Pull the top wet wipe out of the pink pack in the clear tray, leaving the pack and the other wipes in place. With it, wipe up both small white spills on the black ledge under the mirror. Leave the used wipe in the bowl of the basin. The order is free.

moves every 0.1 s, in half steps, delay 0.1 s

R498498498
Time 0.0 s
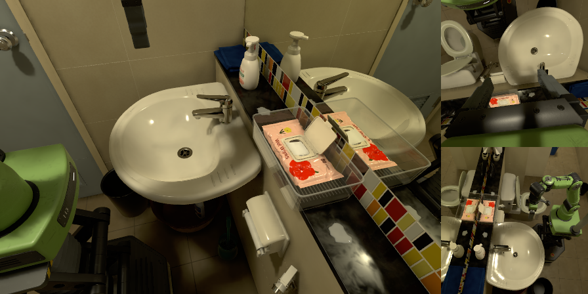C545 R458547380500600500474500597094e411496337

R513506493500500498500
R537518489503500492494
R563532485505500488500
R582542481505500484490
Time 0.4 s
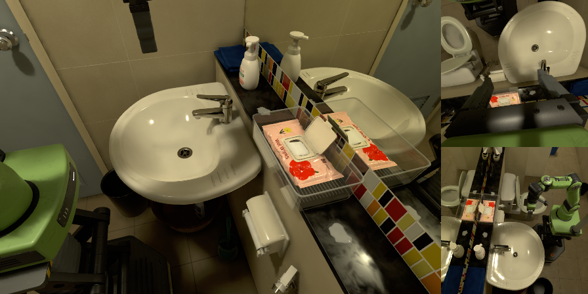C545 R464550379503600501474500597089e412496338

R592546478506498482500
R594546478506498480496
R596548478506500480500
R596548478506500480496
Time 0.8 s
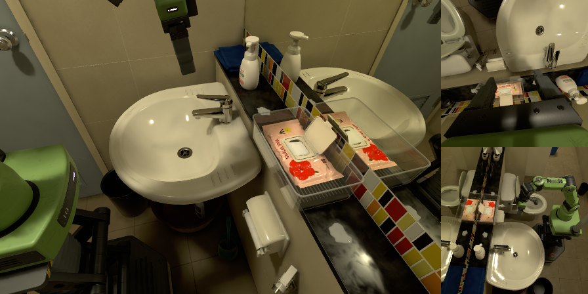C545 R483560375515599505473500596080e417500341

R598548478506500480500
R598548476506500480496
R596548478506500480500
R596546478506498480496
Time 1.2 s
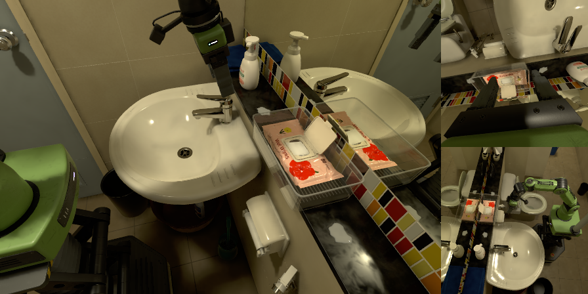C545 R503571371527596508473500596072e426506344

R596546478506498480500
R596546478506500480496
R596548478506500480500
R596548478506500480500
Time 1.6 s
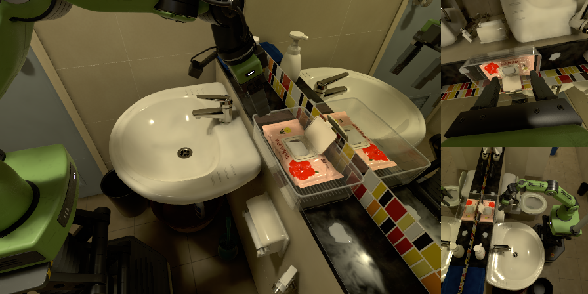C545 R521580368538592511472500596064e438515344

R592554484506500482500
R585562493505500486500
R568564500
R548558506502500496497
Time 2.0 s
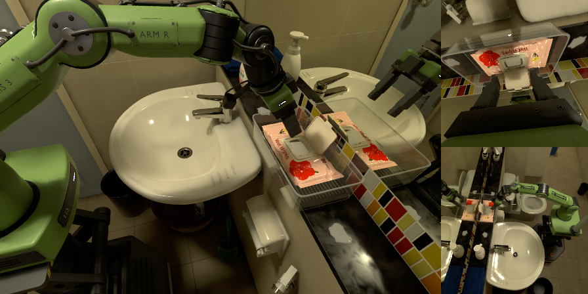C545 R542593365548587514472500596064e450530341

R528538506502500496497
R510516503
R500500498500500498497
R496496498500500500500
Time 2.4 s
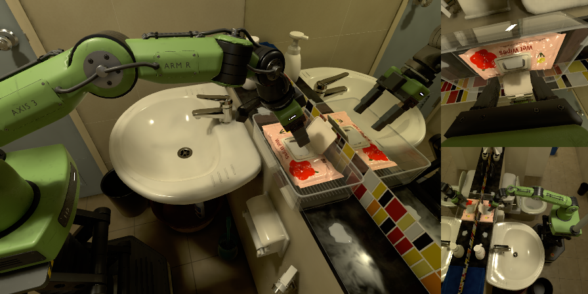C545 R547601366550586514472500596062e456541340

hold
hold
hold
hold
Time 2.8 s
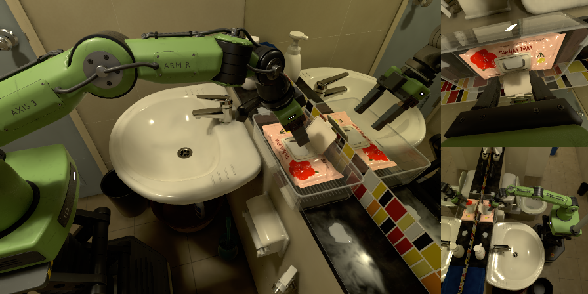C545 R547600366549586514472500596061e456541340

hold
R496496496
hold
hold
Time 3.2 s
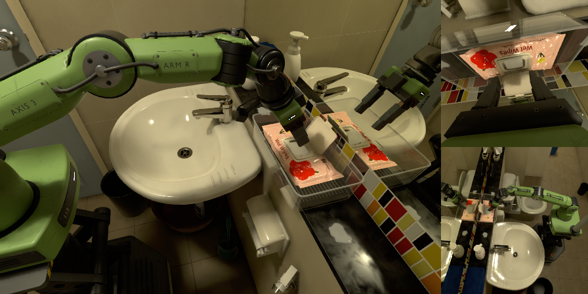C545 R547600366549586514472500596061e456541340

R496496498
hold
R498498498
R500514498
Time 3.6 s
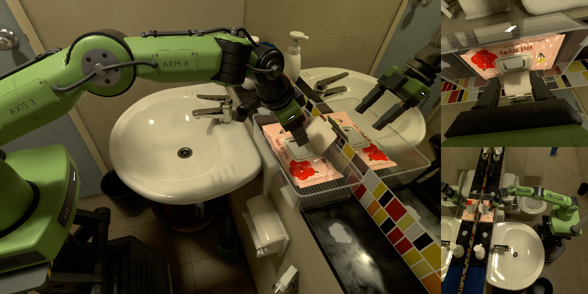C545 R547600365549586514472500596061e456540340

R502530500
R504538500
R504536502
R504534500
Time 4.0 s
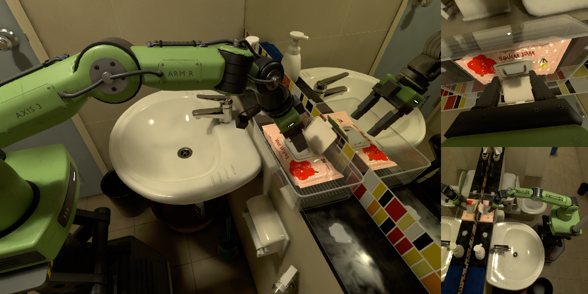C545 R548607366549586514472500596061e457544341

R504528500
R504520498500502500500
R502512498
R500504498
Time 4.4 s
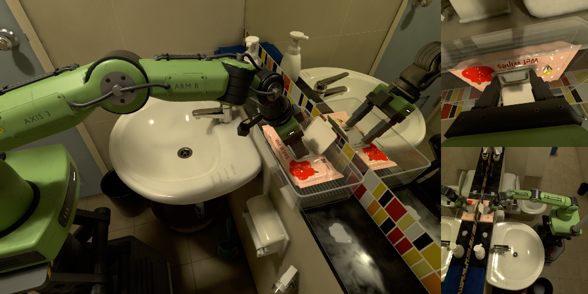C545 R549612366549586514472500596061e459549341

hold
R498498498
R498498498500500500460
R498498498500500500460
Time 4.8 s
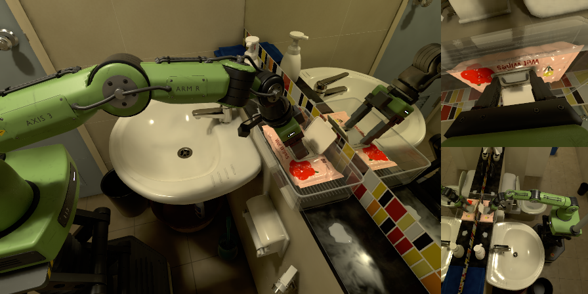C545 R549613366549586514473500596061e459550341

R496496498500500500460
hold
R496496498500500500460
R498498498500500500490
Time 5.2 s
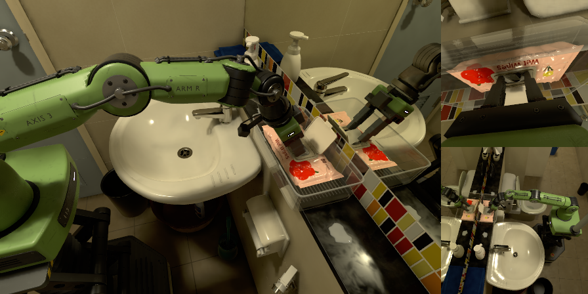C545 R549613366549586514473500596033e459550341

R498498498500500500490
R498498498500500498490
R496496498500500498493
R496496498500500500494
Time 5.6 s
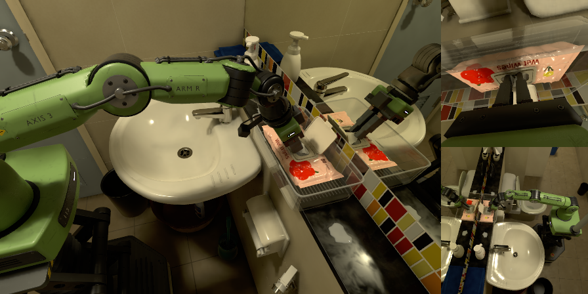C545 R549613366550586514473500596006e459550341

hold
R498498498
hold
hold
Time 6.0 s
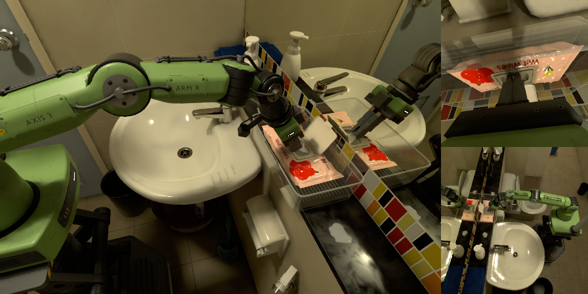C545 R549613366549586514473500596005e459550341

R498498498502500500495
hold
R496496498
R494488497
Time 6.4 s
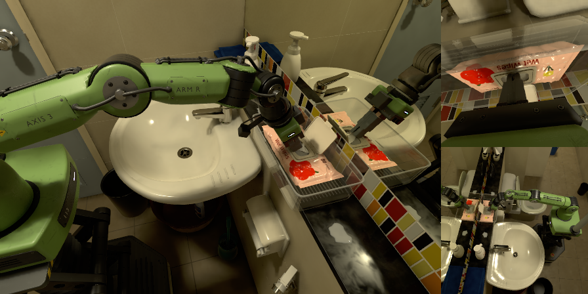C545 R549613366549586514473500596003e459551341

R492480497
R483480492
R475486492
R481490492
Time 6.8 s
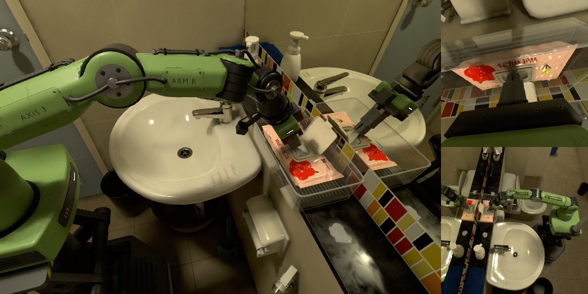C545 R547610366549586514473500596003e458546341

R490494495
hold
hold
R480486494
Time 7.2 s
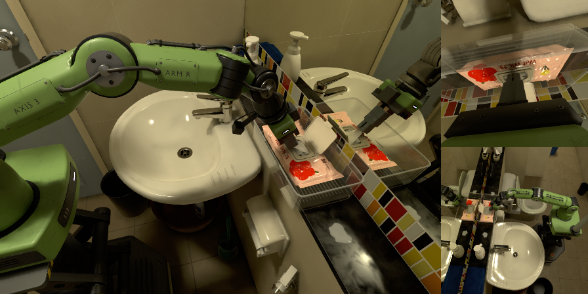C545 R546610365549586514473500596003e456542342

R467470489
R469450489500500498500
R481436492500500498500
R496416498500502498500
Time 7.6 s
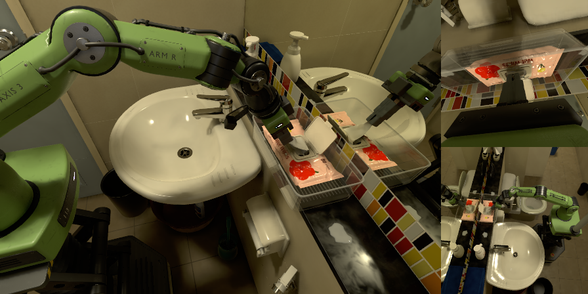C545 R541603364550585514473500596003e452534343

R506402501500502496500
R510390501
R508388501502502496500
R506398499502502496500
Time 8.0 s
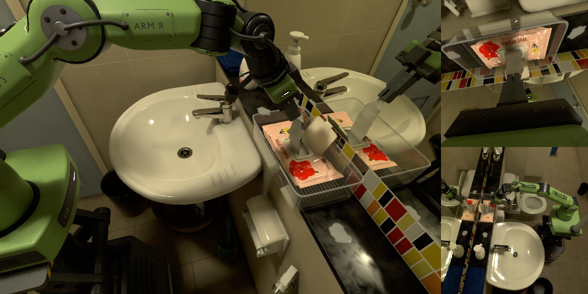C545 R542583364552584514474500597003e449527341

R504412498
R500448498500500498500
R498480498
hold
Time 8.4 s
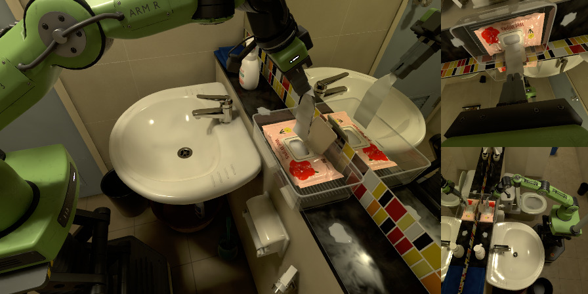C545 R543568364554583514475500597003e450527337

hold
hold
hold
hold
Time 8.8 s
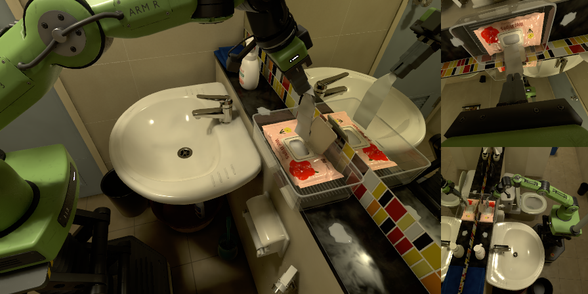C545 R543568365554583514474500597003e450527337

hold
hold
hold
R501498470502498496500
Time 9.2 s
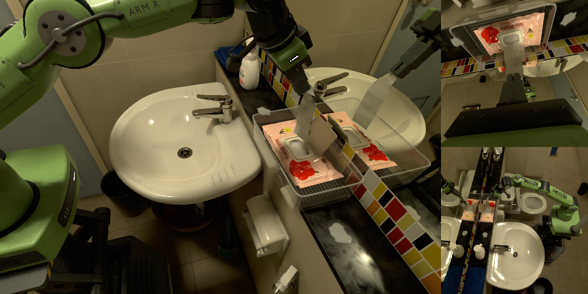C545 R543568365554583514474500597003e450527337

R503496442505496490500
R504494412505494486500
R503496396505492484500e481464460
R505498390508492483500
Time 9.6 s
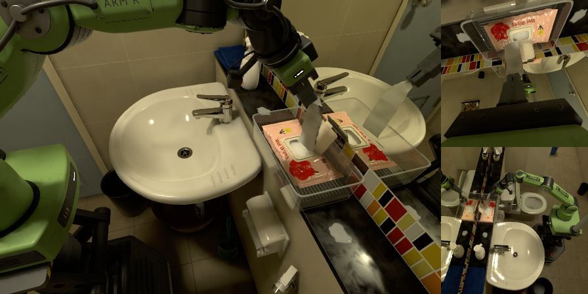C545 R544568352559578518471500596003e446520333

R505496390508492483500
R505496390508492483500
R505496390508492483500
R505496390508492483500
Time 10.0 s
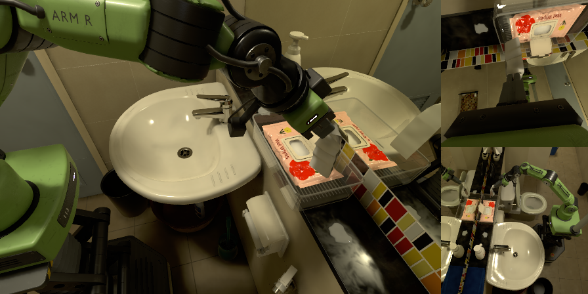C545 R545568329568569525466499594003e444516322

R505502394508490483500
R505520400506490480500
R506544412506492482500
R505572440505496490500
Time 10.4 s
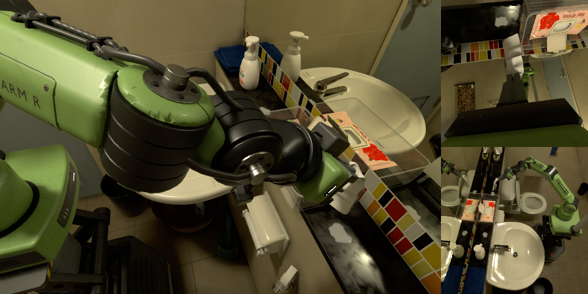C545 R546571308574559533459500591003e446519306

R503594468502498496500
R501606490
R504606500
R521598512
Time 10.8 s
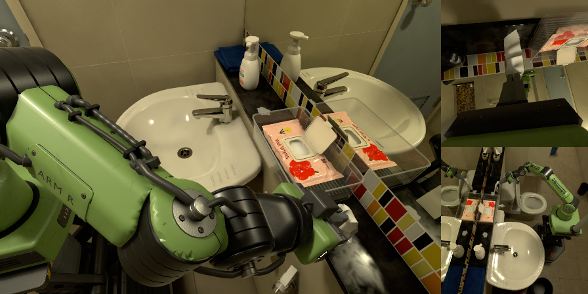C545 R547591302575556535458500591003e452529299

R538588523
R554580531
R557574533
R552566529
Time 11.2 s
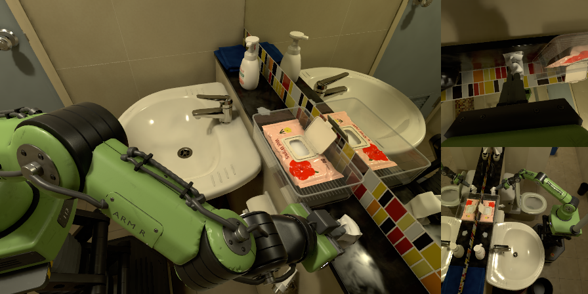C545 R557610306575556535458500591003e459545299

R540558524
R525542512
R512528503
R507514489
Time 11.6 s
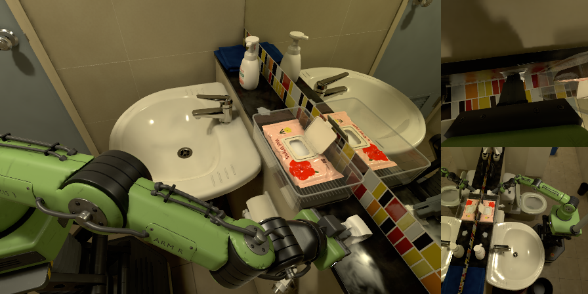C545 R564621310575556535458500591003e463564298

R506510474
R497510464
R483510468
R468510493
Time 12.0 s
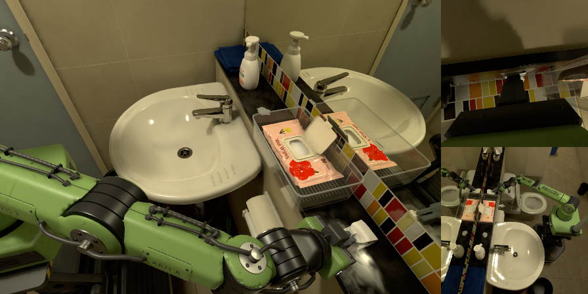C545 R565621307576555535458500591003e461574294

R460510521
R462508541
R476508550
R498508542
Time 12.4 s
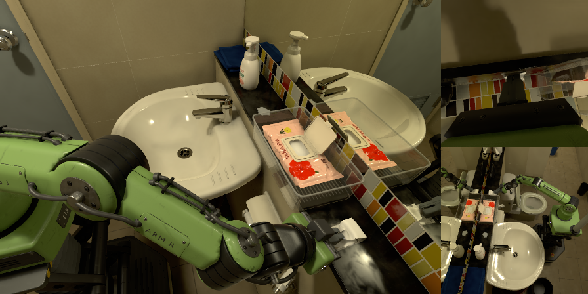C545 R560621310577554534459501591003e463559300

R518508522
R527510492
R527510466
R513508447
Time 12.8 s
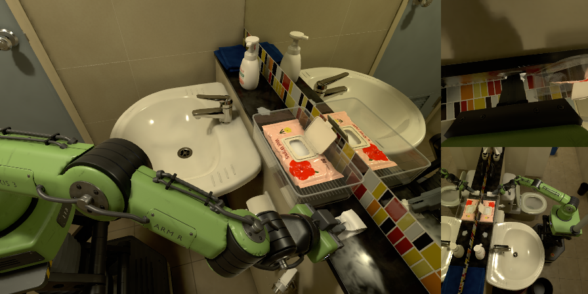C545 R563621313576555535458500591003e463562301

R497510444
R475510464
R461510487e506444525
R455508514
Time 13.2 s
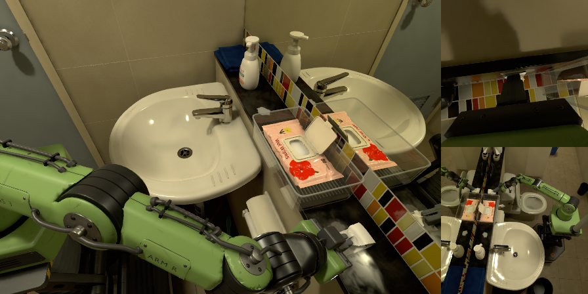C545 R562621305577554535458500591003e462568295

R461508537
R478508546
R499508538
R513508509
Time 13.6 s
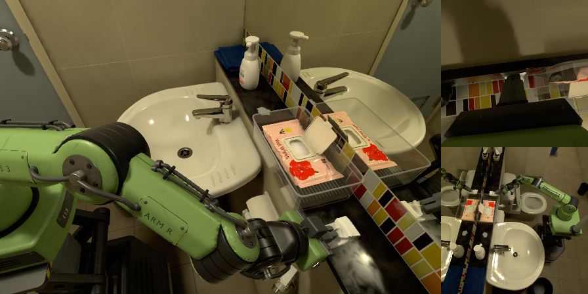C545 R557621311576555534459501591003e463556304

R520508480
R514508473
hold
hold
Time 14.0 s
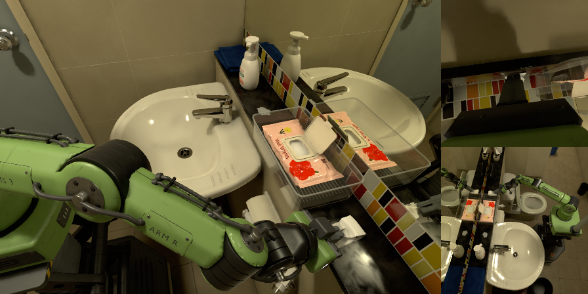C545 R561621310576555536457500591003e463561301

hold
R495482492
R491454489
R487416491
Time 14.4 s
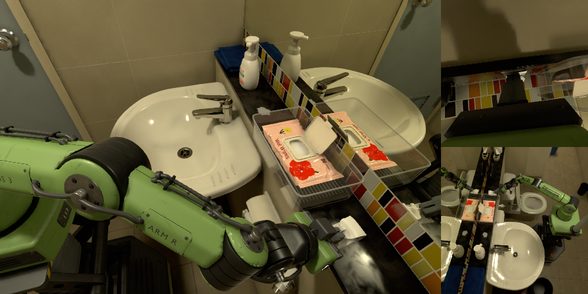C545 R560621309576556535458500591003e463560301

R483394492
R480384494
R482388494
R484390495
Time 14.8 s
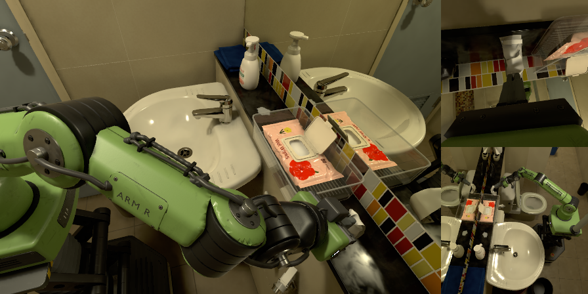C545 R558601307576556534458500591003e460544302

R484390497
R479392510
R474400528
R467422557500502500500
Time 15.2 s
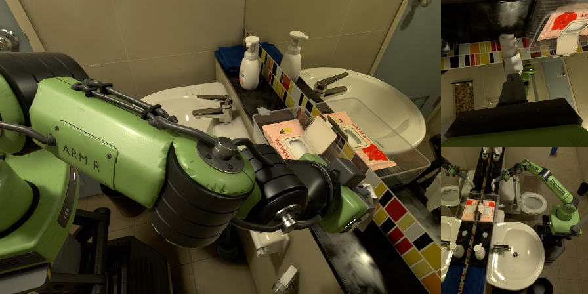C545 R554576308575556535458500591003e454531302

R465448581500504502500e465436581
R466474597500506502500
R467488604500506500500
R465496601498506500500
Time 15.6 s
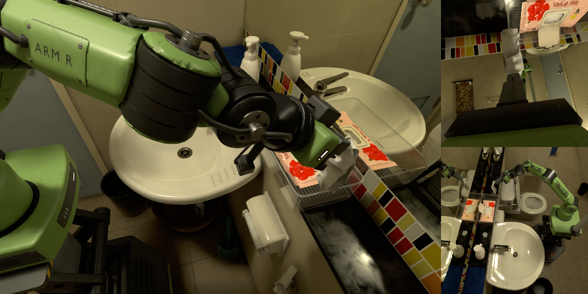C545 R547567325576556532461499592003e447518316

R465498601498506502500
R465498601
R467498600500504502500
R471498584500504500500
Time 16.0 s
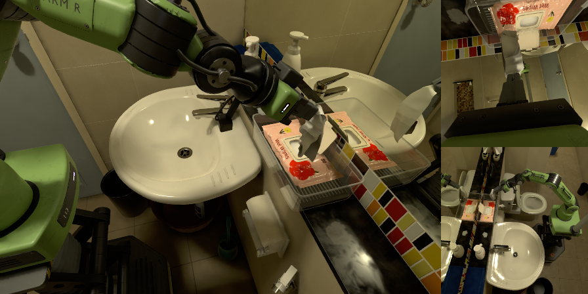C545 R541567344577557530464500593003e438511332

R476498564500504500500
R487498535
R495496512
hold
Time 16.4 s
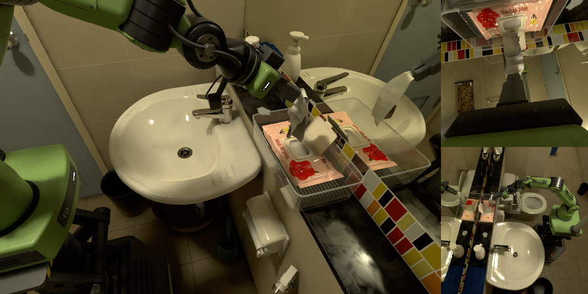C545 R537567358577557527466500594003e433509340

hold
hold
hold
hold
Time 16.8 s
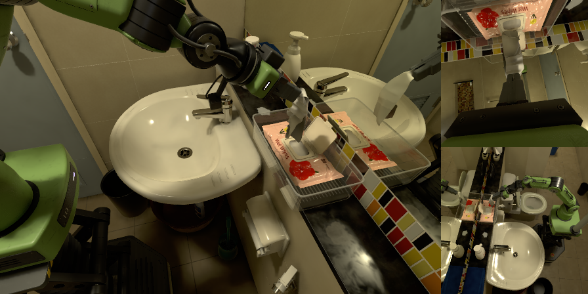C545 R537567359577557528466500594003e433509340

hold
hold
hold
hold
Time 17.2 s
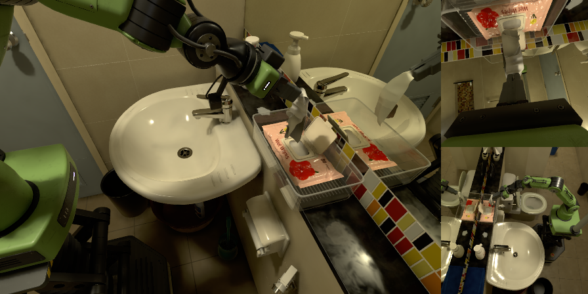C545 R537567359577557528466500594003e433509340

hold
R490498521
R482498549500502500500
R471498576500504500500
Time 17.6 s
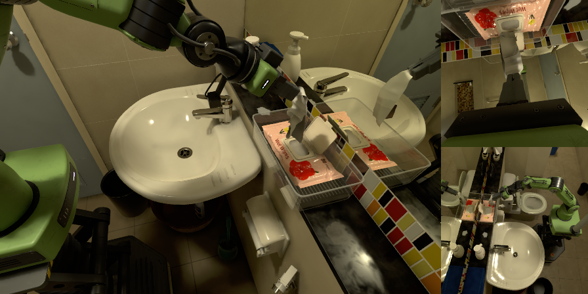C545 R536567362577557528466500594003e432509341

R464498589500506500500
R462496597
R464496597500504502500e469512558
R466498597500504502500e473518558
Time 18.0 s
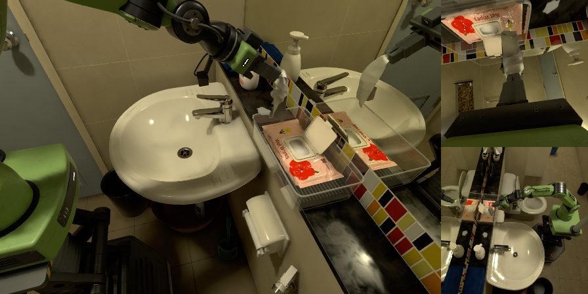C545 R530567381578558525469500595003e426508350

R466498597500506500500
R464500597500506500500
R464508593500504500500
R469530586500504500500
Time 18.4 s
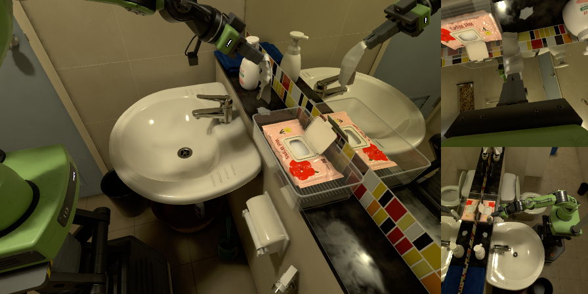C545 R523568402578559522473500596003e421512361

R474554570
R484580545
R494594520
R500600504500500500500
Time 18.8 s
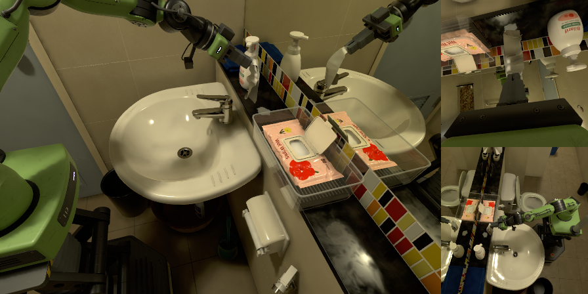C545 R519581415578559520475500597003e420521371

R508600501
R526592504
R545584508
R559576511
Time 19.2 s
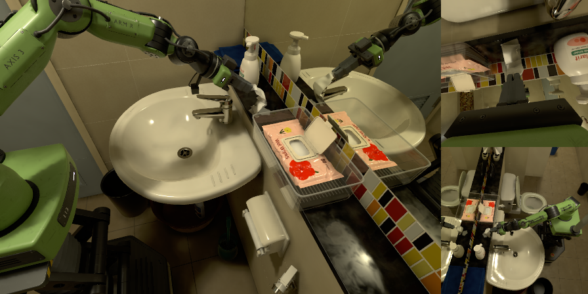C545 R522602416578559520475500597003e425533377

R563572511
R553564509
R540556505
R524540504
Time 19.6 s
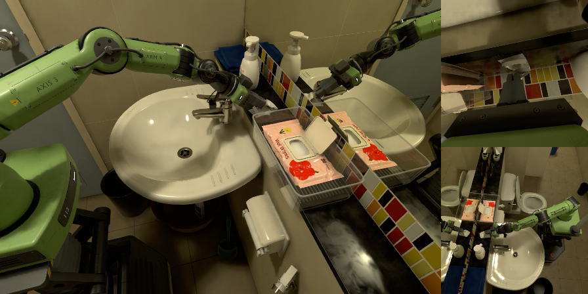C545 R535617419578559520475500597003e436553377

R510526505
R497510514
R484508527
R474508526
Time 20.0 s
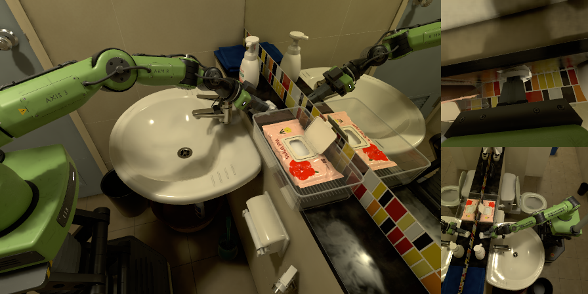C545 R537621421579558520475500597003e439563376

R469508509
R473508482
R484508456
R501508442
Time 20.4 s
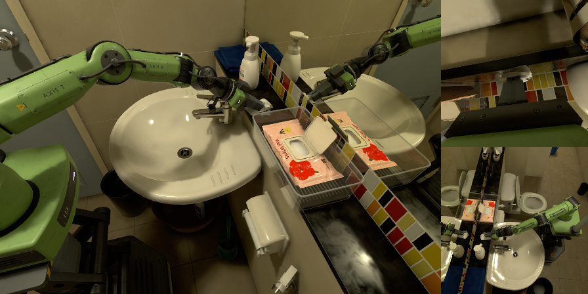C545 R533621422579557521474500597003e436561378

R517508443
R527508464
R529508492
R516508521
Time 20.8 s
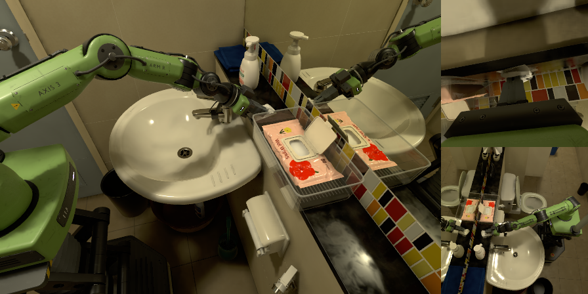C545 R536621414579558521474500597003e438556376

R498508542
R476508548
R461508539
R457508512
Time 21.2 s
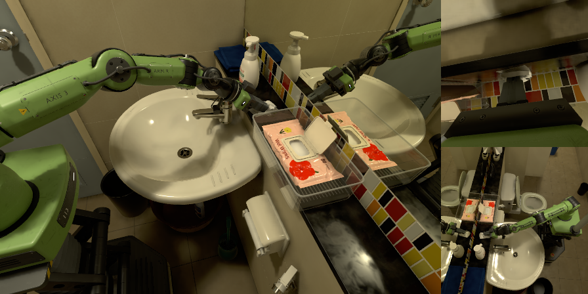C545 R536621421579558520475500597003e439563376

R461508485
R478508456e486456503
R497508442e499468494
R517508447
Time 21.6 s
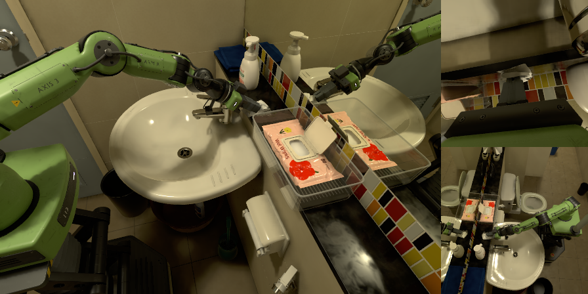C545 R530621419579557522474500597003e434556379

R525508468
R514508501
R500508526
R494508528
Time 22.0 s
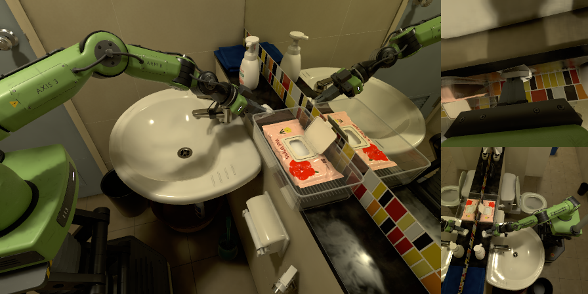C545 R534621415579558520475500597003e437555377

R493508515
hold
hold
R490480501
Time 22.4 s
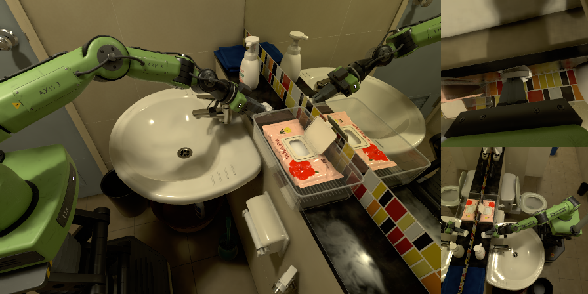C545 R534621417579558520475501597003e436558378

R482450498
R480410494
R477390490
R477382490
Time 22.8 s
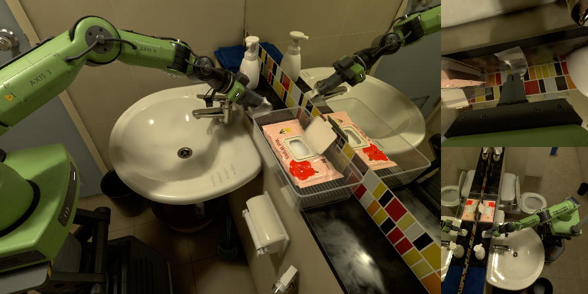C545 R530610418578559521474500597003e433549378

R475386490
R462392493
R451402492500500502500
R442430493493494511500
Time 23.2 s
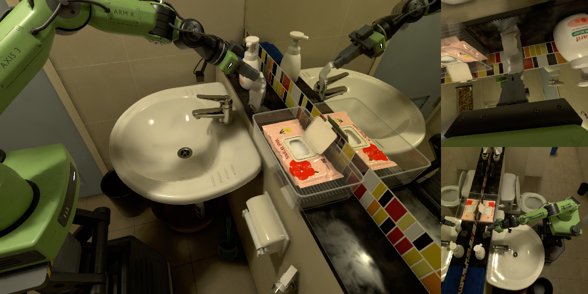C545 R524587416578559521474500597003e426531374

R440460495488486521500
R438484497483482529500
R434496496483480531500
R426504496483480531500
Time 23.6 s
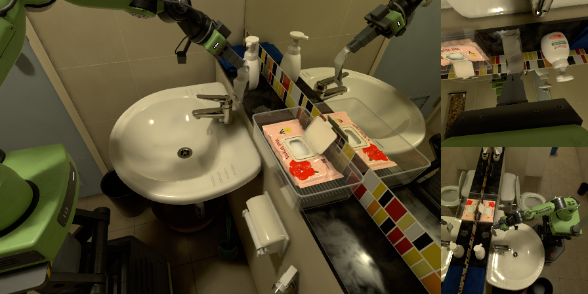C545 R511580416566572522465504594003e420519369

R420510495483480531500
R418514495481480531500
R418514495481478531500
R418514495483478531500
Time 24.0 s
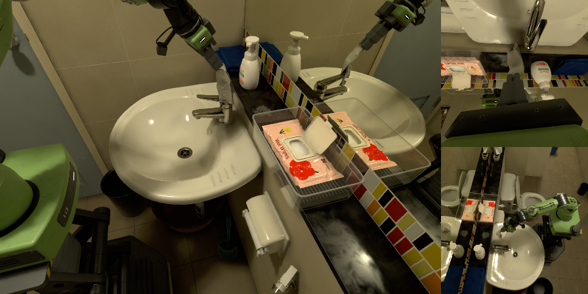C545 R495582416546586520451506587003e418514365

R418512495483480533500
R416512493483480533500
R418512493483480531500
R430510494486482525500
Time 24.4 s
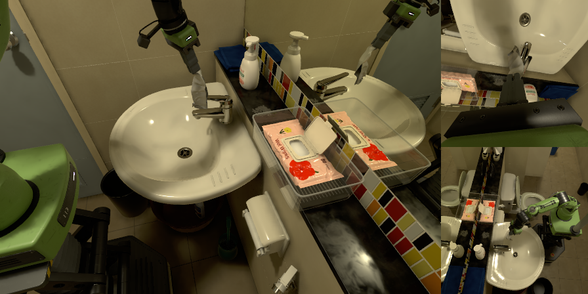C545 R478585415523596515437503578003e419513363

R446506495488486521500
R468504495
hold
hold
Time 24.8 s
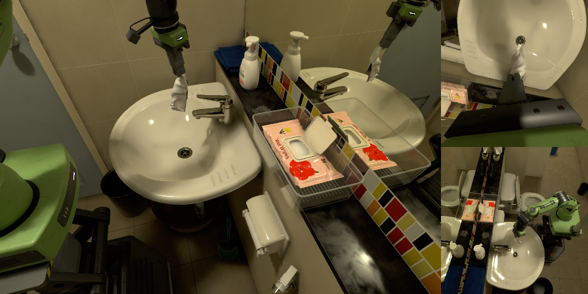C545 R469586415510599510431500573003e420513363

R498498498500500500500
hold
hold
hold
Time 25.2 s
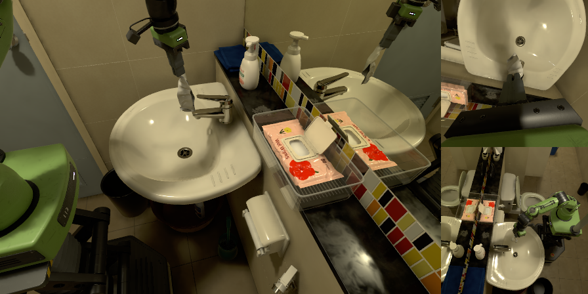C545 R469587415510599510431500573003e420513363

R500496498
hold
hold
hold
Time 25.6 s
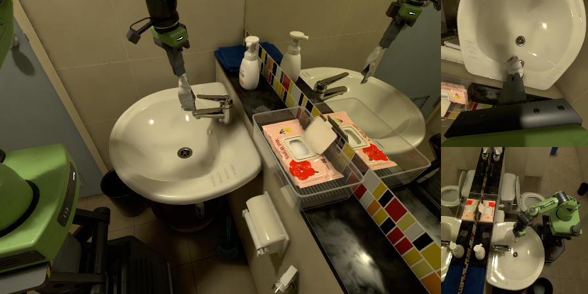C545 R469586415510599510431500573003e420513363

hold
hold
hold
hold
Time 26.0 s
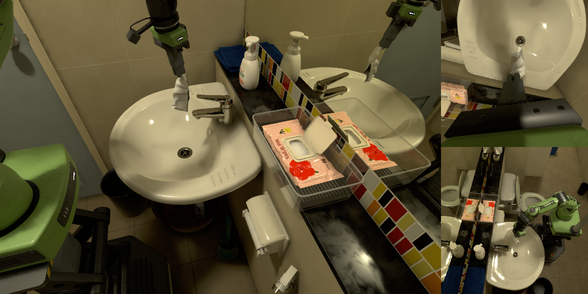C545 R469586415510599510431500573003e420513363

hold
hold
hold
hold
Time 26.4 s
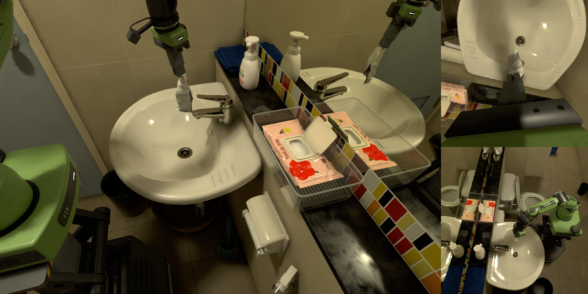C545 R469586415510599510431500573003e420513363

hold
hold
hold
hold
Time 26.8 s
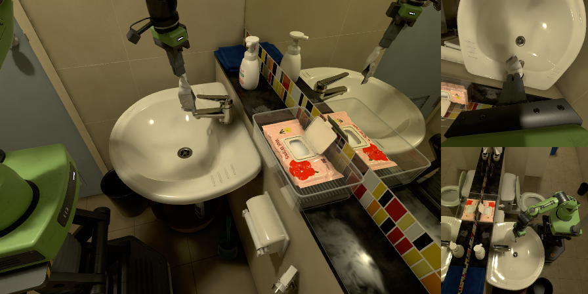C545 R469586415510599510431500573003e420513363

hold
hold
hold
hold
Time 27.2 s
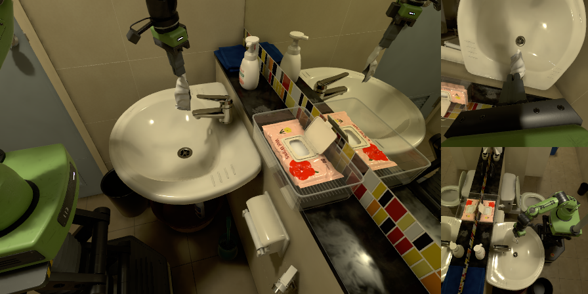C545 R469586415510599510431500573003e420513363

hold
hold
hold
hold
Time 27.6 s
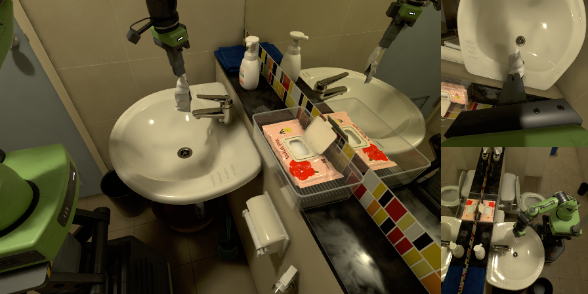C545 R469586415510599510431500573003e420513363

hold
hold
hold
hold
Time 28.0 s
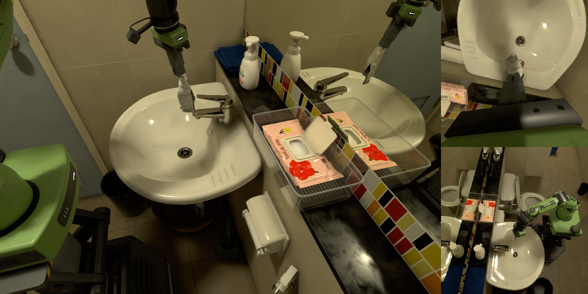C545 R469586415510599510431500573003e420513363

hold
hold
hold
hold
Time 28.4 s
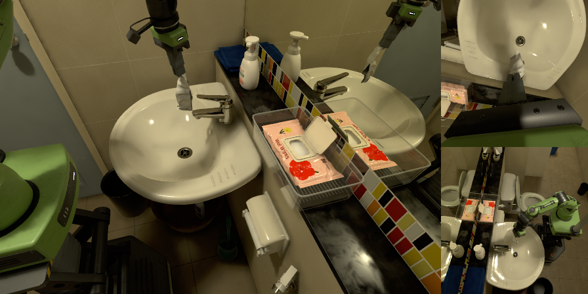C545 R469586415510599510431500573003e420513363

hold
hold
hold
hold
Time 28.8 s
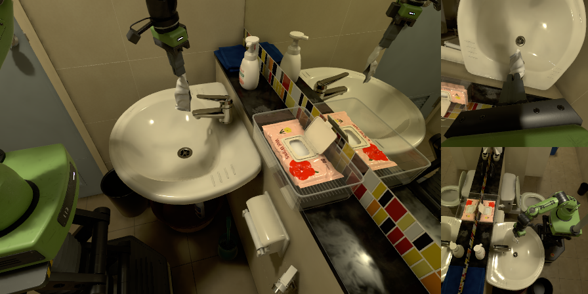C545 R469586415510599510431500573003e420513363

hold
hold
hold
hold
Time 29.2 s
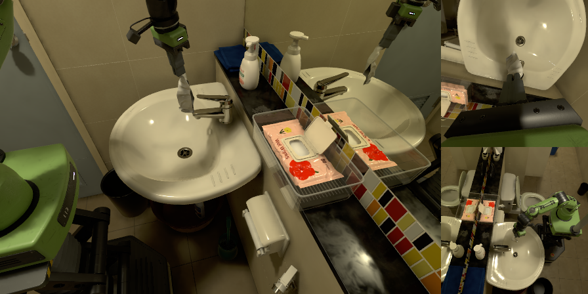C545 R469586415510599510431500573003e420513363

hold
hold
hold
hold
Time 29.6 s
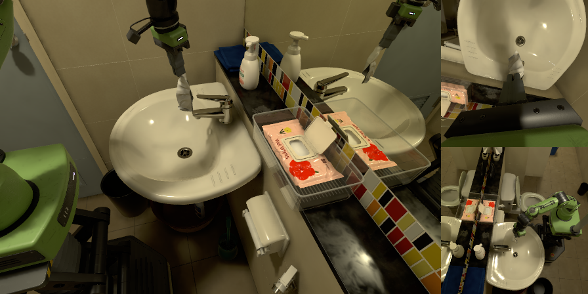C545 R469586415510599510431500573003e420513363

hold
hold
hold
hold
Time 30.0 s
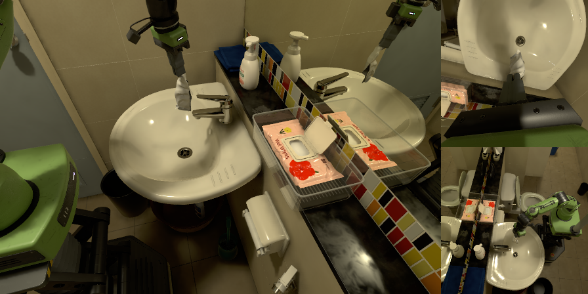C545 R469586415510599510431500573003e420513363

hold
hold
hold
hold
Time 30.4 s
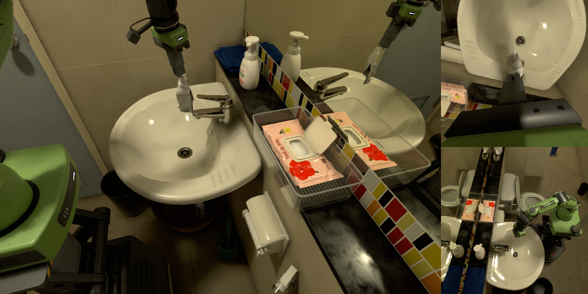C545 R469586415510599510431500573003e420513363

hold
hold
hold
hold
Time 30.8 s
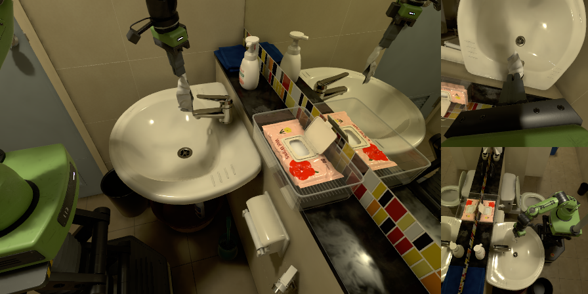C545 R469586415510599510431500573003e420513363

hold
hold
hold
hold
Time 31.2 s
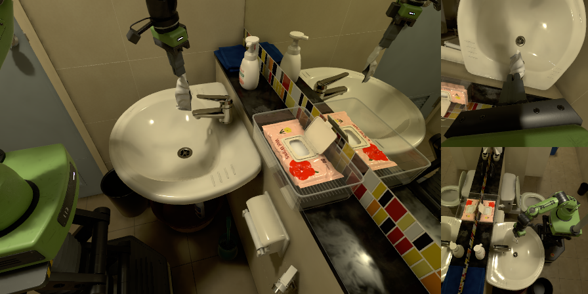C545 R469586415510599510431500573003e420513363

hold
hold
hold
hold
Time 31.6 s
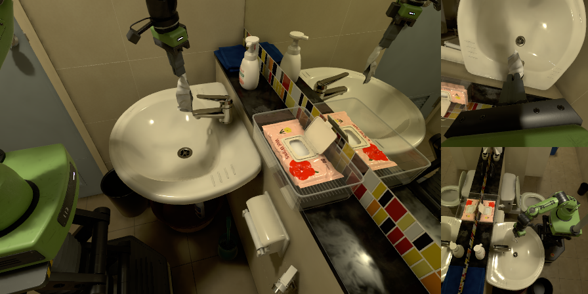C545 R469586415510599510431500573003e420513363

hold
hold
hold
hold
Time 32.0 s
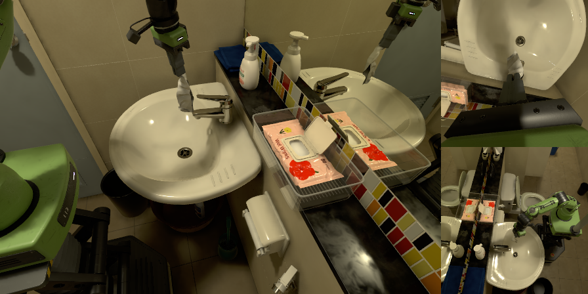C545 R469586415510599510431500573003e420513363

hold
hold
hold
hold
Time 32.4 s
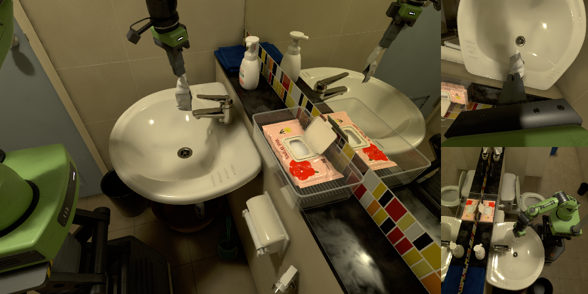C545 R469586415510599510431500573003e420513363

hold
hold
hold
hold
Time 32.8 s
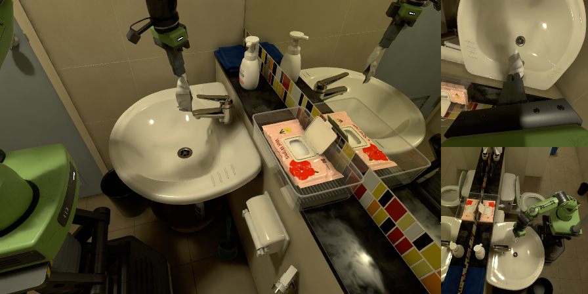C545 R469586415510599510431500573003e420513363

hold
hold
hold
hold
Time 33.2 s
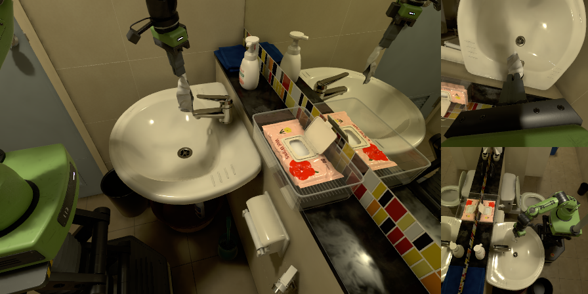C545 R469586415510599510431500573003e420513363

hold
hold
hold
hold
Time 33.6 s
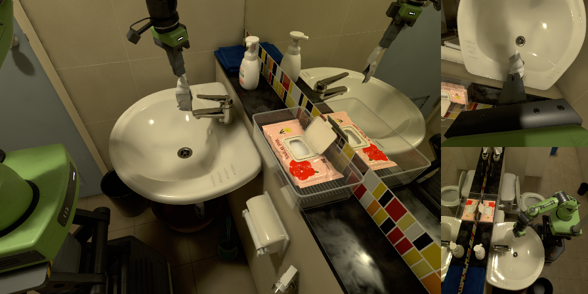C545 R469586415510599510431500573003e420513363

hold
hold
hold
R514496497503504494500
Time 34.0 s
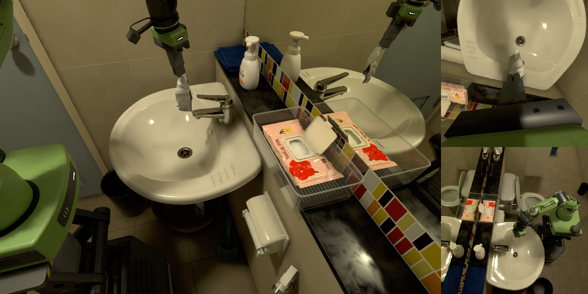C545 R469586415510599510431500573003e420513363

R534494497507510487500
R554492497512516479500
R565490495516518473500
R571490494517520471500
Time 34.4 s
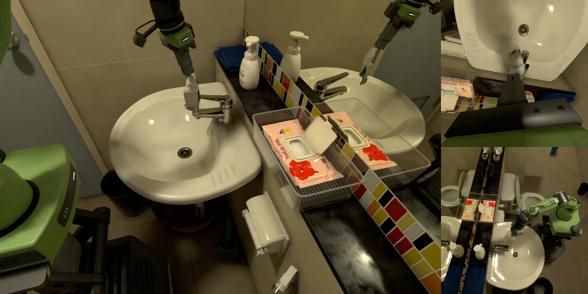C545 R478586415522597514438503578003e419513363

R571488494517520471500e491504509
R571488494517520471500
R571488494517520471500
R571486492517522471500
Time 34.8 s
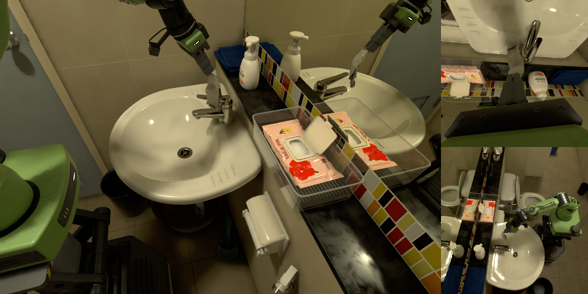C545 R493584414543588520450505587003e418513364

R571486492517520471500
R569488492517520471500
R567490492515520471500
R561502493514520473500
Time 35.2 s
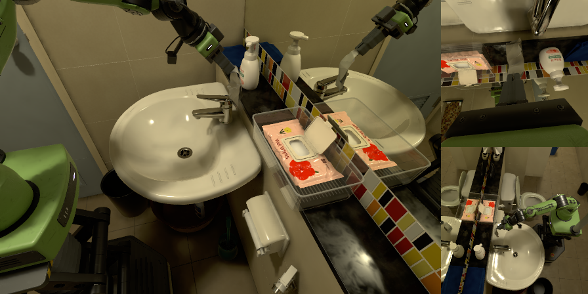C545 R508582413562575521465503593003e419516366

R552518496514518477500
R538552497509512485500
R526582500
R528594506
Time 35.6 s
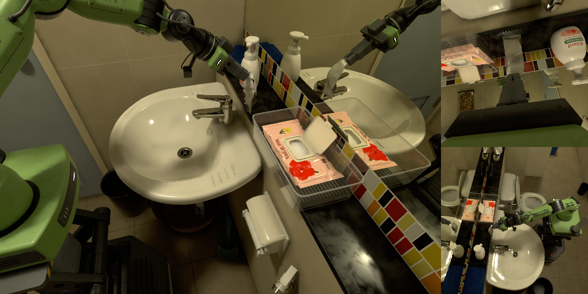C545 R518590412574565519475500597003e422523371

R539590511
R553584513
R559578513
R555570513
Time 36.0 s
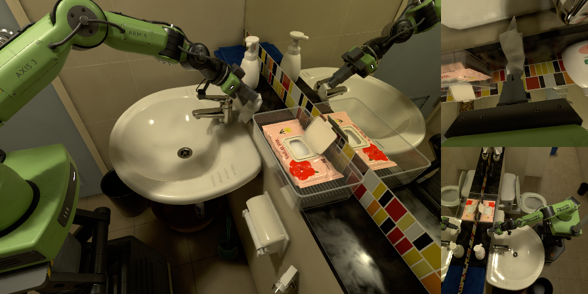C545 R527609415574565519475500597003e431539376

R543562512
R526546506
R512530499
R506512482
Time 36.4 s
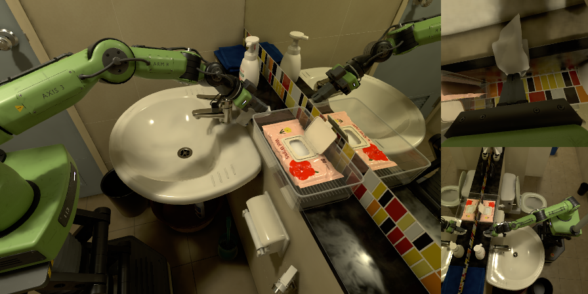C545 R535620417574565519475500597003e440558375

R501504466
R491504461
R480504472
R470504495
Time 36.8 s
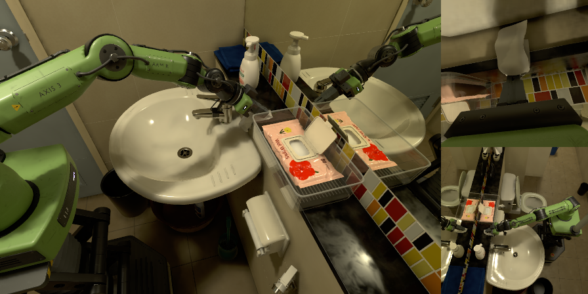C545 R535621412575563520475500597003e440555374

R466504517
R469504537
R478504544
R497504540
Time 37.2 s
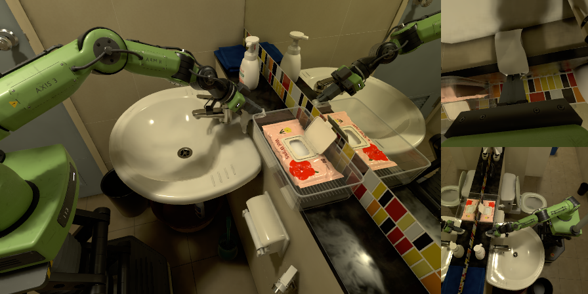C545 R530621417575564519475500597003e437553376

R512504527
R521504510
R524504496
R520504474
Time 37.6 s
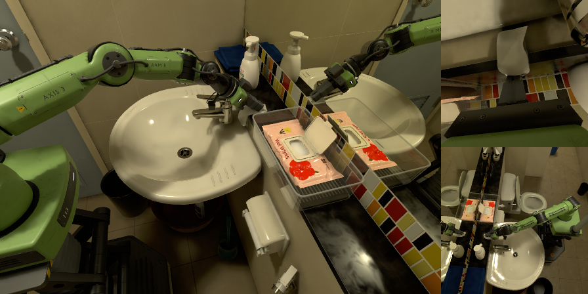C545 R532621422574564519475500597003e438560377

R509504461
R493504467
R481504484
R482504496
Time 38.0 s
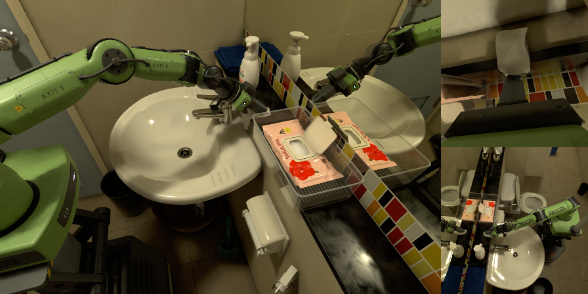C545 R535621416575563520475500597003e440558375

R488504499
hold
hold
R494504497
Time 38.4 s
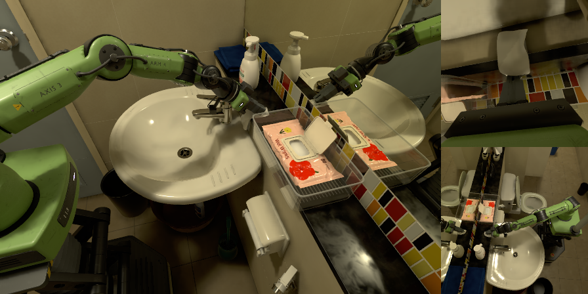C545 R533621416575563519475500597003e438556375

hold
R490488497
R484462495
R480426494e474440504
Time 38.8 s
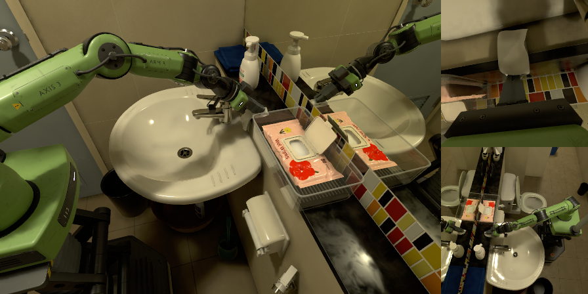C545 R532620416574564519475500597003e438555375

R477402490e470426499
R475392490
R475390490
R469392491
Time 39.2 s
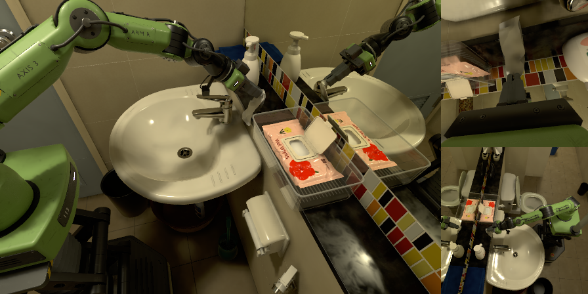C545 R528601415574564519475500597003e432540375

R458398492
R446416495497496506500
R440444495491490513500
R438470497488484521500
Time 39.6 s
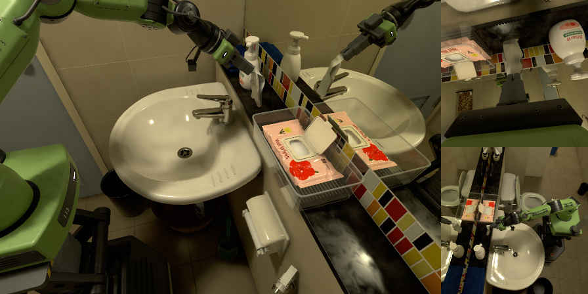C545 R520584414573565520474500596003e424524371

R436488499486482527500
R430500498483480529500
R424508497483478529500
R420512499483478529500
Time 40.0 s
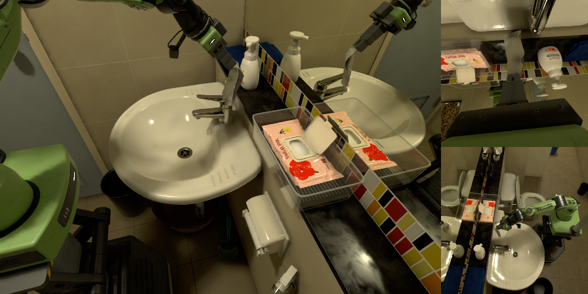C545 R505580414556580521460504591003e420517367

R420512499483480529500
R418514499483480529500
R418512497483478529500
R416512497483478531500
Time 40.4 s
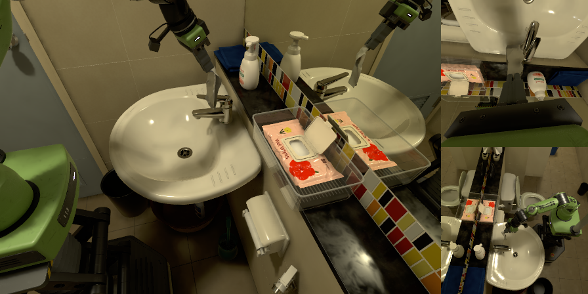C545 R488583415536592518446505584003e419514364

R418512497483480531500
R426512498486482527500
R440510497488484521500
R460504497493490513500
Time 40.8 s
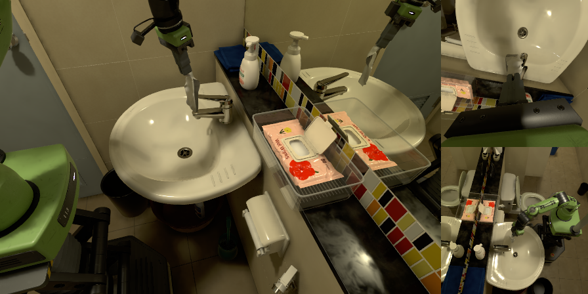C545 R473586415515598511434501575003e419513363

R480500496
R494498497500498502500
hold
hold
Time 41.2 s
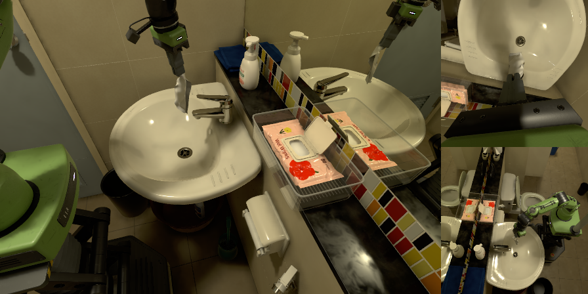C545 R469586415510599509431500573003e419513363

hold
hold
R498498496
hold
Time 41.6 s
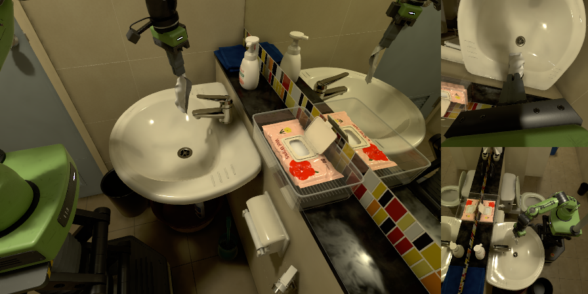C545 R469586415510599510431500572003e420514363

hold
hold
hold
hold
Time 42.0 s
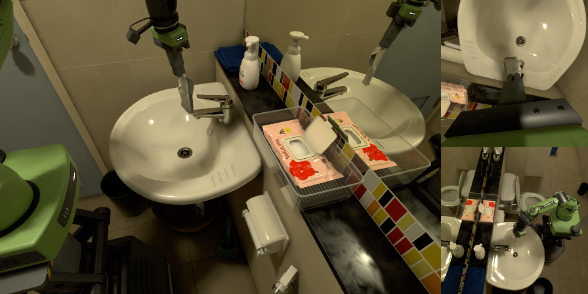C545 R469586415510599510431500572003e420514363

R496502498
R490522501
R481546506
R473570510
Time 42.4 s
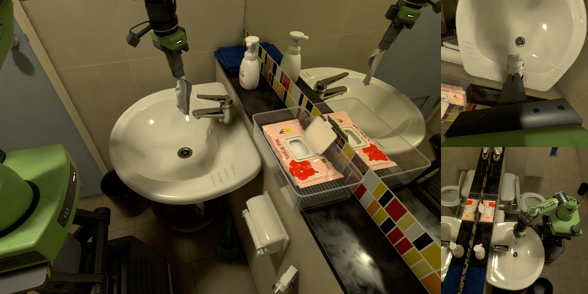C545 R468590415510599510431500572003e419514364

R469586513
R465592513
R465594513e490536541
R467596511e492542542
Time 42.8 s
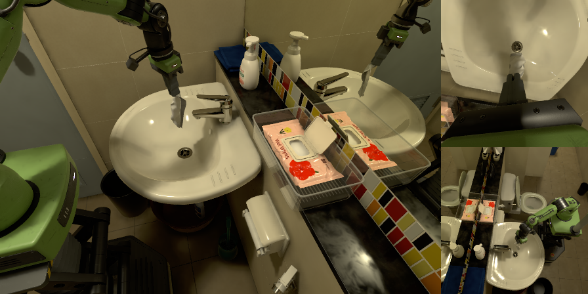C545 R462608419510599509431500572003e417518370

R471596510e499548540
R477598508e503552536
R481598506e507558537
R488600503e511564533
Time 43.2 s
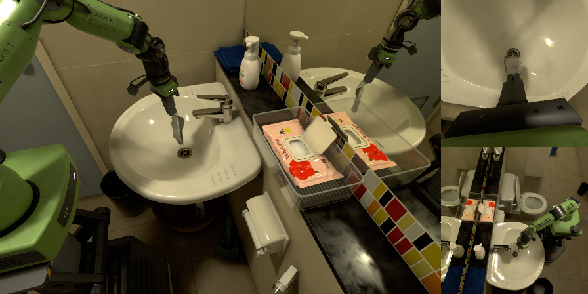C545 R456629421510599509431500572003e417528378

R492600499e513570531
R496600498
R498600500
R498594498
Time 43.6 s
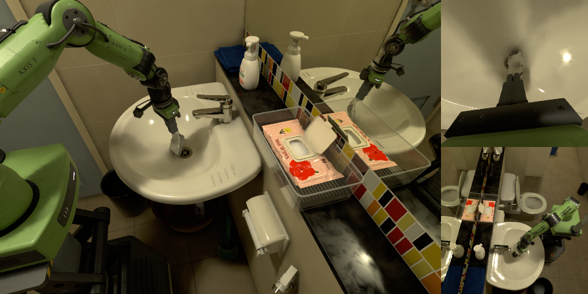C545 R455651422510599509431500572003e419542384

R498582498
R500562498
R500542498
R498520498
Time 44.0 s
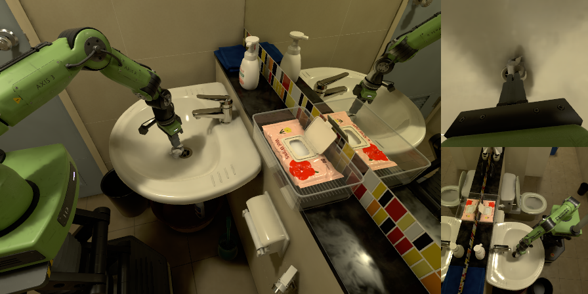C545 R455668422510599509431500573003e422556387

hold
R498498498
hold
R498498498500500500540
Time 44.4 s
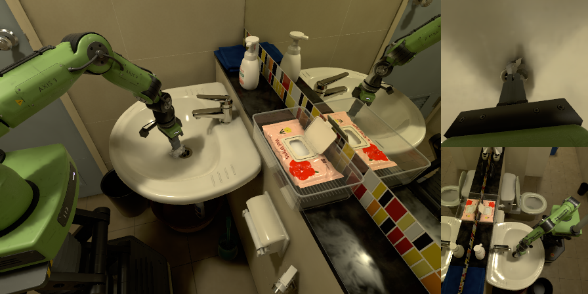C545 R455670422510599510431500572003e422559388

R498496498500500500540
R498496498500500500540
R500496498500500500540
R500496498500500500532
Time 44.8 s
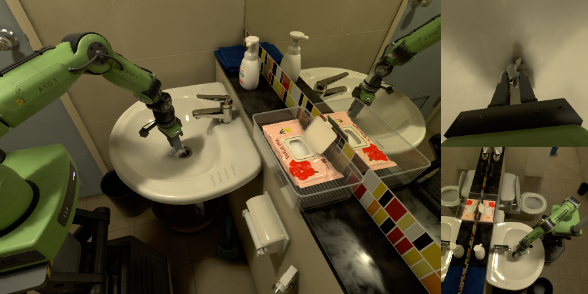C545 R455669422510599509431500573030e422559388

hold
hold
R498498498
R498494498500500500506
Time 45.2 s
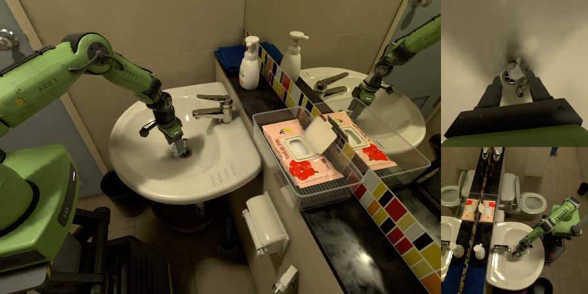C545 R455669422510599509431500573055e422559387

R496474498
R494448497500500500509
R492424495
R492410495500500500509
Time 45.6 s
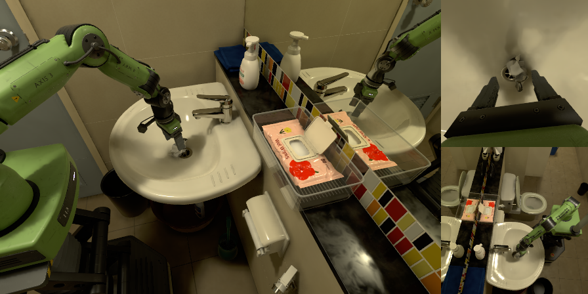C545 R455665422510599509431500573070e422554387

R492402497
R490400497500500500510
R490400495
R490402495500500500505
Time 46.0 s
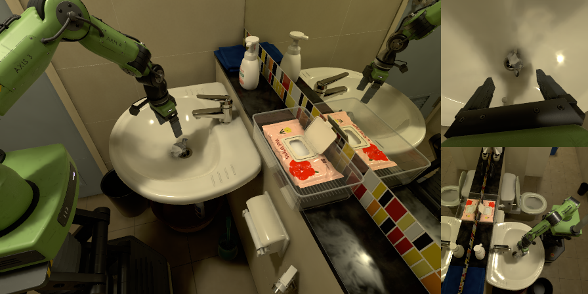C545 R453643421510599510431500573089e418538384

R492416495e478450480
R494436496
R496464498
hold
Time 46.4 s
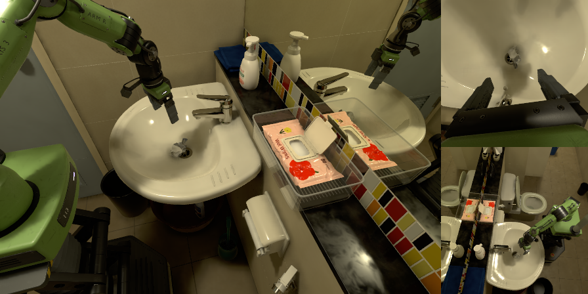C545 R451627421510599510431500572094e414527379

hold
R498498498
hold
hold
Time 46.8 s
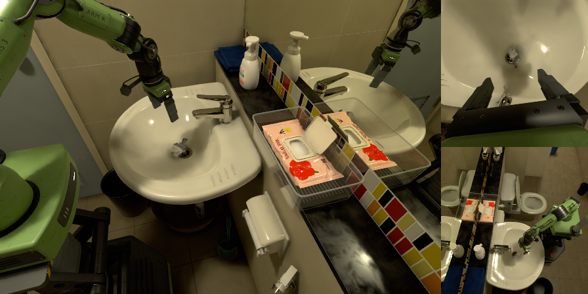C545 R451627421510599509431500573094e413526378

hold
hold
hold
hold
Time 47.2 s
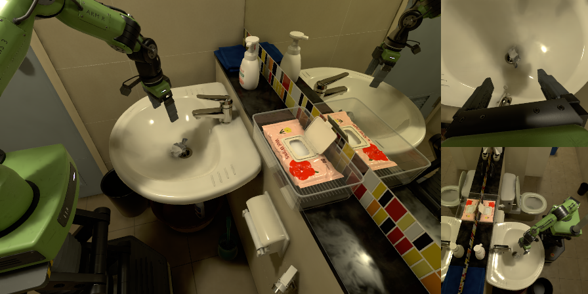C545 R451627421510599509431500573094e413526378

hold
hold
hold
hold
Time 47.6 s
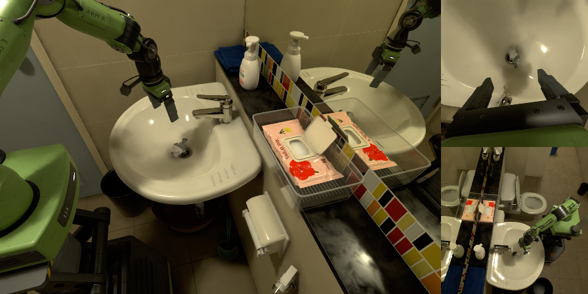C545 R451627421510599509431500573094e413526378

hold
hold
hold
hold
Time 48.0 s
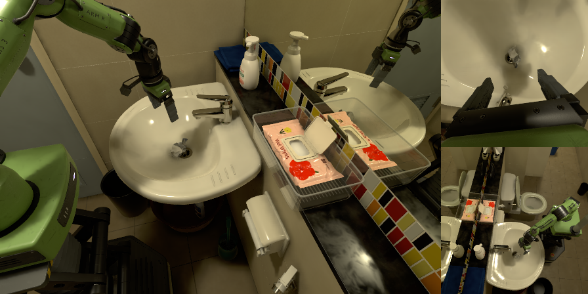C545 R451627421510599509431500573094e413526378

done
